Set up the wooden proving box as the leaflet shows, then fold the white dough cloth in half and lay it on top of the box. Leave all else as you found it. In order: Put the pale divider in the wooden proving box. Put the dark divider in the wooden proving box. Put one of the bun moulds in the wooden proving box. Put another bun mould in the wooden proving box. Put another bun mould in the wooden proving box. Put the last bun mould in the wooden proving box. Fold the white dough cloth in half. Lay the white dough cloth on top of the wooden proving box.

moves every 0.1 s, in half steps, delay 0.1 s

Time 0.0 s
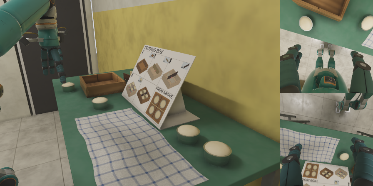C520 R431544416500600501437500578126t500425646i512574647m488574647e420517349 L396546507500600500563500423126t500575645i512426647m488426647e337500551

hold
R500494500 L500494500
R498482499e500488500 L498480499e506500502
R498466499501500498500e498472499 L498464499501500498500e508494503
R498452499e498462499 L498452499e507482498
R498450499501500498500e496458501 L499450497503500499500e505476493
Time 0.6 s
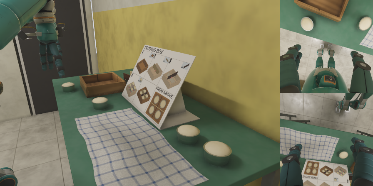C520 R430537416501600501437500578126t500425646i512574647m488574647e420512349 L395539507501600500564500423126t500575645i512426647m488426647e337498551

R499458497e493456495 L499456497e501472492
R499464497e489454494 L498460499e496468492
R498460499e487450493 L500460500e494466492
R500460500502500501500e486446493 L500460500e493464489
R500462500e482444491 L498462499501500498500e490462488
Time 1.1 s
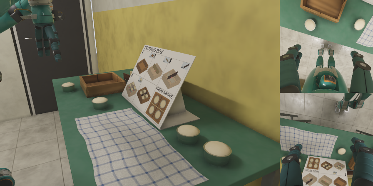C520 R430525415502600502437499578126t500425646i512574647m488574647e417498348 L395526507501600501563500423126t500575645i512426647m488426647e337489548

R498460499e479438493 L499460497e486460485
R498458499e477432494 L501460498e486460480
R502464501e470426494 L501466503499500502500e485464476
R504478501497500501500e462414495 L503482503497500503500e484472473
R506494502e459418502 L505500504497500503500e493492483
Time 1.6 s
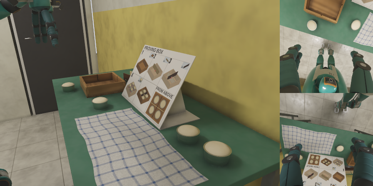C520 R430515415502600503437499578126t500425646i512574647m488574647e412484346 L395517507501600501564500423126t500575645i512426647m488426647e334480544

R508510503497502503500e476454506 L505512504e503510497
Le507514505
L502492501500500500500
hold
R497500497
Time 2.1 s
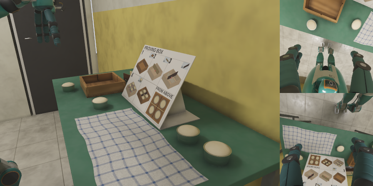C520 R431516416500600501438500578126t500425646i512574647m488574647e406472347 L396518508499600500563500423126t500575645i512426647m488426647e333480542

B502499499
B510496494
B522492488
B533487482
L509502503500500500500 B542483477
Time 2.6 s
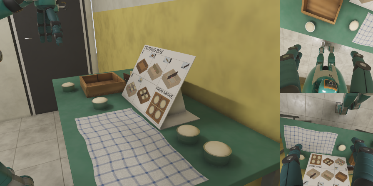C520 R436515415501600501440500580126t500425646i512574647m488574647e409472346 L403518507500600500561500421126t500575645i512426647m488426647e339480543

B549480473
B555477470
B558476468
B559475468
B558476468
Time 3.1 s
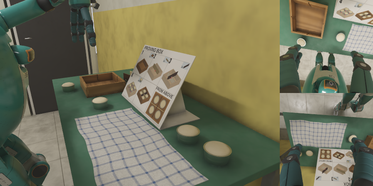C520 R467516409501600501450500587126t500425646i512574647m488574647e432473344 L446518504500600500551500414126t500575645i512426647m488426647e389480547

B553478470
B548480473
B541483477
B532487482
B521492488
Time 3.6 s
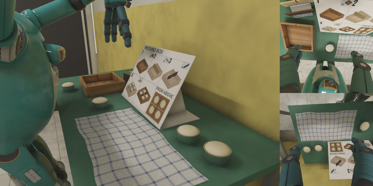C520 R490516401500600501459499591126t500425646i512574647m488574647e449473340 L479518498499600500543500410126t500575645i512426647m488426647e425480546

B509496495
hold
hold
hold
hold
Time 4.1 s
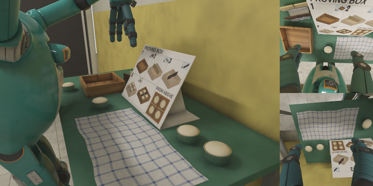C520 R491515400501600501459500591126t500425646i512574647m488574647e450472339 L480518497500600500542500409126t500575645i512426647m488426647e428480546

hold
hold
hold
Rt500506500i500494500m500494500 L501516528500484500500t500494500i500506500m500506500e484492517
Rt500512500i500488500m500488500 L505532557500470500500t500488500i500512500m500512500e475496536
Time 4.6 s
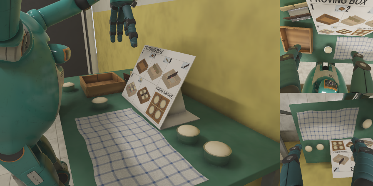C520 R492516400501600501459500591126t500426646i512572647m488572647e450472339 L481519499500600500546500411126t500574646i512427647m488427647e427479547

Rt500511500i500489500m500489500 L506536567500466500500t500488500i500512500m500512500e474508540
Rt500508500 L506536567500464500500t500490500i500511500m500511500
Rt500504501i500497501m500497501 L506530565500464498500t500493500i500511500m500511500
Rt500497500i500498500m500498500 L504536563500466500500t500495500i500511500m500511500
Rt500500499 L506536565500466500500t500495500i500511500m500511500
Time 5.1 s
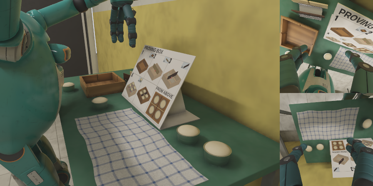C520 R492516400501600501459500591106t500438647i512561647m488561647e450472339 L482529518500600500573500432095t500558646i512446647m488446647e421483558

Rt500502499i500498499m500498499 L506536565500464500500t500494500i500511500m500511500
Rt500509501i500495501m500495501 L506536565500464500500t500492500i500511500m500511500
R500500500t500502500i500500499m500500499 L506536565500464500500t500492500i500511500m500511500
Rt500506500i500496500m500496500 L506536565500464498500t500491500i500512500m500512500
Rt500498499i500502499m500502499 L504538563500464500500t500491500i500510500m500510500
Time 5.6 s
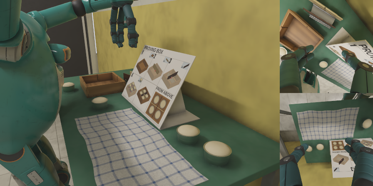C520 R492516400501600501459500591098t500442646i512557647m488557647e450472339 L484538534500600499590500457071t500549646i512461647m488461647e417488564

L506538563500464500500t500491500i500505500m500505500
L507540561500466500500t500491500i500504500m500504500
Rt500498500 L507540561500466500500t500489500
L507542559502464500500t500495499i500507499m500507499
L505544559502464500500i500501500m500501500
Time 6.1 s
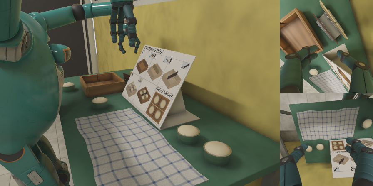C520 R492516400501600501459500591102t500440646i512559646m488559646e450472339 L486550552500600500600500493047t500534646i512470647m488470647e413494569

L507544559500464498500t500498500
L507546559500464498500i500498500m500498500
L507548557500466500500
L505550555500466500500
L507548553500466500500
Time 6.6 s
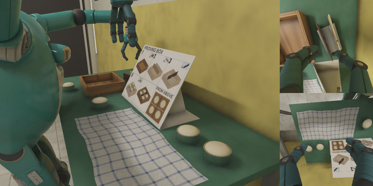C520 R492516400501600501459500591102t500440646i512559646m488559646e450472339 L487564568500600500596500527045t500532646i512470647m488470647e413501570

L507548553502464500500
L507550553502464500500
L507550555500464500500
L506548551500468500500
L503528530500480498500
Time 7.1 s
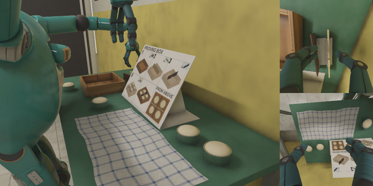C520 R492516400501600501459500591102t500440646i512559646m488559646e450472339 L489577583500600500582501557045t500532646i512470647m488470647e417510568

hold
L500498500
hold
hold
L498524500t500495500i500504500m500504500
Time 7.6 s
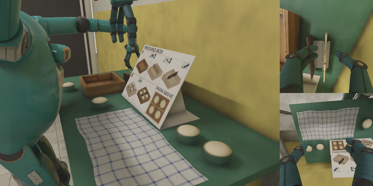C520 R492516400501600501459500591102t500440646i512559646m488559646e450472339 L489578584500600500580500560045t500532646i512470647m488470647e417510568

L494546499t500494500i500505500m500505500
L494554497t500494500i500505500m500505500
L498546500t500494500i500505500m500505500
L500540500t500494500i500505500m500505500
L500530500t500494500i500505500m500505500
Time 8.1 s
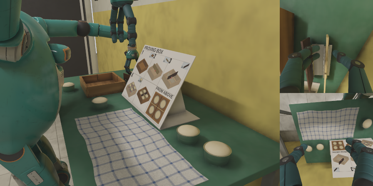C520 R492516400501600501459500591102t500440646i512559646m488559646e450472339 L488591584500600500580500559030t500523646i512477647m488477647e417517567

L500516500t500494500i500505500m500505500
L500506500t500494500i500505500m500505500
Lt500494500i500505500m500505500
Lt500494500i500505500m500505500
Lt500494500i500505500m500505500
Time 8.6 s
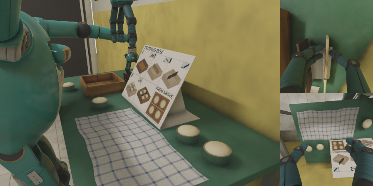C520 R492516400501600501459500591102t500440646i512559646m488559646e450472339 L488593584500600500580500559015t500515646i512483647m488483647e417518567

Lt500494500i500505500m500505500
Lt500494500i500505500m500505500
Lt500494500i500505500m500505500
Lt500499500i500505500m500505500
Lt500494497i500504498m500504498
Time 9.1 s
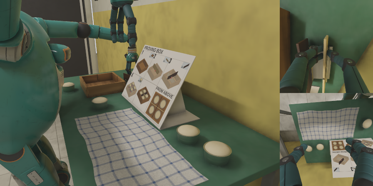C520 R492516400501600501459500591102t500440646i512559646m488559646e450472339 L488593584500600500580500559003t500509647i512488647m488488647e417518567

Lt500484491i500511494m500511494
Lt500475485i500517491m500517491
Lt500475485i500518491m500518491
hold
hold
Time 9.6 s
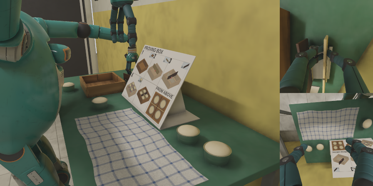C520 R492516400501600501459500591102t500440646i512559646m488559646e450472339 L488593584500600500580500559000t500507645i512490646m488490646e417518567

L500482500
L498460500
L498434498
L490422497
L465430487500504502500
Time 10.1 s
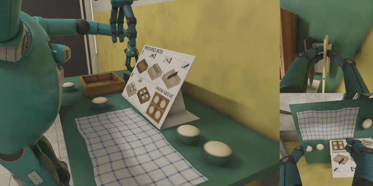C520 R492516400501600501459500591102t500440646i512559646m488559646e450472339 L487580584501600500580500559000t500507645i512490646m488490646e414511570

L434450478498508502500
L410476472498510502500
L400494469498512502500
L399506467496514504500
L399506465496514504500
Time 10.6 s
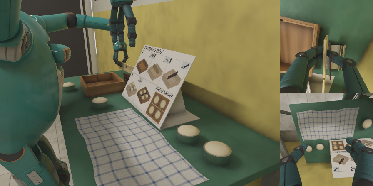C520 R492516400501600501459500591102t500440646i512559646m488559646e450472339 L467574577499600499585501552000t500507645i512490646m488490646e396504580

L397506465496512504500
L397506465496512504500
L397508465496514504500
L407506468498512504500
L441504481498506502500
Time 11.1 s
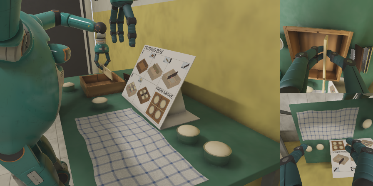C520 R492516400501600501459500591102t500440646i512559646m488559646e450472339 L439575567497600497591504541000t500507645i512490646m488490646e372499586

L480502494498502502500
hold
hold
hold
hold
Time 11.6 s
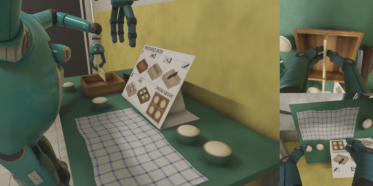C520 R492516400501600501459500591102t500440646i512559646m488559646e450472339 L434576566495600496592506539000t500507645i512490646m488490646e366498586

L502504500498500502500
L504510502496500504500
L502514502496500504500
L502512504498500504500
L502508502
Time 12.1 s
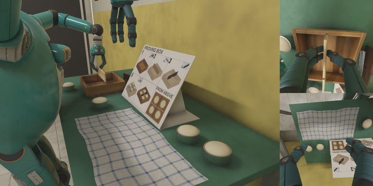C520 R492516400501600501459500591102t500440646i512559646m488559646e450472339 L434578566493600494592509539000t500507645i512490646m488490646e368500586

hold
hold
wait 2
L498504500e500494500
L496508500
L498510500
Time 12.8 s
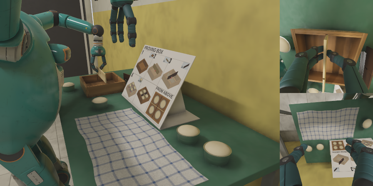C520 R492516400501600501459500591102t500440646i512559646m488559646e451473339 L434579566492599494591510539000t500507645i512490646m488490646e369499586

L500508500
L498512500
L500512500
L500508502
L498502504
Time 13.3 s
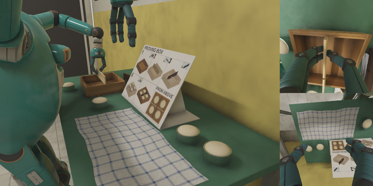C520 R492516400501600501459500591102t500440646i512559646m488559646e451473339 L434582566492600494591510539000t500507645i512490646m488490646e369500586

hold
hold
L500500502
hold
hold
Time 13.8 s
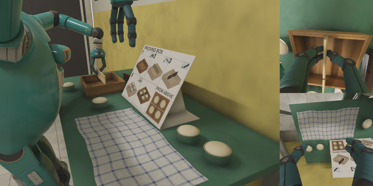C520 R492516400501600501459500591102t500440646i512559646m488559646e451473339 L433582566492600494591510539000t500507645i512490646m488490646e369500586

L500510500
L500520500
L500528500
L500532500
L500532500502500500500
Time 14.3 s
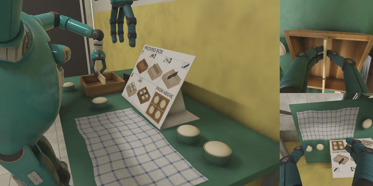C520 R492516400501600501459500591102t500440646i512559646m488559646e451473339 L434586566492599494591510539000t500507645i512490646m488490646e370502586

L500530500
L500524500t500477487m500519491
L500516500
L500508500
hold
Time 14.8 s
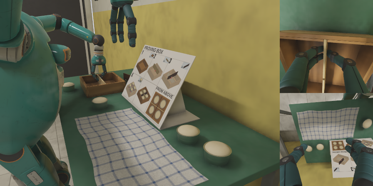C520 R492516400501600501459500591102t500440646i512559646m488559646e450473339 L434593566492600495591509539000t500507645i512490646m488490646e372505587

hold
Lt500483491i500514494m500515494
L500504500t500494497i500505498m500505498
L500502500t500501500i500499500m500499500
Lt500502500i500498500m500498500
L500500500t500503500i500497500m500497500
L500494500t500504500i500496500m500496500
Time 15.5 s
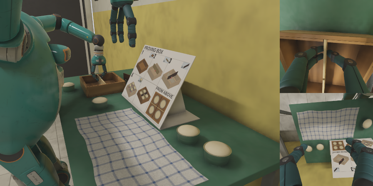C520 R492516400501600501459500591102t500440646i512559646m488559646e451473339 L434593566492600495591509539004t500509645i512488646m488488646e372505587

L500464500t500515500i500488500m500488500
L502436500
L512426501500498500500t500511500i500493500m500493500
L528434502500494500500i500497500m500497500
L555458509502490498500e539490493
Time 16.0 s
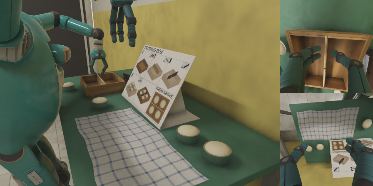C520 R492516400501600501459500591102t500440646i512559646m488559646e451473339 L435580567493600495591509541030t500524645i512477646m488477646e371500586

L581484511502488496500e563504492
L591500512503488494500e573514488
L593512512504486496500
L595508513507486495500
L593510512505486494500
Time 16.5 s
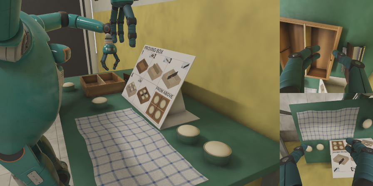C520 R492516400501600501459500591102t500440646i512559646m488559646e450472339 L458577570496600497586505551031t500525645i512476646m488476646e390504582

L591508514505486494500
L585508512505488494500
L554506507504492496500
L518502504
hold
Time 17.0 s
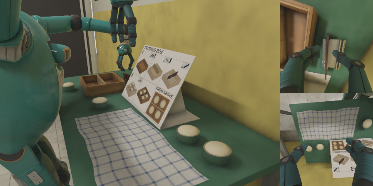C520 R492516400501600501459500591102t500440646i512559646m488559646e450472339 L478579573500600500580500560032t500525645i512476646m488476646e405508576

hold
hold
hold
L500524500t500495500i500504500m500505500
L498546500
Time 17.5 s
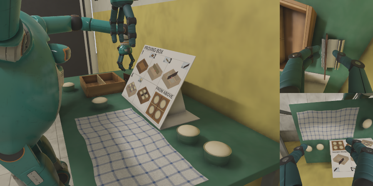C520 R492516400501600501459500591102t500440646i512559646m488559646e450472339 L478579573500600500580500560032t500525645i512476646m488476646e404507576

L498554500t500495500i500504500
L500546500t500495500i500504500m500505500
L500538500t500495500i500504500m500505500
L500528500t500495500i500504500m500505500
L500516500t500495500i500504500m500505500
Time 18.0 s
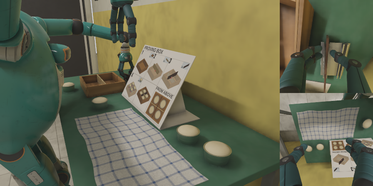C520 R492516400501600501459500591102t500440646i512559646m488559646e450472339 L478592573500600500580500560016t500517645i512482646m488484647e406514575

Lt500495500i500504500m500505500
Lt500495500i500504500m500505500
Lt500495500i500504500m500505500
Lt500495500i500504500m500505500
Lt500500499i500504500m500501500
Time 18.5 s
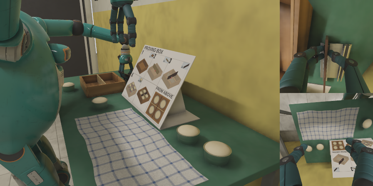C520 R492516400501600501459500591102t500440646i512559646m488559646e450472339 L478593573500600500580500560004t500510646i512488646m488490647e406515575

Lt500501499i500505500m500500499
Lt500494498i500502499m500505498
Lt500484493i500508496m500512495
Lt500476488i500514493m500518492
Lt500475485i500518491m500521490
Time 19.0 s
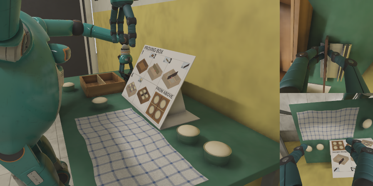C520 R492516400501600501459500591102t500440646i512559646m488559646e450472339 L478593573500600500580500560001t500509645i512490646m488490647e406515575

Lt500476486
L500498500
L500484500
L500464500
L500440500
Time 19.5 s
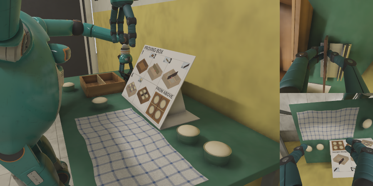C520 R492516400501600501459500591102t500440646i512559646m488559646e450472339 L478592573500600500580500560000t500507645i512490646m488491647e406514575

L496426498500504500500
L489430491500524500500
L479448486498544502500
L476470482498554502500
L474490480500558502500e483486509
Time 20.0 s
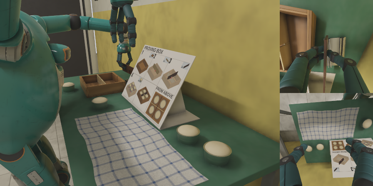C520 R492516400501600501459500591102t500440646i512559646m488559646e450472339 L475574571500600500592500540000t500507645i512490646m488491647e401505578

L474502480500560502500
L474504480500560502500
L474504482500560504500
L474504482500560504500
L474504480498558502500
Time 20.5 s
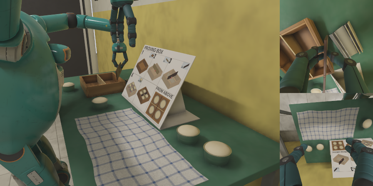C520 R492516400501600501459500591102t500440646i512559646m488559646e450472339 L467574565497600500599503484000t500507645i512490646m488491647e396504580

L474502480498558502500
L472502479500560502500
L472504479502560502500
L474504480502560502500
L474504480500558502500t500477487m500522489e488492503
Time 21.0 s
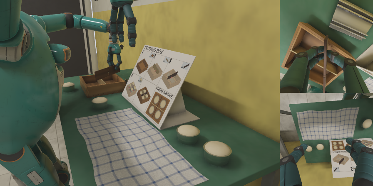C520 R492516400501600501459500591102t500440646i512559646m488559646e450472339 L461575560497600502578504438000t500507645i512490646m488491647e393504581

L474504480500558502500
L476502482502556502500
L485504489502534502500
hold
L500500500
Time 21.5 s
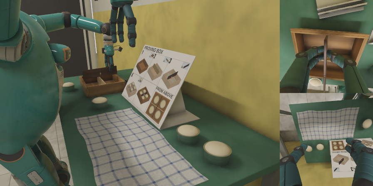C520 R492516400501600501459500591102t500440646i512559646m488559646e450472339 L454576555496600505540506408000t500508645i512490646m488491647e390503582

hold
hold
L502508498500504502500
L505516494500506502500
L502514496
hold
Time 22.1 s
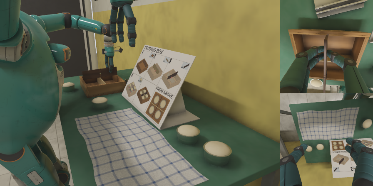C520 R492516400501600501459500591102t500440646i512559646m488559646e450472339 L455578554496600505537506407000t500508645i512490646m488491647e391504582

L500500500
hold
hold
L500504500
L500508500
L500510500
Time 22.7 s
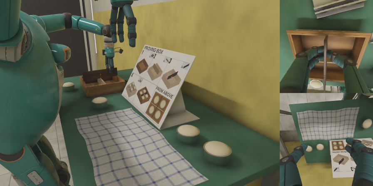C520 R492516400501600501459500591102t500440646i512559646m488559646e450472339 L455579555496600505537506407000t500508645i512490646m488491647e391504582

L500510500
L500510500t500478488
L500510500
L502508500
L504504500
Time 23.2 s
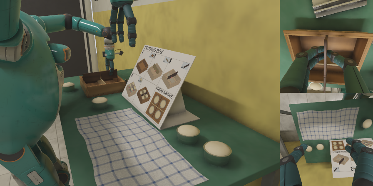C520 R492516400501600501459500591102t500440646i512559646m488559646e450472339 L455582555496600505537506407000t500508645i512490646m488491647e392506582

L504500502
hold
hold
hold
hold
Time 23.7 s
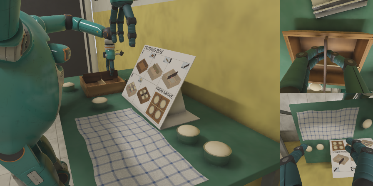C520 R492516400501600501459500591102t500440646i512559646m488559646e450472339 L455582555496600505537506407000t500508645i512490646m488491646e392506582

L500510500
L500520500
L500528500
L500532500502498498500
L500534500
L500530500
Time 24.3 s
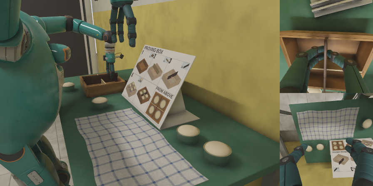C520 R492516400501600501459500591102t500440646i512559646m488559646e450472339 L455589555496600506538507408000t500508645i512490646m488491646e393510582

L500524500
L502516500
L500508500
L500504500
Li500518491m500522488
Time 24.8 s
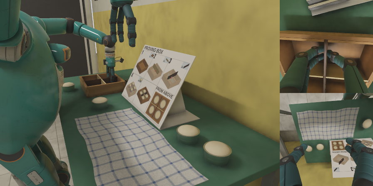C520 R492516400501600501459500591102t500440646i512559646m488559646e450472339 L455593555497600506538507408000t500508645i512490646m488491646e393511582

hold
Lt500483492i500514494m500517492
Lt500494498i500505499m500506498
L500502500t500501500i500499500m500499500
Lt500502500i500498500m500498500
L500500500t500503500i500497500m500497500
R500500500 Lt500504500i500496500m500496500
L500492500t500514500i500488500m500489500
L500464500t500520500i500480500m500481500
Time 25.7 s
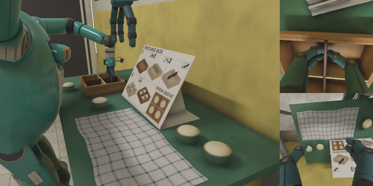C520 R492516400501600501459500591102t500440646i512559646m488559646e450472339 L455593555496600506538507408009t500513646i512486646m488487647e393511582

L502434502t500525500i500475500m500476500
L509424511498500500500t500527500i500472500m500473500
L522432524t500528500i500472500m500472500e500466500
L542454544496500498500t500522500i500478500m500477500e510478495
L559480561494502495500t500514499i500487499
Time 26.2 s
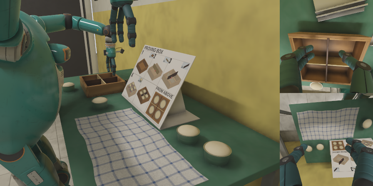C520 R492516400501600501459500591102t500440646i512559646m488559646e450473339 L459576559497600504538505408083t500551646i512449647m488451648e393503582

L568490570494502495500m500493499
L560502566494500497500
L539502540
L513500513
hold
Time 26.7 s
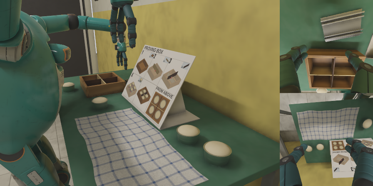C520 R492516400501600501459500591102t500440646i512559646m488559646e450472339 L473575573499600500538500407102t500560645i512441646m488441647e399506579

hold
hold
R502500500
R504500496
R509500493502498500500
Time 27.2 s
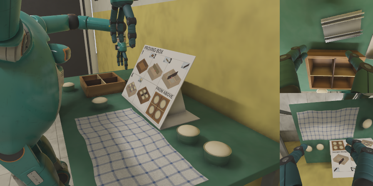C520 R492516400501600501459500591102t500440646i512559646m488559646e450472339 L473575573500600500538500407102t500560645i512441646m488441647e399506579

R513502489504496500500
R518502483506496499500
R522502480508494499500e495512490
R526504478508492499500e493510489
R528504474508492499500e497514488
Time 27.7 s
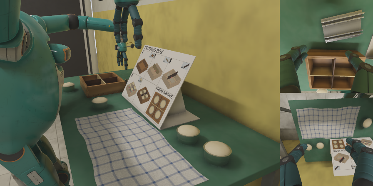C520 R496516396501600505456496590102t500440646i512559646m488559646e450475337 L473575573500600500538500407102t500560645i512441646m488441647e399506579

R533506471510490499500e499520486
R535510467510488497500e497522488
R539518465510488497500e499524486 L500504500
R539520465510486497500e503530486
R541524466512484497500e505532486
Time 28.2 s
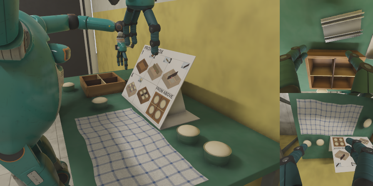C520 R505519388502599515447488584102t500440646i512559646m488559646e449480333 L473575573500600500538500407102t500560645i512441646m488441647e399506579

R543532464512482497500e509532487
R543536466510480495500e511536487
R543538472511478493500e519536494
R545546474510474495500e520534498
R544554476509474495500e524536502
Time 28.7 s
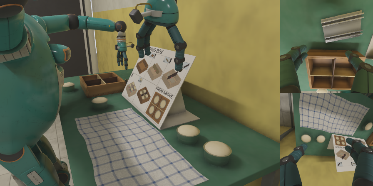C520 R517527379502596526432482571102t500440646i512559646m488559646e452490330 L473574573500600500538500407102t500560645i512441646m488441647e399506579

R544554482507472493500e524534504
R541558488505470492500e527530508
R539556493503468492500e533526513
R538558497501466494500e534526519 Le500502500
R538556501501466492500e534524521
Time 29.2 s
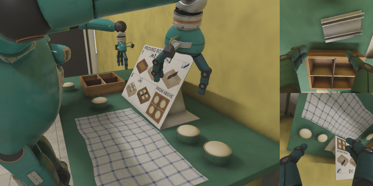C520 R529545375498595532413482545102t500440646i512559646m488559646e462501334 L473575573500600500538500408102t500560645i512441646m488441647e399506579

R536550505499464492500e534516525
R534554507495464491500e538510529
R536544507493462489500e535504531
R532538507493462491500e531506531
R529532509491464491500e535504533
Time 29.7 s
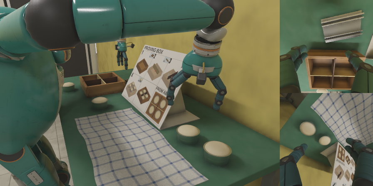C520 R539558376494596528401491512102t500440646i512559646m488559646e471504342 L473574573500600500538500407102t500560645i512441646m488441647e399506579

R532526507491464491500e527498533
R530518505489466491500e527494533
R528514502489468491500e525490532
R528506502489468491500e523486532
R526500500487470493500e519486530
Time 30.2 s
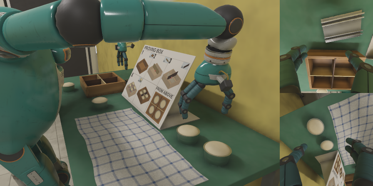C520 R547564378494598517401497483102t500440646i512559646m488559646e477503349 L473575573500600500538500407102t500560645i512441646m488441647e399506579

R524500498487474493500e520486528
R524494496489478493500e514486523
R520490496490480495500e510488521
R516494495490482495500e510490519
R514492497492486495500e507490515
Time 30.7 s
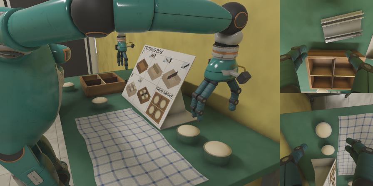C520 R554563377498600505409500458102t500440646i512559646m488559646e483499358 L473575573500600500538500407102t500560645i512441646m488441647e399506579

R510490497494490497500e505490512
R506498499496492500500
R504498500498496498500
hold
hold
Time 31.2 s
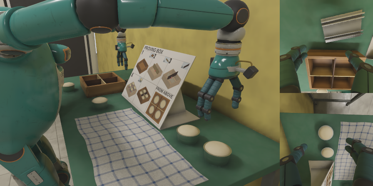C520 R556561376500600500413500451102t500440646i512559646m488559646e483497359 L473575573500600500538500407102t500560645i512441646m488441647e399506579

hold
hold
R500536500
R500574500
R500590500498500502500
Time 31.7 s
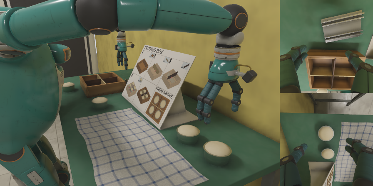C520 R556566376500600500413500452102t500440646i512559646m488559646e483499359 L473575573500600500538500407102t500560645i512441646m488441647e399506579

R500578498
R498548500
hold
hold
hold
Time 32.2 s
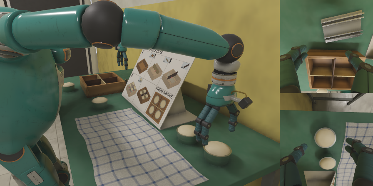C520 R556580376500600499412499452102t500440646i512559646m488559646e485506360 L473575573500600500538500407102t500560645i512441646m488441647e399506579

hold
hold
R502528498t500505500i500495500m500495500
R504556496t500506500
R502560496i500494500m500494500
R502542498i500494500m500494500
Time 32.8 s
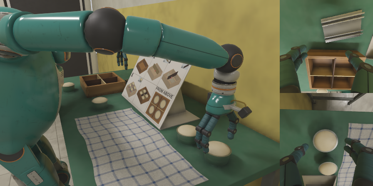C520 R556589375499600499413499452092t500445646i512554646m488554646e486511362 L473575573500600500538500407102t500560645i512441646m488441647e399506579

R500522500i500494500m500494500
Rt500502500i500494500m500494500
R500502500t500503500i500494500m500494500
Rt500504500i500494500m500494500
R500500500t500504500i500494500m500494500
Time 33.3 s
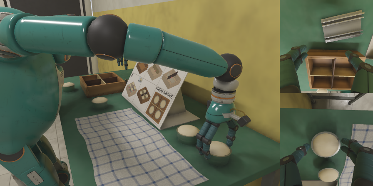C520 R557592375500600499412499452081t500448646i512546646m488546646e486512363 L473575573500600500538500407102t500560645i512441646m488441647e399506579

Rt500504500i500495500m500495500
Rt500504500i500495500m500495500
Rt500504500i500495500m500495500
Rt500501500i500499500m500499500
Rt500505500i500497500m500497500
Rt500509500i500494500m500494500
Rt500511500i500492500m500492500
hold
Rt500512499i500491499m500491499
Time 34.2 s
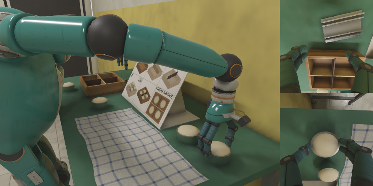C520 R557592375500600499412499452071t500452646i512540647m488540647e486512363 L473575573500600500538500407102t500560645i512441646m488441647e399506579

R500494500
R500462500
R498428504
R484418517502488500500
R467430533502472500500
R447454553500458500500
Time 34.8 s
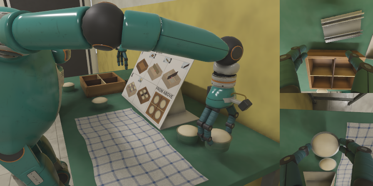C520 R555579377500600500414500448071t500452645i512540647m488540647e484505359 L473574573500600500538500407102t500560645i512441646m488441647e399506579

R433478570500446502500e478466474
R425492578500440502500e483474482
R423498579502438502500e489486487
R425498578502438502500e493492491
R423502577502438502500e498490500
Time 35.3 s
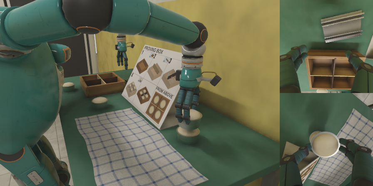C520 R536573398500600499455499411071t500452645i512540647m488540647e479497352 L473575573500600500538500407102t500560645i512441646m488441647e399506579

R425498578502438500500
R423498579502438502500
R425502580500438502500
R427500578500438502500
R427500578502438502500
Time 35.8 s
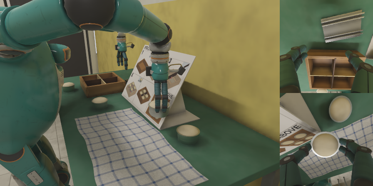C520 R517573417500600499507499400071t500452645i512540647m488540647e480496355 L473575573500600500538500407102t500560645i512441646m488441647e399506579

R427498578502440502500
R429498578502440500500e526500550
R431500580502440500500e527500557
R432500582500438502500e530506569
R434500582500438502500e529508577
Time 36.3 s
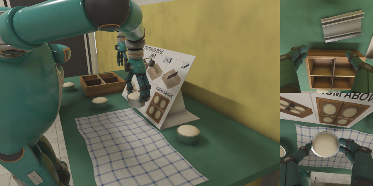C520 R497573439500600500562500421071t500452645i512540647m488540647e487497367 L473575573500600500538500407102t500560645i512441646m488441647e399506579

R434500584502438502500e525508585
R438500585502440500500e518508588
R438498587502438500500e514508596
R438500587500440502500e509510599
R440502587500440502500e503510603
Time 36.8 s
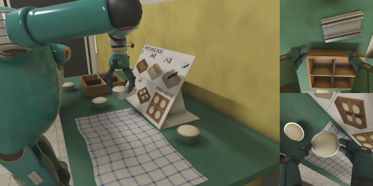C520 R477573465500600499597500476071t500452645i512540647m488540647e494500397 L473575573500600500538500407102t500560645i512441646m488441647e399506579

R442500589502438500500
R440498589502438500500
R440498589502440500500
R442500591502438500500
R442500591502438500500
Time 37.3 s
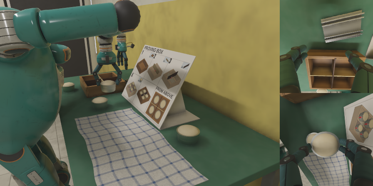C520 R460573490500600499594500534071t500452645i512540647m488540647e489502426 L473575573500600500538500407102t500560645i512441646m488441647e399506579

R442500589502438500500
R442500591502438500500
R440500591502438500500
R440500591502438500500
R442500589502438500500
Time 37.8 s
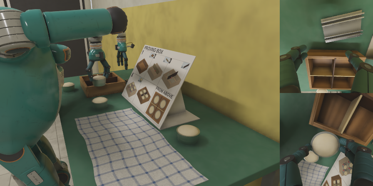C520 R444573515500600499559501581071t500452645i512540647m488540647e474506451 L473575573500600500538500407102t500560645i512441646m488441647e399506579

R446500584502442500500
R467498551502464500500
R488498517
hold
hold
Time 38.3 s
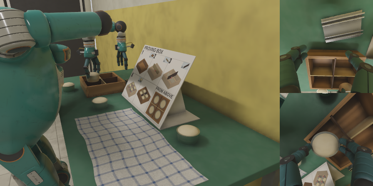C520 R434573529499600500529501596071t500452645i512540647m488540647e464507461 L473575573500600500538500407102t500560645i512441646m488441647e399506579

hold
hold
R504518500
R506536503500502500500
R504544502
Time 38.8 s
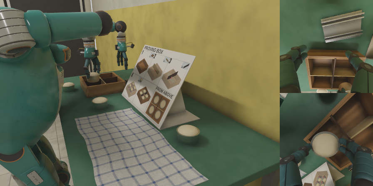C520 R435576529500600500529500596071t500452645i512540647m488540647e464509461 L473575573500600500538500407102t500560645i512441646m488441647e399506579

R500544500
R500544498
R500542500
R500530500
R498518500
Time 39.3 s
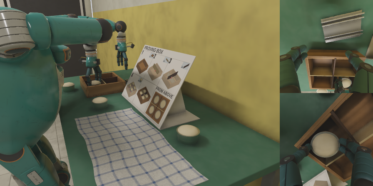C520 R435587530500600500530500595071t500452645i512540647m488540647e464515462 L473575573500600500538500407102t500560645i512441646m488441647e399506579

R500508500
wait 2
Rt500509500i500494499m500493499
R500500500t500503500i500498500m500498500
R500498500t500499500i500501500m500501500
R500490500t500498500i500502500m500502500
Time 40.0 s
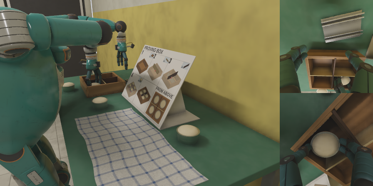C520 R435589530500600500530500595072t500452645i512541646m488541646e463516462 L473575573500600500538500407102t500560645i512441646m488441647e399506579

R502460500t500497500i500503500m500503500
R507430493500504500500t500496500i500504500m500504500
R519432466498512500500t500489500i500514500m500514500
R536450439498520500500t500489500i500516500m500515500
R547474420500526500500t500494500m500512500
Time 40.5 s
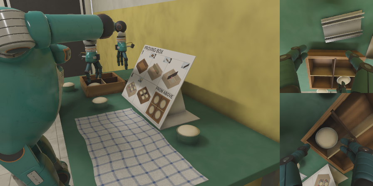C520 R438577525500600500536500593089t500443646i512550647m488550647e471507455 L473575573500600500538500407102t500560645i512441646m488441647e399506579

R552492408500530500500
R553500404498530502500i500502500
R553500406498530502500e554486410
R555500404498532500500
R555500406498532500500
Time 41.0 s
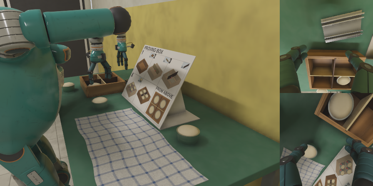C520 R453574500500600500560500580101t500440646i512559647m488558647e487503431 L473575573500600500538500407102t500560645i512441646m488441647e399506579

R554500408498530500500
R555500406498530500500
R553500406498532500500
R555500404498532502500
R555500406500530500500
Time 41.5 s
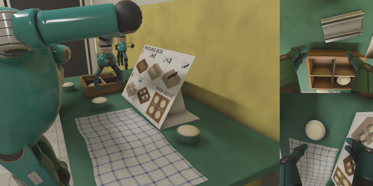C520 R466574476500600500580500561102t500440645i512559647m488558647e493502408 L473575573500600500538500407102t500560645i512441646m488441647e399506579

R552500408500530500500e493486395
R554500408498532500500
R552500410498530500500
R552500408498530500500
R555500406500532500500
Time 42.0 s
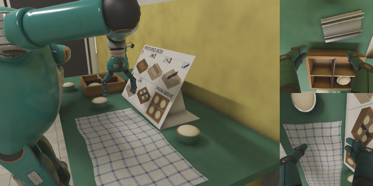C520 R483574448500600500595500532102t500440645i512559647m488558647e489499372 L473575573500600500538500407102t500560645i512441646m488441647e399506579

R554500408500530500500
R554500408498530500500
R556500411498530500500e456482430
R558500411500532500500e457484442
R562500411500534500500e460490450
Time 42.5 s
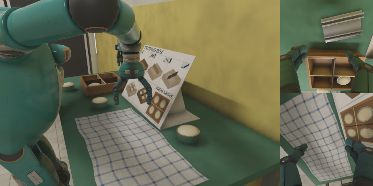C520 R497574424500600500600500506102t500440645i512559647m488558647e480497354 L473575573500600500538500407102t500560645i512441646m488441647e399506579

R566504418498532500500e469494463
R577506429498534498500
R586510439498536498500
R596514462498534500500
R604514485498534500500
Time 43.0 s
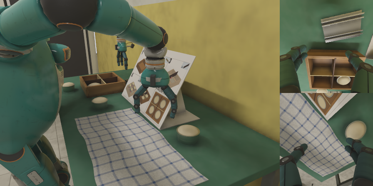C520 R519576402499600500595501470102t500440645i512559647m488558647e475497347 L473575573500600500538500407102t500560645i512441646m488441647e399506579

R608516504500532498500
R599516511500528498500
R561512510498518498500
R520504504
hold
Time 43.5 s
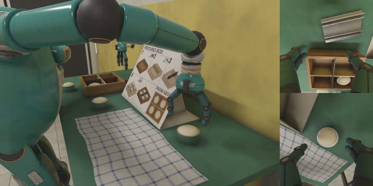C520 R542580402499600500585501448102t500440645i512559647m488558647e484503359 L473575573500600500538500407102t500560645i512441646m488441647e399506579

hold
R500500502
hold
hold
hold
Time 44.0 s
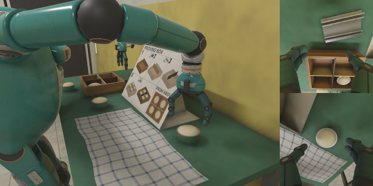C520 R541579402500600499586500448102t500440645i512559647m488558647e484503359 L473575573500600500538500407102t500560645i512441646m488441647e399506579

R504530500t500506500i500495500m500496500e505508509
R508560501e511520515
R504562500i500495500m500496500
R502546500i500495500m500495500
R502520500i500495500
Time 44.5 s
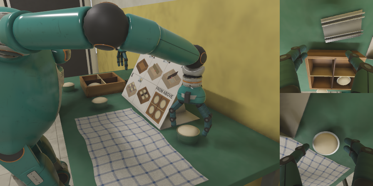C520 R542590402499600499586500448092t500446645i512554647m488555647e485507361 L473575573500600500538500407102t500560645i512441646m488441647e399506579

R498508500t500501500i500495500m500495500
Rt500503500i500495500m500495500
Rt500503500i500495500m500495500
Rt500504500i500495500m500495500
Rt500504500i500495500m500495500
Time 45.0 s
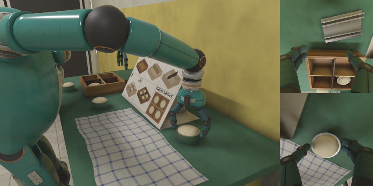C520 R542592402500600499586500448081t500449645i512546647m488547647e486508361 L473575573500600500538500407102t500560645i512441646m488441647e399506579

Rt500504500i500495500m500495500
Rt500504500i500495500m500495500
Rt500504500i500495500m500495500
Rt500499500i500495500m500500499
Rt500502500i500498500m500498500
Rt500507500i500496500m500495500
Rt500512500i500494500m500492500
hold
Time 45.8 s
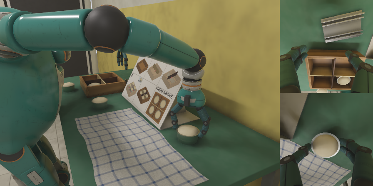C520 R542592402500600499586500448072t500453646i512541647m488542647e486508361 L473575573500600500538500407102t500560645i512441646m488441647e399506579

R500494500t500512499i500491499m500491499
R502464500t500511499
R500430502
R483418509500494500500
R462426517500488500500
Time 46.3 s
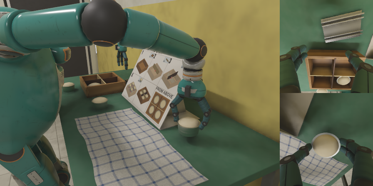C520 R542582403500600500586500449071t500453645i512541647m488542647e485505360 L473574573500600500538500407102t500560645i512441646m488441647e399506579

R437450529500480500500
R416474537500472502500
R406488542500468502500
R405494548502468502500
R411498556502468502500
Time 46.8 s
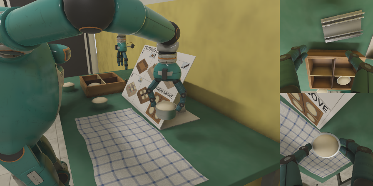C520 R519572414500600500596500473071t500453645i512541647m488542646e479497353 L473575573500600500538500407102t500560645i512441646m488441647e399506579

R416498563500466502500e509492515
R423498571500464502500e519494532
R433498578500466502500e528500547
R440500585500466502500
R446500590502466500500
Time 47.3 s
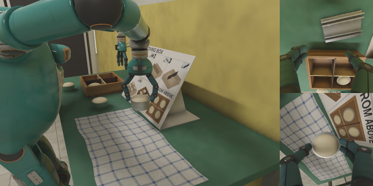C520 R499572434500600499600500506071t500453645i512541647m488542646e485497363 L473575573500600500538500407102t500560645i512441646m488441647e399506579

R454500592502466500500
R457500595500466502500
R461498599500468502500e527506597
R465498599502470500500e519502598
R465500599502468500500
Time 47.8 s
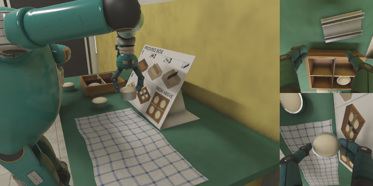C520 R487572461500600499593501537071t500453645i512541647m488542646e493499388 L473575573500600500538500407102t500560645i512441646m488441647e399506579

R465500597502468500500
R465500599502468500500
R465500599500468500500
R465500599500468500500
R465500599502468498500
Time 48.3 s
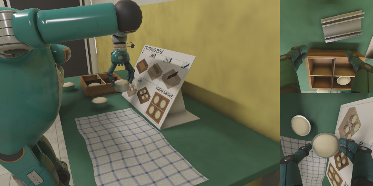C520 R477572488499600499577501563071t500453645i512541647m488542646e492503416 L473575573500600500538500407102t500560645i512441646m488441647e399506579

R465500597502468498500
R465500599502468500500e461502597
R465498601502468500500e453502596
R465498601502468500500
R465502599502468500500
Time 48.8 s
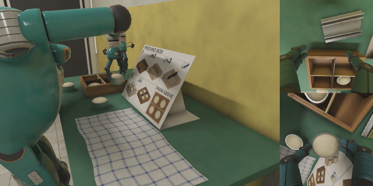C520 R469572513499600499557501582071t500453645i512541647m488542646e484504438 L473574573500600500538500407102t500560645i512441646m488441647e399506579

R465500599502468498500
R467498597502468498500
R470498592502470498500
R481498559502482498500
R494498522
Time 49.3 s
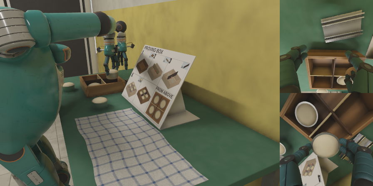C520 R459572539499600499530501595071t500453645i512541647m488542646e460508465 L473575573500600500538500407102t500560645i512441646m488441647e399506579

R504498502
hold
R500500500500500500500
hold
R500500500
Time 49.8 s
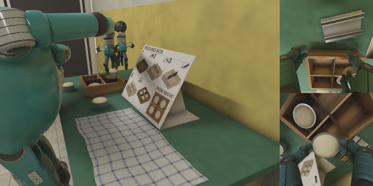C520 R459572540499600500530500595071t500453645i512541647m488542646e459508465 L473575573500600500538500407102t500560645i512441646m488441647e399506579

R500514500
R500532500
R498544500
R500550500
R500550500
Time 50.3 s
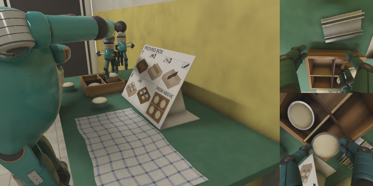C520 R459580540499600500530500595071t500453645i512541647m488542646e459512465 L473575573500600500538500407102t500560645i512441646m488441647e399506579

R500548500
R500538500
R498524500
R500510500
hold
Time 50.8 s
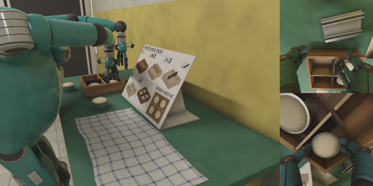C520 R458590540500600500530500595071t500453645i512540647m488542646e457518466 L473574573500600500538500407102t500560645i512441646m488441647e399506579

hold
Rt500509500i500493499m500493500
Rt500504500i500497500m500497500
R502498500t500499500i500501500m500501500
R504492500t500498500i500502500m500502500
R504460498t500497500i500503500m500504500
R504426496t500497500i500504500m500505500
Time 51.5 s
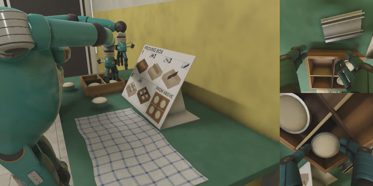C520 R459588539500600500530500595075t500451645i512542647m488543647e457518466 L473575573500600500538500407102t500560645i512441646m488441647e399506579

R507412487t500498500i500506500m500505500
R516412473498502500500t500501500i500505500
R528412458498504500500
R535416447500506502500
R537420441500508502500
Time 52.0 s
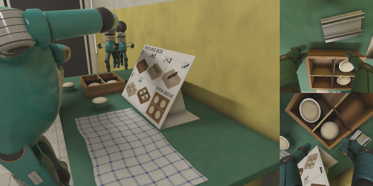C520 R463564533500600500532500595081t500450645i512548647m488548647e466504459 L473575573500600500538500407102t500560645i512441646m488441647e399506579

R538420439498508500500
R537420441498506500500
R539418441500506502500 L499500492
R539420441500506500500 L490502453500506500500
R539420441498506500500 L482504412500512500500
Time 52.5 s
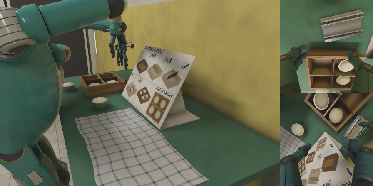C520 R475539514500600501539499592081t500450645i512548647m488548647e480489440 L472575569500600500536500407102t500560645i512441646m488441647e399506579

R537420441498506500500 L477504396500512500500
R537418441498506500500 L476506391500512500500
R539418441498506500500 L476506389500514500500
R537426447500506502500 L476506391500514500500e527496486
R523454466 L476506391498514502500
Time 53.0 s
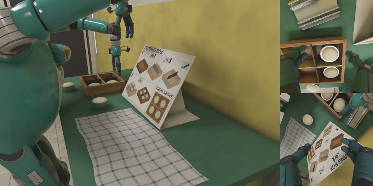C520 R486517498500600500544500590081t500450645i512548647m488548647e483478426 L465576539501600501524501403102t500560645i512441646m488441647e402505577

R507486489498502500500 L477504394498514502500
L478504392500514500500
L477504394500512500500
R500500500 L476506391498512500500
L476506391498514500500
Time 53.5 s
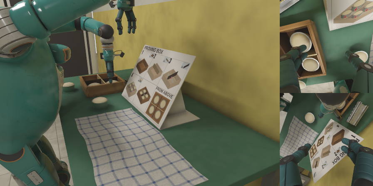C520 R486516497500600499545501589081t500450645i512548647m488548647e483478425 L460577512500600500513500401102t500560645i512441646m488441647e412507571

L476506391500514500500
L478506392500514500500e564504435
L478506392498514502500
L477504400498512502500
L485502438500506500500
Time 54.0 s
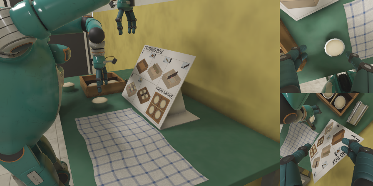C520 R487516497500600499545501589081t500450645i512548647m488548647e483478425 L453579482500600500500500400102t500560645i512441646m488441647e429509555

hold
hold
hold
hold
hold
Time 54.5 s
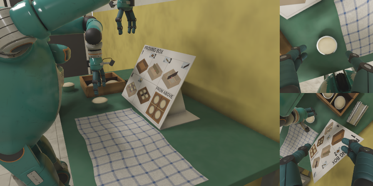C520 R487515497500600499545501589081t500450645i512548647m488548647e483478425 L452579478500600500498500400102t500560645i512441646m488441647e433510549

L498524502t500493500i500506500m500505500
L498546504
L500552504i500506500m500505500
L500548504t500498500i500506500m500505500
L498538502i500506500m500505500
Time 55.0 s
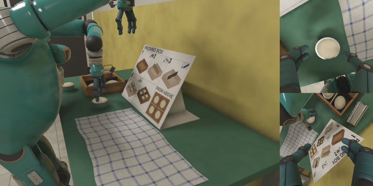C520 R487516497500600499545501589081t500450645i512548647m488548647e483478425 L452590478500600500498500400090t500554645i512447646m488446647e433516549

L498528500t500499500i500506500m500505500
L500516500t500498500i500506500m500505500
Lt500497500i500506500m500505500
Lt500496500i500506500m500505500
Lt500496500i500506500m500505500
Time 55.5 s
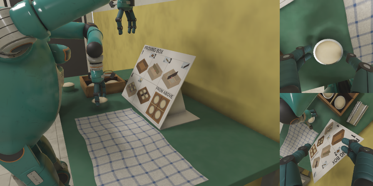C520 R487515497500600499545501589081t500450645i512548647m488548647e483478425 L451594478500600500498500400080t500552645i512455646m488453646e433519549

Lt500495500i500505500m500505500
Lt500501500i500505500m500505500
Li500500501m500505500
Lm500505500
Lm500505500
Lt500494500i500503500m500502500
Lt500489500i500507499m500504500
Lt500486500i500509499m500507499
L500494500t500488500m500509499
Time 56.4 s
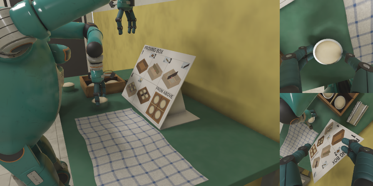C520 R487515497500600499545501589081t500450645i512548647m488548647e483478425 L451594478500600500498500400072t500549645i512460647m488460647e433519549

L500462500t500488500i500509499m500510499
L502428502
L501414516500494500500
L499420536500488500500
L498446566500476500500
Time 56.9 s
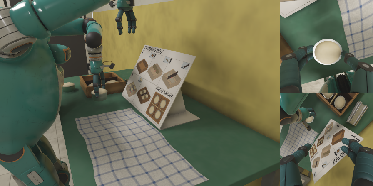C520 R487515497500600499545501589081t500450645i512548647m488548647e483478425 L452578481500600500502500400071t500548645i512461647m488460647e430508553

L498470592500466500500
L497488604500462502500e427482574
L498496610500460500500e422484569
L496500610500462500500e418490563
L496502610500462502500e419492555
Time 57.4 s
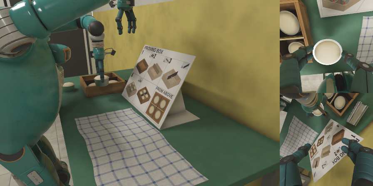C520 R487515497500600499545501589081t500450645i512548647m488548647e483477425 L451572504501600500530500405071t500548645i512461647m488460647e415504569

L498498608500460500500
L498500610502460500500
L496500608502460500500
L498498608500460500500
L498500610500460500500
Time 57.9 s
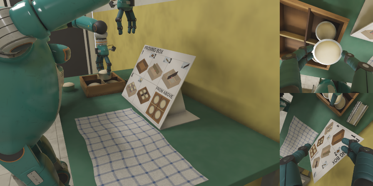C520 R487515497500600499545501589081t500450645i512548647m488548647e483478425 L450573534500600500563500423071t500548645i512461647m488460647e393502581

L498500608500462500500
L498498608500462500500
L497498600502464500500e465490507
L498500562502478500500e482490502
L500500520500492500500
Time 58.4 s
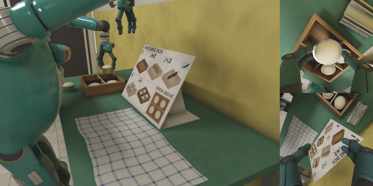C520 R487516497500600499545501589081t500450645i512548647m488548647e483478425 L449573566500600500588500453071t500548645i512461647m488460647e378500585

hold
hold
hold
hold
L496518498
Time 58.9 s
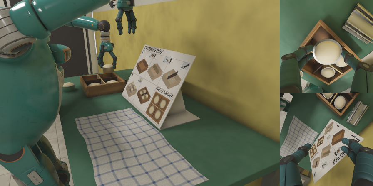C520 R487516497500600499545501589081t500450645i512548647m488548647e483478425 L449573567500600500589500454071t500548645i512461647m488460647e378500585

L492538495500498500500
L492550497
L496554500
L498556500
L500552500
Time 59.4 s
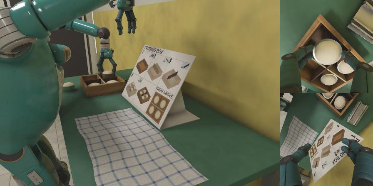C520 R487515497500600499545501589081t500450645i512548647m488548647e483478425 L448584566500600500589500455071t500548645i512461647m488460647e379504585

L500538500
L500524498
L500512500
hold
hold
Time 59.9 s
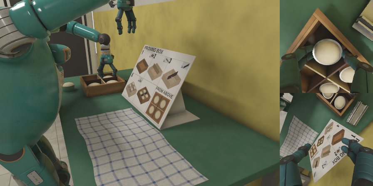C520 R486515497500600499545501589081t500450645i512548647m488548647e483477425 L448591566500600500589500455071t500548645i512461647m488460647e380508585

hold
Lt500491500i500507500m500508500
L500502500t500497500i500502500m500503500
Lt500501500i500499500m500499500
L500494500t500502500i500498500m500498500
L500466500t500503500i500497500m500497500
L500436500t500504500i500496500m500496500
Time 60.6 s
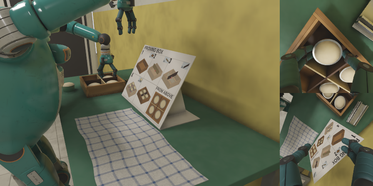C520 R487516497500600499545501589081t500450645i512548647m488548647e483478425 L448589566500600500589500455075t500550645i512459647m488458647e380507585

L500422500t500510500i500486500m500486500
L500428500t500506500m500488500
L500456500t500503500
L498486500t500499500
hold
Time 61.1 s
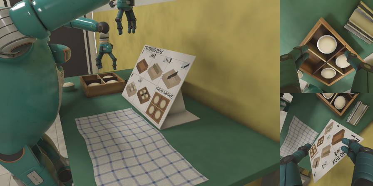C520 R487516497500600499545501589081t500450645i512548647m488548647e483478425 L448574566500600500589500455095t500557646i512445647m488445647e377501585

hold
B499500500
B496496495
L500500500 B489489486
B481482476
B474476468
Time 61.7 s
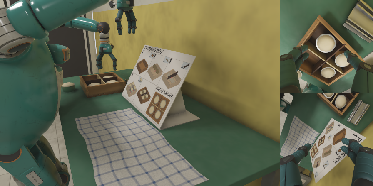C520 R487516493499600499546501589081t500450645i512548647m488548647e481478421 L449575563500600499588500453094t500556646i512445647m488445647e379501583

B469472463
B466470459
B465469458
B467471460
B471474465
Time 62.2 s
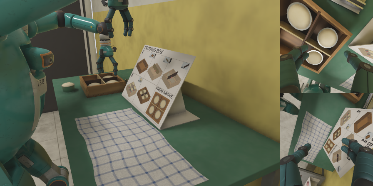C520 R482515456499600499559501581081t500450645i512548647m488548647e467478386 L455574531500600500581500441094t500556646i512445647m488445647e388501561

B477479471
B483485479
B491492489
hold
hold
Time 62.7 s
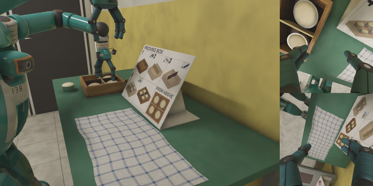C520 R475515432500600500566500575081t500450645i512548647m488548647e454478364 L455574509500600500575500434094t500556646i512445647m488445647e392501546

hold
hold
hold
hold
hold
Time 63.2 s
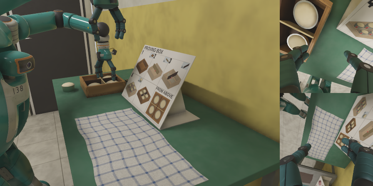C520 R475515433500600500566501575081t500450645i512548647m488548647e454478365 L456574510500600500575500434094t500556646i512445647m488445647e392501546

hold
L459502521500490500500t500504500i500496500m500496500
L418506542500480500500
L401508551500478500500t500503500
L401508551500478500500
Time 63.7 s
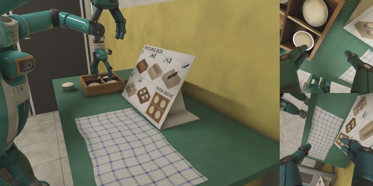C520 R475515433499600500566501575081t500450645i512548647m488548647e454478365 L444575516500600500581500441100t500560646i512442647m488442647e378498551

L403508551500476500500
L403508549500476500500
L403508549500478502500
L403508549500478502500
L403508551500476500500
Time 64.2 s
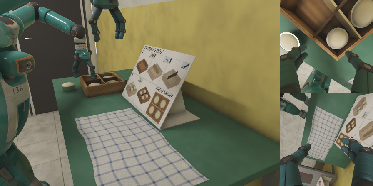C520 R475515433499600500566501575081t500450645i512548647m488548647e454478365 L420577528500600500591500458101t500560646i512441647m488441647e355489551

L405508551500476500500
L405508549500478502500e421464465
L412506545500480502500
L446504527500486500500
L481502509
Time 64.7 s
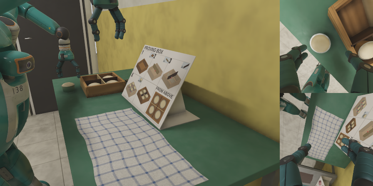C520 R475515433499600500566501575081t500450645i512548647m488548647e454478365 L392579542500600500598500480101t500560646i512441647m488441647e331477541

hold
hold
hold
hold
L498524500t500494500i500504500m500504500
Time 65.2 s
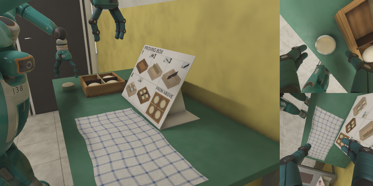C520 R475515433499600499566501575081t500450645i512548647m488548647e454478365 L391579543500600500598500481101t500560646i512441647m488441647e331477541

L494546501t500493500
L494552503i500504500m500505500
L498546502t500498500i500505500m500505500
L500536500m500505500
L500528498t500499500i500505500m500505500
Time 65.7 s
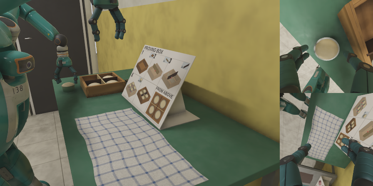C520 R475516433499600499566501575081t500450645i512548647m488548647e454478365 L391591543500600500598500481089t500554646i512447647m488447647e337481545

L500516500t500498500i500505500m500505500
L498504500t500497500i500505500m500505500
Lt500497500i500505500m500505500
Lt500496500i500505500m500505500
Li500505500m500505500
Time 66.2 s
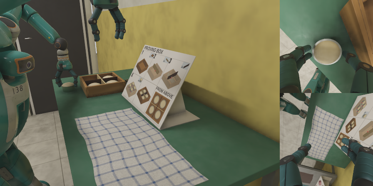C520 R475515433499600499566501575081t500450645i512548647m488548647e454478365 L390593543500600500598500481081t500551646i512453647m488453647e338481545

Lt500496500i500505500m500505500
Lt500496500i500505500m500505500
Lt500501500i500505500m500501500
Lt500498500i500501500m500501500
Lt500494500i500503500m500504500
Lt500489499i500506499m500507499
Lt500489499i500507499m500508499
L500494500t500489499i500509499m500509499
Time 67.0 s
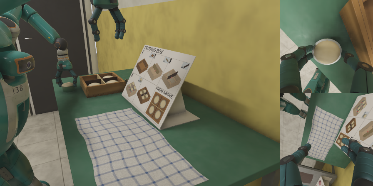C520 R475515433499600499566501575081t500450645i512548647m488548647e454478365 L390593543500600500598500481071t500547645i512459647m488459647e338481545

L500464500m500509499
L502434502
L511420504500504500500e462484478
L526424510498508500500
L554446521498512500500
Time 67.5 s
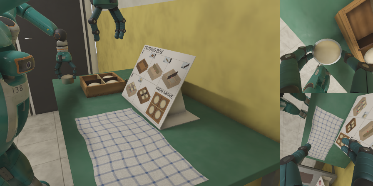C520 R475515433500600500566501575081t500450645i512548647m488548647e454477365 L393577544500600500598500478071t500547645i512459646m488459646e331478541

L578470529500516500500
L591488533500520500500
L595498536500522500500
L595504535500522500500
L587504532502520500500
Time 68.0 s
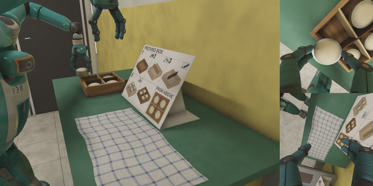C520 R475516433499600499566501575081t500450645i512548647m488548647e454478365 L415574552500600499593500462071t500547645i512459646m488459646e344484548

L554502521502512500500
hold
hold
hold
R500500500 L498500500500500498500
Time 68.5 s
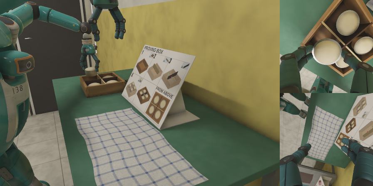C520 R475515433500600499566501575081t500450645i512548647m488548647e454477365 L424574556500600500590500455071t500547645i512459646m488459646e355490551

L500500500
hold
L500502500
L500518502
L501536504
L500546502
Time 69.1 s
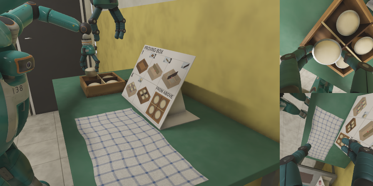C520 R475515433499600499566501575081t500450645i512548647m488548647e454477365 L424576556500600500590500455071t500547645i512459646m488459646e355490551

L502548500
L500548500
L500546500
L500534500
L500520500
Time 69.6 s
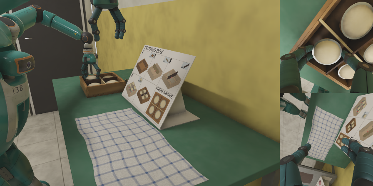C520 R475515433499600499566501575081t500450645i512548647m488548647e454477365 L424589556500600500590500455071t500547645i512459646m488459646e359494552

L500508500
hold
hold
hold
R515524491502524502500 Lt500494500i500504500m500504500
R532548482505550503500 L500500500t500501500i500501500m500501500
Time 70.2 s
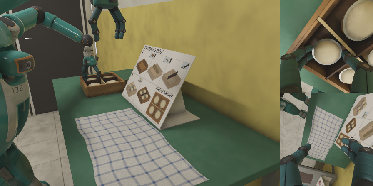C520 R475515433499600499566501575081t500450645i512548647m488548647e454477365 L424591556500600500590500455071t500547645i512459646m488459646e360495552

R539558477507558505500 L500498500t500501500i500498500m500498500
R537556478507558505500 L500492500t500502500i500497500m500497500
R535556478507558503500 L500462500t500503500i500496500m500496500
R535556478508558501500 L501430496500502500500t500504500i500496500m500496500
R535558478508558501500 L506424475502504500500t500501500i500495500m500495500
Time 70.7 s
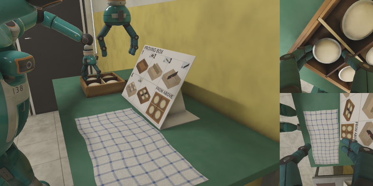C520 R486532427497600507596501527081t500450645i512548647m488548647e457487355 L424586556501600500589499455077t500550645i512456646m488456646e357492552

R535556478508556501500 L511438447502506500500t500499500
R535558478508558499500 L519462424502508500500
R535556478508558499500 L523486407504512499500
R535556480508558499500 L525496398504512499500
R535556480508556497500e504514485 L527498396504512497500e549512502
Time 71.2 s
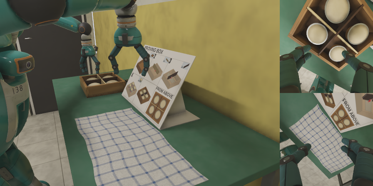C520 R495546422503599514598501478081t500450645i512548647m488548647e458494348 L428574541501600502586500449081t500550645i512452646m488452646e358491551

R535558480505556495500e501516480 L525498396504512497500e557512500
R533556478505558495500 L525498396504512497500e566514497
R533558480507558495500 L525500396502512498500e574522493
R535554482507558493500 L527498398502512498500
R535556480505558493500 L525500398504512497500
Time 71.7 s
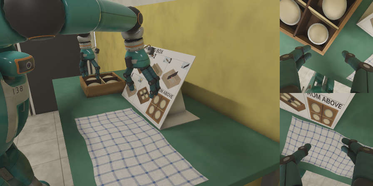C520 R505561416514598515572500430081t500450645i512548647m488548647e459499343 L435574512504600506580500440081t500550645i512452646m488452646e375495551

R531554480503554493500 L525500398503512495500
R518532489501534496500 L525498398503512495500
L525498398502512498500e597516453
L525498396502512498500
L525498398504512497500
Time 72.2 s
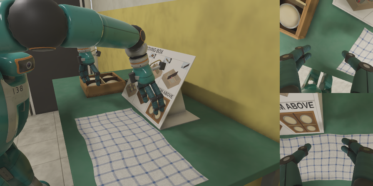C520 R511572412523597511541500409081t500450645i512548647m488548647e459504343 L443573481508599509571500430081t500550645i512452646m488452646e406503539

L525498396503512495500
R500500500 L525500396501512496500
L525500398502512498500
L525498398501512496500e566502410
L525498398503512495500
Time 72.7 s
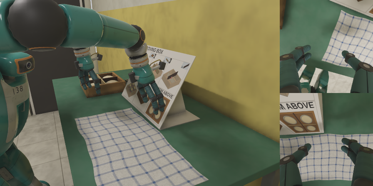C520 R511572412524597511542500409081t500450645i512548647m488548647e459504343 L451573453512599510563500422081t500550645i512452646m488452646e428506516

L525498398503512495500
L525500396501514496500
L525498398501514496500
L523498399501512496500
L523498399501512496500
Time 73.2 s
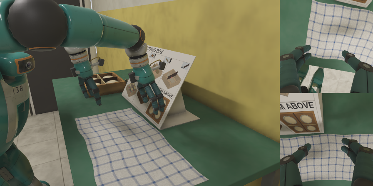C520 R511572412523597511542500409081t500450645i512548647m488548647e459504343 L457572427517598511554501416081t500550645i512452646m488452646e438507494

L525498396501512496500
L525498398501512494500
L525498398501512494500
L523500407501512496500
L512500441
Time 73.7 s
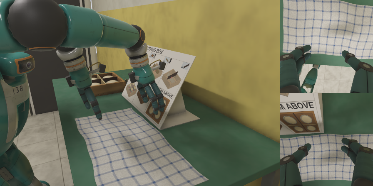C520 R511572412523597511542500409081t500450645i512548647m488548647e459504343 L465572396522597511543501410081t500550645i512452646m488452646e440507461

L505500481
hold
hold
hold
hold
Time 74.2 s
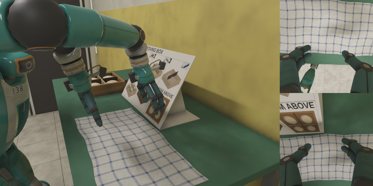C520 R511572412523597511542500409081t500450645i512548647m488548647e459504343 L466572392523597511542500409081t500550645i512452646m488452646e440507458

R498532502 L502530498
R499562506 L502562498
R497576507 L504576497502500500500
R499566506500500498500 L503568495
R497562505 L502560498
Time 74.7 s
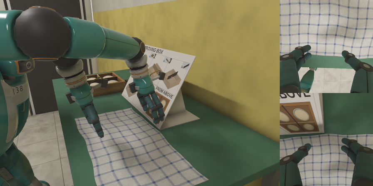C520 R511584414523597510542500409081t500450645i512548647m488548647e460511345 L467585391523597512542501409081t500550645i512452646m488452646e439515456

R498554502 L500554498500500500500
R500550502 L500550500
R500544500 L500542500
R500524500 L500524500
R500506500 L500508500
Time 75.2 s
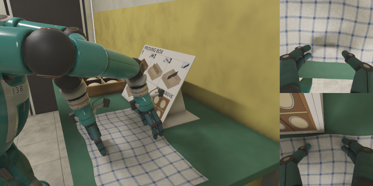C520 R511598414524597510542499409081t500450645i512548647m488548647e460518347 L467597391523597512542501409081t500550645i512452646m488452646e438522454

R500506500500498500500
hold
Rm500501501
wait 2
L502498500
hold
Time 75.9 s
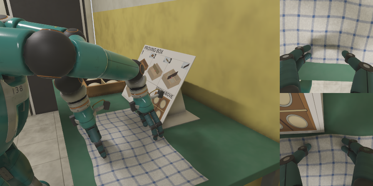C520 R511598414524597509542498409080t500451645i512548647m488548646e460518348 L467598391523597512542501409081t500550645i512452646m488452646e438522454

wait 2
L502502502
L504504501
R500508500 L504508501
L502510500
L502510500
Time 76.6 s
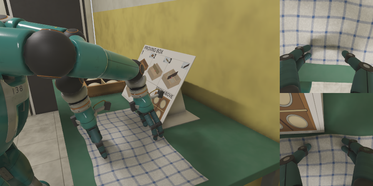C520 R511598414525596509542498409081t500451645i512548647m488548646e460518348 L467599391523596512542501409082t500550645i512452646m488451646e438523454

Rm500501501 L502510502
hold
hold
R502508498 Lm500500501
R502508498502500502500m500501501 L502508502500500500500m500500502
hold
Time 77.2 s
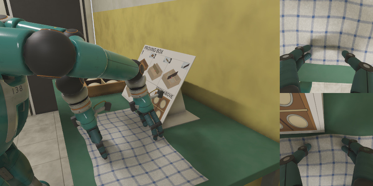C520 R511598414525596509542498409081t500451645i512548647m488549646e460518348 L467599391523597513542502409081t500550645i512452646m488451646e437523453

L502508500500500500500
hold
hold
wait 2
L502510502500500498500
Lt500500501m500499501
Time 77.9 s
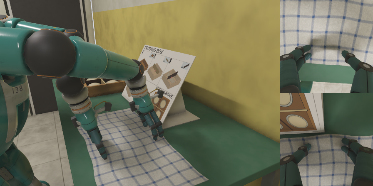C520 R511598414525597509542498409081t500451645i512548647m488548647e460518348 L467599391522597514542504409081t500550645i512452646m488452647e437523452

L502508502
R502510498
Rm500502501
hold
hold
L502510502500500500500m500499500
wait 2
L502508502t500500499
Lm500499500
hold
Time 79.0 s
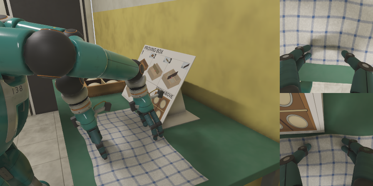C520 R511598414525597509542497409081t500451645i512548647m488548647e460518348 L467599391522596514542504409081t500549646i512452646m488452647e437523452

hold
Rt500505500i500495500m500496500 L502508502500500500500t500495500i500505500m500505500
R502508498 L502508502502500502500
Ri500495500m500495500 L502510502i500505500
Rt500503500i500495500m500495500 Li500505500m500505500
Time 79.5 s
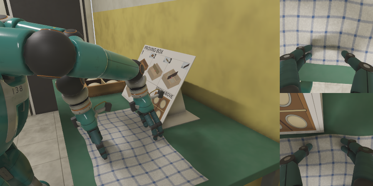C520 R511598414525597509542497409074t500454645i512544647m488547646e460518348 L467599391522596515542505409077t500549645i512455646m488454646e437523452

Ri500495500m500494500 Lt500495501i500505500m500505500
Rt500504500i500495500 Li500505500
Rt500505500i500495500 Li500505500m500505500
Rt500505500i500495500 Lt500494500i500505500m500505500
Rt500505500i500495500m500494501 Li500505500
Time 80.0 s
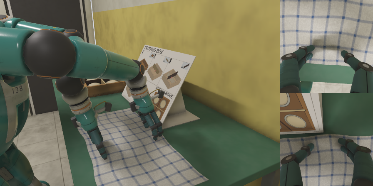C520 R511598414525596509542498409065t500459645i512538647m488546646e460518348 L467599390522596514542504409072t500548645i512462646m488455646e437523452

Rt500505500i500495500 Lt500499500i500505500m500506500
Rt500505500i500495500m500499501 Li500505500m500501500
Rt500505500i500495500 Li500505500
Rt500505500i500495500 Li500505500
Rt500505500i500495500 Li500505500
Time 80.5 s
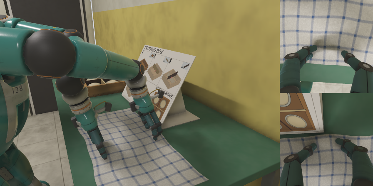C520 R511598414525597509542498409054t500467645i512530647m488547646e460518348 L467599391522596515542504409069t500549645i512469647m488456646e437523452

R500508502t500505500i500495500m500499501 Li500505500
Rt500505500i500495500 Li500505500
Rt500505500i500495500 Li500505500
Rt500505500i500495500m500499500 Li500505500
Rt500505500i500495500 Li500505500
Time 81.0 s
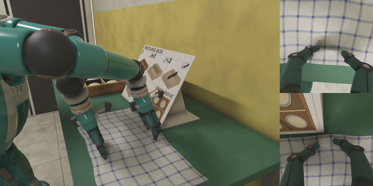C520 R511598414525597509542498409045t500474645i512524647m488547646e460518348 L467599391522596515542504409065t500549645i512476647m488456646e437523452

Rt500505500i500495500 Li500505500
Rt500505500i500495500 Li500505500
Rt500505500i500495500m500499501 Li500505500
R500508500t500505500i500495500 Li500505500
R500510500t500505500i500495500 Li500505500
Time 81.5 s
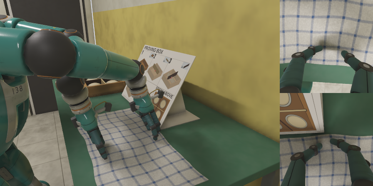C520 R511598414525597509542498409033t500482645i512516647m488548646e460518348 L467599391522596515542504409062t500548645i512484647m488456646e437523452

Rt500505500i500494500 Li500505500
Rt500505500i500494500 L503512504i500505500
Rt500505500i500494500 Li500505500
Rt500505500i500494500 Li500505500
Rt500505500i500494500 Li500505500
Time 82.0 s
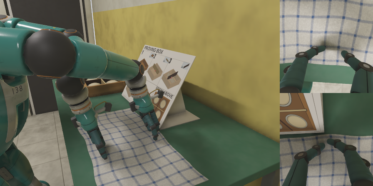C520 R511598414525596509542498409021t500490645i512508647m488548646e460518348 L467600391522597514542504409058t500548645i512491647m488456646e437523452

Rt500505500i500494500 Li500505500
Rt500505500i500494500 Li500505500
Rt500505500 L501510504i500505500
Rt500505500 Lt500498501i500501500m500501501
R502510500t500505498i500494497m500493501 Lt500488500i500506497m500508500
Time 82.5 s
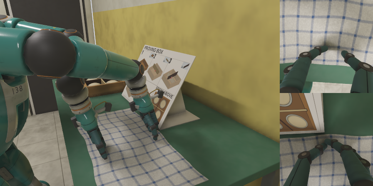C520 R511598414525596509542498409014t500494646i512503648m488549646e460518348 L467600391522597514542504409055t500549645i512497647m488456646e437523452

Rt500513493i500487493m500486500 Lt500479498i500511493m500515499
Rt500520488i500481490m500479499 Lt500473497i500514492m500519498
Rt500519488i500481490m500479499 Lt500476496i500513494m500519498
Lt500481496i500509497m500518498
Lt500488497m500519498
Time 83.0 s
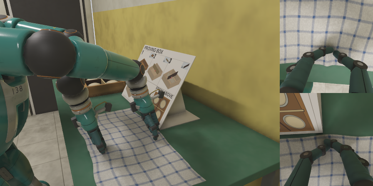C520 R512598413525596508542497409001t500503642i512501647m488541646e460518348 L467600391521596516542506409015t500522642i512512639m488466645e437523452

Rm500485499 Lt500491498m500520497
Rt500513492 L503508495t500492498m500519497
Rm500486499 Lt500492498
Rt500514492 L502508498t500492497m500512498
Rm500486499 Lt500492497
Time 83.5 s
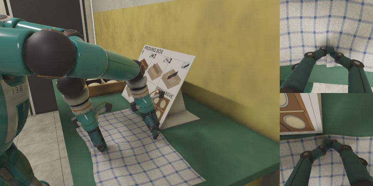C520 R512598413525596508542497409000t500503642i512501647m488538645e460518348 L467600391521596516542506409004t500517642i512511641m488481643e437523451

L502508498t500492497
Rm500487499 Lm500508499
Rt500514492m500487499 Lt500492497
hold
Lm500508498
Rt500514491 Lt500492497m500509498
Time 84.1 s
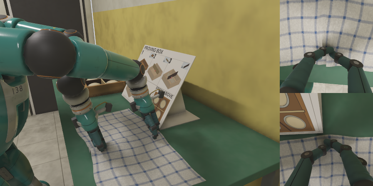C520 R512598413525596508542497409000t500504642i512501647m488537645e460518348 L467600391521596516542506409002t500515642i512510641m488483643e437523451

Rm500487499
hold
Rt500511493i500485492m500488499 L502506498t500494497i500503498m500506499
R497502505t500490501i500505499m500496500 L502498498t500503501i500487504m500498502
R497496505t500466505i500530501m500506501 L502492498t500515503i500472505m500486503
R497490505t500454504i500544500m500512501 L502486500t500521504i500460505m500480503
R498486502m500513501 L500486500t500518503i500466503m500483502
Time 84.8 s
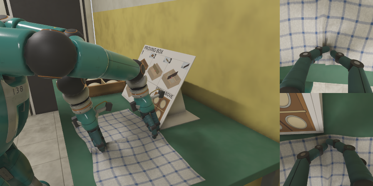C520 R511597414524597510542498409037t500477647i512523648m488541646e460518348 L468598391521596516542505409028t500527644i512487646m488475646e437522452

R500488498500500502500t500473498i500525498m500508500 L498488500498500500500i500476501
R500494498499500504500t500487498m500503500 L498492500498500502500i500489500
R502496500499500504500t500493499 L500496500497500505500t500501500
R500498500499500506500 L500498500497500507500i500499500
R500498498497500507500 L500498500495500507500
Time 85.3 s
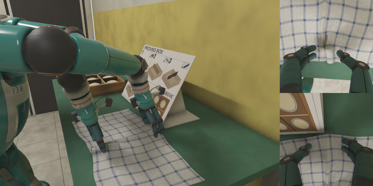C520 R511594414521597509542499409080t500451645i512548646m488548647e460516348 L467596391519597514542505409054t500536646i512465647m488465646e438521453

R500500500497500509500 L500500498495498507500
R500502500497500509500 L498502500495500507500
R500504498495500509500 L498502500495500507500
R502502498495500509500 L500500500495500507500
R500502500495500509500 L500502500493500509500
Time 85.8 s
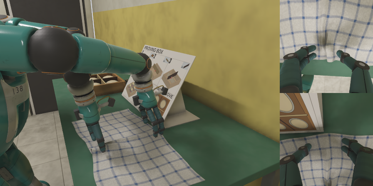C520 R511594413513599506542500409080t500451646i512548646m488548647e460517352 L467595391513599509542503409054t500536646i512465647m488465646e438522455

R500502500497500509500 L500502500493500509500
R500502500497500509500 L500502500495500507500
R500502498497500509500 L500502498495500507500
R500504498495500507500 L500504498495500507500
R502506500497500507500 L500504500495500507500
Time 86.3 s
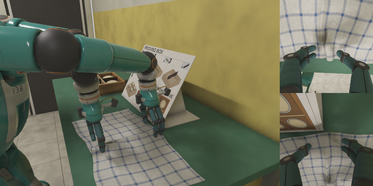C520 R511594413506600503542501409080t500451646i512548646m488548647e460518355 L467596391506600504542501409054t500536646i512465647m488465646e438523457

R500506500497500505500 L500506500
R500508500499500504500 L500508500499498504500
R500508500498500502500 L498510500498500502500
R500510500 L498510500498500502500
R500510500 L500508500
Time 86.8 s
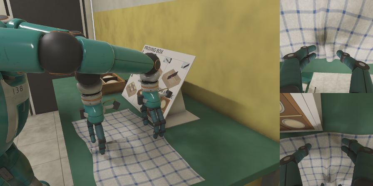C520 R511596413502600501542500409080t500451646i512548646m488548647e460519359 L467598391502600502542501409054t500536646i512465647m488465646e438525458

R500510500 L500508498
R500508498 L500506500
L500504500
R500502500 L500504500
hold
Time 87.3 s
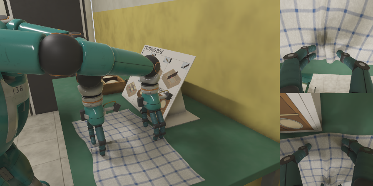C520 R511598413502600501542500409080t500451646i512548646m488548647e460520359 L467599390502600502542501409054t500536646i512465647m488465646e438526457

R500502500
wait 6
L500502500
R502502498498500500500 L500504500
R503504495 L500506500
R501508496 L500508500
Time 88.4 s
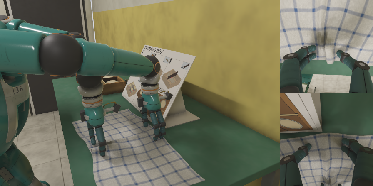C520 R511598413502600500542499409080t500451646i512548646m488548647e460521360 L467600390502600502542501409054t500536646i512465647m488465646e438526457

R500510498 L500510500
R500512500
R500514500
L500510500
Lm500500501
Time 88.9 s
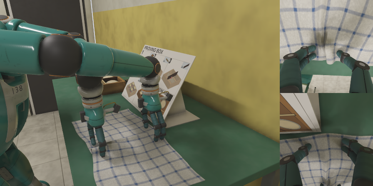C520 R511599413502600500542499409080t500451645i512548646m488549646e460521361 L467600390502600502542501409054t500536645i512465647m488465646e437526457

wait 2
R500512498t500506500i500494500m500494500 Lt500495500i500505500m500505501
R500510498
L500508500
R500508498t500501500i500494500 Lt500499500i500505500m500500501
Rm500499500 L500506500i500505500
L500506500500500500500t500501500i500505500
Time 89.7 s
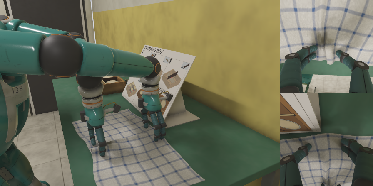C520 R511599412502600500542499409078t500451645i512546646m488548646e460521360 L467600390502600502542501409050t500535646i512469647m488465647e438526457

Ri500494501m500499501 Li500506500
R500508500 Li500506500
L500508500i500506500
R500510500500500500500t500501500i500495500 Li500506500
Li500506500
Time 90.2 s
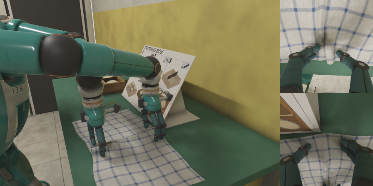C520 R511598412503600500542499409078t500451645i512544647m488547646e460521360 L467600390502600502542501409046t500535646i512478647m488465647e438526456

Ri500499500 Li500506500
Rt500509500i500495500m500493500 L500510500i500506500
Rt500518499i500488499m500486499 Li500506500
R500512500t500526497i500482498m500480498 Lt500498500i500503499m500502500
Rt500525496i500482497m500480498 Lt500488498i500509497m500508499
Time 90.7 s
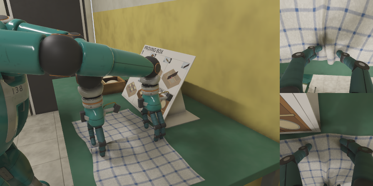C520 R511599413503600500542499409065t500458645i512538646m488542646e460521360 L467600391502600503542502409045t500536646i512482648m488466647e438526456

Rt500523495i500483497m500481497 L500508500t500480495i500515494m500514497
Rt500518496i500485497m500480497 L500508500t500476493i500517493m500519496
Rt500513497i500487498m500480497 Lt500482495i500514495m500520496
R495510507t500509498i500489498m500480497 Lt500489497i500511497m500518497
Rt500507499i500491499m500482498 L500506500t500492498i500510498m500512497
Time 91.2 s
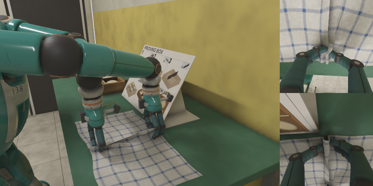C520 R512599411503600499542498409018t500486640i512516643m488526644e460521360 L467600391501600503542502409008t500513640i512497641m488479644e438526457

Rt500506499i500493499m500485498 L500506500t500492498i500511497m500509498
Rt500506499i500493499m500488498 L502508500t500491498i500512497m500507499
R498510502t500506499i500493499m500489498 L502510500t500490497i500513496
R498512502t500506498i500493498m500491498 Lt500489496i500514495m500504499
Rt500507498i500492498m500491498 Lt500488495i500515494m500505499
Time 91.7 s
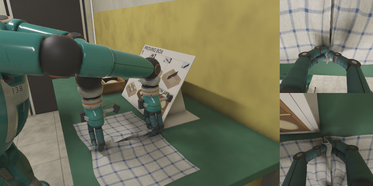C520 R512599412503600500542498409000t500493639i512507642m488511642e460521360 L467600391502600502542501409000t500511642i512498644m488492642e438526457

Rt500508498i500492498m500491498
R497514505t500508497i500492497m500491498 L502510500i500516494
Ri500491497m500490498 Lt500487494m500504499
R499514504t500509496i500490496m500489497
L502510500t500486494i500516493m500504499
R497512505m500489497
Ri500490496 Li500517493
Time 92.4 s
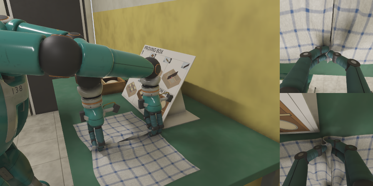C520 R512599412503600499542498409000t500495641i512507644m488510643e460521360 L466600391502600502542501409000t500511643i512499645m488495642e438526457

L502510500m500505498
Lt500485493
Rt500510495i500489496 L502510500
hold
R497504505502500500500m500488496 L502502500500500498500
R497486505505500495500 L500484500503500493500m500505498
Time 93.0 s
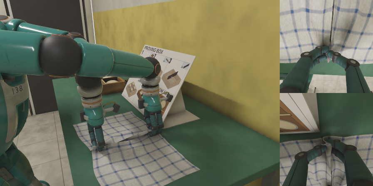C520 R512599412503600500542498409000t500495641i512506644m488509644e460521360 L467599391502600502542501409000t500511643i512499646m488495642e438526457

R498464502508500488500 L500464498504502489500t500485493i500517491
R498448498510500486500t500511495i500488495 L498450498506502487500t500485493
R495446497508500486500m500490496 L498444500506500487500
R493442497508500488500 L500438500506500487500m500506498
R492432499510500490500 L501430504508500488500
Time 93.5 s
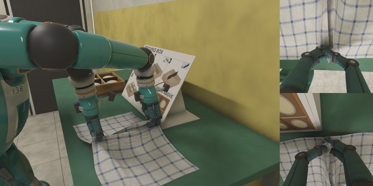C520 R511587412515599506542500409000t500494641i512506645m488507644e460512348 L467587391514599507542500409000t500510643i512500646m488495643e439516458

R489426504515500495500t500512494i500487494 L495426509513500494500
R484422511519500503500m500490495 L488424514519500503500t500484492
R478422516523500514500 L483420519522500512500
R479422520524500522500m500489495 L479420522526500520500
R481424519524500524500 L478424526526502524500e484444468
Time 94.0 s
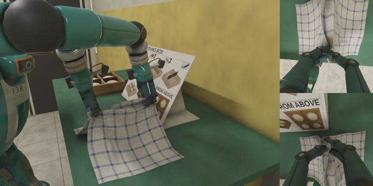C520 R507565415512596523541516410000t500495642i512506645m488506644e458504339 L464565395513597522541515410000t500510643i512500646m488496643e438501453

R483426517524506522500 L479428532526506524500e481430473
R490432510524516520500 L480432540524516520500e482426487
R496448503521524517500 L483444545521524517500e484434503
R501456496518530513500 L488454549518530511500e484434513
R505466491514534510500 L492466550516534509500e483436519
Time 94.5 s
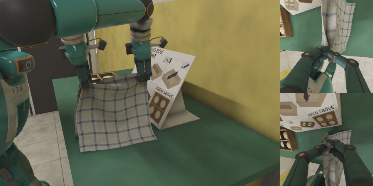C520 R503547418500591542527540413000t500495642i512506645m488506644e457501335 L459548404501591541526540412000t500510643i512500646m488496643e434486450

R506472489514536508500 L497472551513536506500e481436521
R504480487511538504500 L500478549511536504500e482444527
R502482486509538503500 L504480548511538504500e488458535
R501486484509538503500 L506484550509538503500
R501488484509538503500 L512486549508538501500
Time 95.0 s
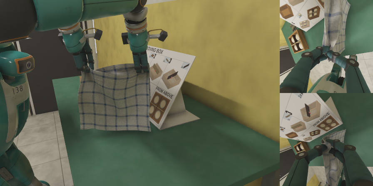C520 R505539415513585551491552415000t500495642i512506645m488506644e453497324 L459539419513585550490552415000t500510643i512500646m488496643e430469460

R497488484506538501500 L514488546508538501500
R495490485506540501500 L516490546506538501500
R493490485506540501500 L518490546506538499500
R490492488506540499500e483474483 L522490545506540499500
R488492488506540499500 L523490543506540499500
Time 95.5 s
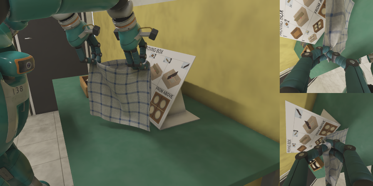C520 R504536411529582549464557426000t500495642i512506645m488506644e449493318 L463536431530582548464556426000t500510643i512500646m488496643e428465472

R488490488504540499500 L525490542506538497500
R486492490504540499500 L527492542506538497500
R485490492506540497500t500512494 L531490539506540497500
R481490495504540497500 L531488537505540495500e487508569
R479490497504540497500 L533490537505538495500e484510572
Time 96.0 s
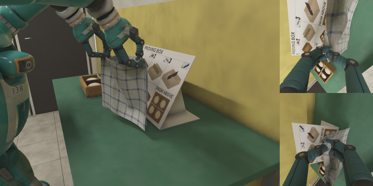C520 R501533407550578537439562450000t500495642i512506645m488506644e446487316 L472533443550579536439562450000t500509643i512500646m488496643e424464493

R480492499504538497500 L534490535505538495500
R478488502503540495500 L536488532503540495500
R476492504503540495500 L536492530503540495500
R477490508503540495500 L539490528503540493500
R477490510503540495500e515478550 L539490526503540495500
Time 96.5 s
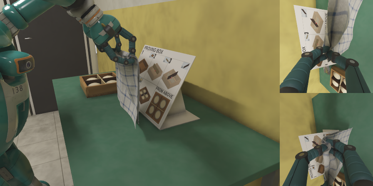C520 R495530407562575521429566474000t500495642i512506645m488506644e448483321 L480530451563576520429566475000t500509643i512500646m488496643e419466507

R475490510501540496500 L541488524503538495500
R476488512501540494500 L540488522503538493500
R476490516501540494500 L540490518501540494500
R480492516501534496500t500512494 L535492514501534494500
R489494508500518498500 L520494509499518496500
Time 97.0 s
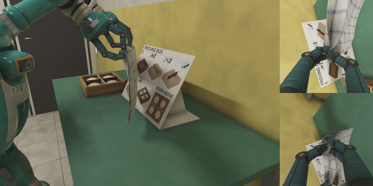C520 R488527411570571495429570506000t500495642i512506645m488506644e452478340 L493527457570572494429570506000t500509643i512501646m488496643e412472523

hold
hold
R500502500
hold
hold
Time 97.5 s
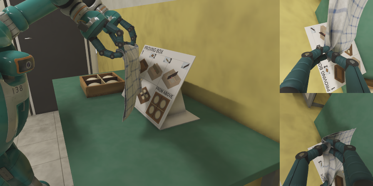C520 R487526411570571492429570509000t500495642i512506645m488506645e453478342 L494526457570571491430571509000t500509643i512501646m488496643e411472523

R500502502 L498504500
R500502502
hold
hold
hold
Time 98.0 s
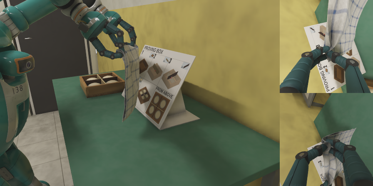C520 R487526411570571492429570509000t500495642i512506645m488506645e453478342 L494527457570571491430571509000t500509643i512501646m488496643e411473523

hold
hold
hold
hold
hold
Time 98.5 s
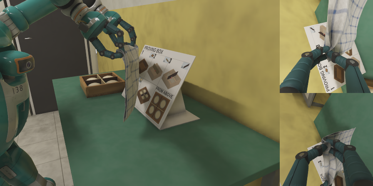C520 R487526411570571492429570509000t500495642i512506645m488506645e453478342 L494527458570571491430571509000t500509643i512501646m488496643e411473523

B499501504
B497505515
B494510529
B491514543
B489517554
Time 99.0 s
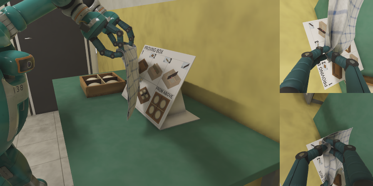C520 R485527421570571496429570505000t500495642i512506645m488506645e455478353 L489527468570571495429571505000t500509643i512501646m488496643e399473530

B487520563
R500500500 L500500500 B485522569
B484523572
B484523571
B485521567
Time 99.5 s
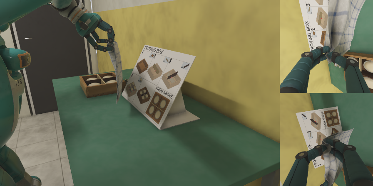C520 R469527462569571514430570486000t500495642i512506645m488506645e457478389 L461527508570571513431571486000t500509643i512500646m488496643e357473546

B487519561
B490516552
B492512540
B495508526
B498504512
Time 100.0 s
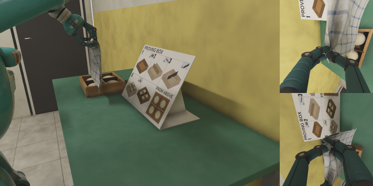C520 R449526490565571527434570473000t500495642i512506645m488506644e453478413 L432527533566571526435571473000t500509643i512500646m488496643e326473549

hold
hold
hold
hold
hold
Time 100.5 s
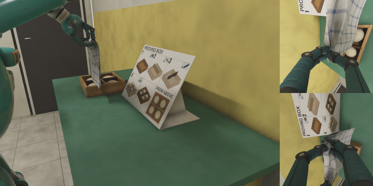C520 R448527491564571528434570472000t500495642i512506645m488506644e453478414 L431527534565571527435571472000t500509643i512500646m488496643e326473549

hold
hold
hold
hold
hold
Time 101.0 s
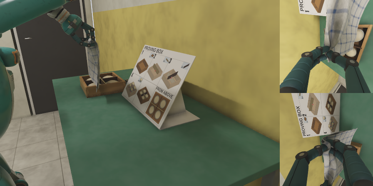C520 R448527491564571528434570472000t500495642i512506645m488506644e453478414 L430527534565571527435571472000t500509643i512500646m488496643e326473549

hold
R520502531 L520502531
R539506562 L539504562
R547508575 L547508573
R547506575 L547506575
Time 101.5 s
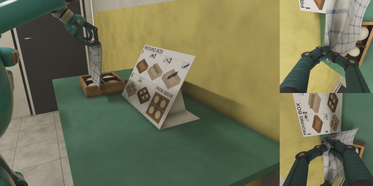C520 R452527497564571528434570472000t500495642i512506645m488506644e452480417 L434527540565571527435571472000t500509643i512500646m488496643e327475550

R544504570 L544504570
R544504570 L545504568
R545506573501498496500 L546506571
R547508575e475514550 L545508574500498500500
R545506573 L545506573
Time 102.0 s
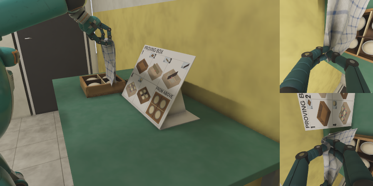C520 R466529520565571527435570472000t500495642i512506645m488506644e446486433 L449530563565571527435570472000t500509643i512500646m488496643e337483550

R544502572 L546504571
R544504572 L546504571
R542504569 L543504567
R526502544 L524504543
R508500514503500499500
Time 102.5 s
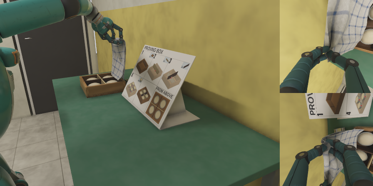C520 R478531538565571527435570471000t500495642i512506645m488506644e435492448 L461531581565571527435570471000t500509643i512500646m488496643e351492545

L499496502
hold
hold
hold
hold
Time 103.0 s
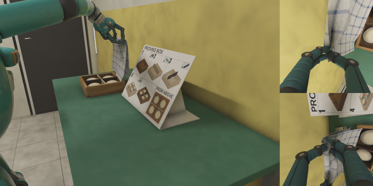C520 R478531538565571528435571472000t500495642i512506645m488506644e436492448 L461531582565571528435570472000t500509643i512500646m488496643e351492545

L501496498
R501496498 L501496498
R501498498
hold
hold
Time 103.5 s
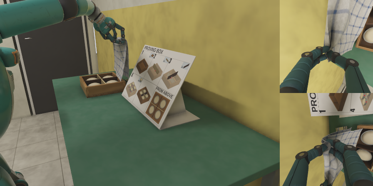C520 R478530538565571528435571472000t500495642i512506645m488506644e436492447 L461531582565571528435570472000t500509643i512500646m488496643e351491545

hold
hold
hold
hold
hold
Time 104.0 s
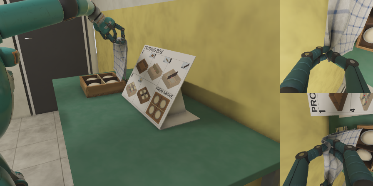C520 R478530538565571528435571472000t500495642i512506645m488506644e436492447 L461531582565571528435570472000t500509643i512500646m488496643e351491545

hold
hold
hold
hold
hold
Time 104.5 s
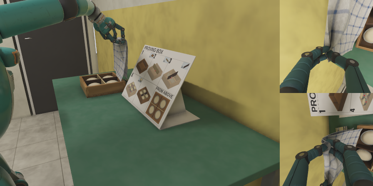C520 R478530538565571528435571472000t500495642i512506645m488506644e436492447 L461531582565571528435570472000t500509643i512500646m488496643e351491545

hold
hold
hold
hold
hold
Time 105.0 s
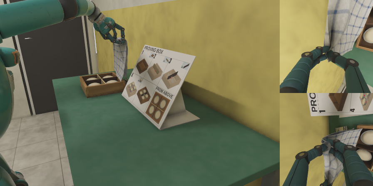C520 R478530538565571528435571472000t500495642i512506645m488506644e436492447 L461531582565571528435570472000t500509643i512500646m488496643e351491545

hold
hold
R511488506 L511496506
R521482512 L521496512
R520498514 L521516512
R512524509 L512540509
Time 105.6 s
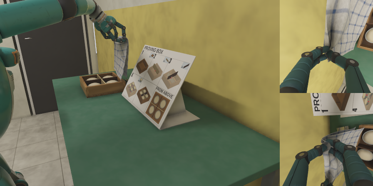C520 R481528540565571528435571472000t500495642i512506645m488506644e433492450 L464530583565571528435570472000t500509643i512500646m488496643e356494542

R496542500 L496550500
R478546492 L478548492
R456540479 L457538484e445486533
R442534472 L443530476
R437528470 L438526472
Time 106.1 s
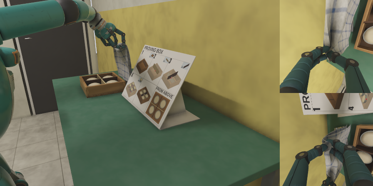C520 R475539538565570528435571472000t500495642i512506645m488506645e438495446 L458542582565571528435571472000t500509643i512500646m488496643e345493549

R435534469 L440534473
R438536472 L443536475500500500500
R440538473 L443536475
R440542473 L445538475
R440544473 L446540478
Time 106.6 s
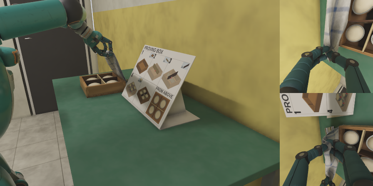C520 R458548530565570528436571473000t500495642i512506645m488506644e441496443 L442552574565570528435571472000t500509643i512500646m488496643e330491555

R443544476499500502500 L448542478
R446546478 L450544479
R451550477 L454546481
R455552479 L458546482
R458554482 L461546483
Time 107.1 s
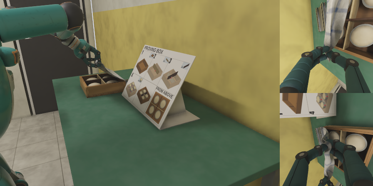C520 R443561524565570528435571472000t500495642i512506645m488506644e441502445 L428564568565571528435571472000t500509643i512500646m488496643e320496558

R461556483e488524515 L464548487
R464556482 L466550487
R463552484 L466548487
R463544484 L465540485
R461532483 L464528482
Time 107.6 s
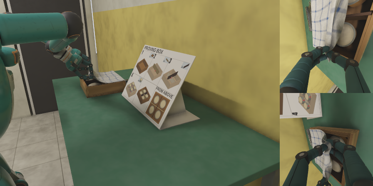C520 R433576520565570528435571473000t500495642i512506645m488506644e438510448 L418577564565571528435571472000t500509643i512500646m488496643e313503560

R461522483 L461520483
R465516485 L463516484
R478508490 L478508492
hold
L500500500
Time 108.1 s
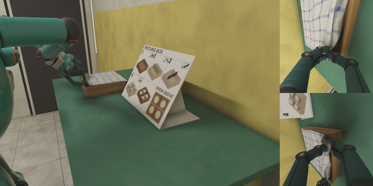C520 R424581516565570528435571473000t500495642i512506645m488506644e435512450 L410581561565571528435571472000t500509643i512500646m488496643e308505561

hold
hold
hold
R498500499t500509495i500490495m500492496 L491500496t500488494i500512493m500504498
R496500499t500497500i500502499m500503499 L483500494t500499498i500497497m500494501e489492500
R494500498t500483503i500515501m500515501 L485500494t500513502i500483500m500482503
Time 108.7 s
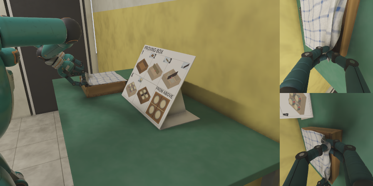C520 R424581516565570528435571472000t500495642i512506645m488506645e436513450 L409581560565571528435571472000t500509643i512500646m488495643e306505561

R494500498t500478504i500520502m500519502 L491500495t500518503i500477501m500480504
R494500498t500481503i500518502m500517502 L494500498t500518503i500476501m500483502
R493500497t500490501i500510501 L494500498t500509501i500486500m500491501
R489496494t500497500 L489496496i500494500
R484490492i500501500m500501500 L484490492m500499500
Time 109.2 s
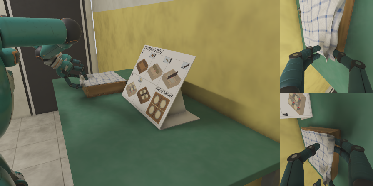C520 R422581515565571528435571472036t500473645i512526647m488526646e435513450 L406581559565571528435571472035t500527645i512475646m488474647e304504561

R476482489 L476484489
R469474486 L469476486
R468462488 L467462486
R472450489 L473450488
R482438491e492448504 L482438491
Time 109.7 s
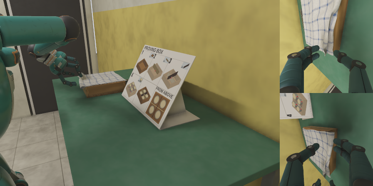C520 R415573512565571528435571472036t500473645i512526647m488526646e433508452 L399573556565571528435571472036t500527645i512474647m488474647e296498559

R491428495e489424500 L489428496
R494420498e489418496 L493420497
R494424498e488420493 L494424498
R496456499e491448495 L497456497
R500486500
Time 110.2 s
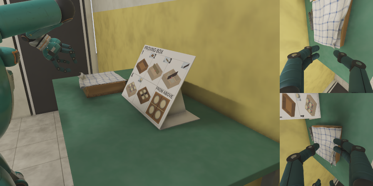C520 R412555511565571529435571472036t500473645i512526647m488526646e431491451 L396555555565571528435571472036t500527645i512474647m488474647e290490556

R502500501
L501498503
hold
hold
hold
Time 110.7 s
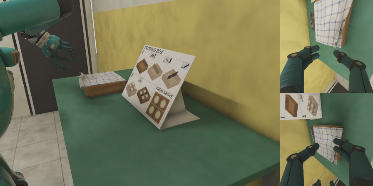C520 R412553511565571528435571472036t500473645i512526647m488526646e431489451 L396553555565571528435571472036t500527645i512474647m488474647e289489556

L500502500
hold
hold
hold
hold
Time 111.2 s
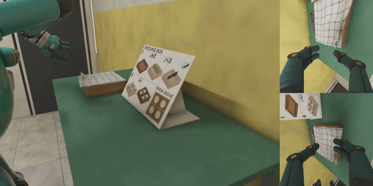C520 R412553511565571528435571472036t500473645i512526647m488526646e431489451 L396553555565571528435571472036t500527645i512474647m488474647e289489556

hold
hold
hold
hold
hold
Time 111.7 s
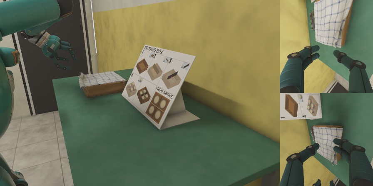C520 R412553511565571528435571472036t500473645i512526647m488526646e431489451 L396553555565571528435571472036t500527645i512474647m488474647e289489556

done
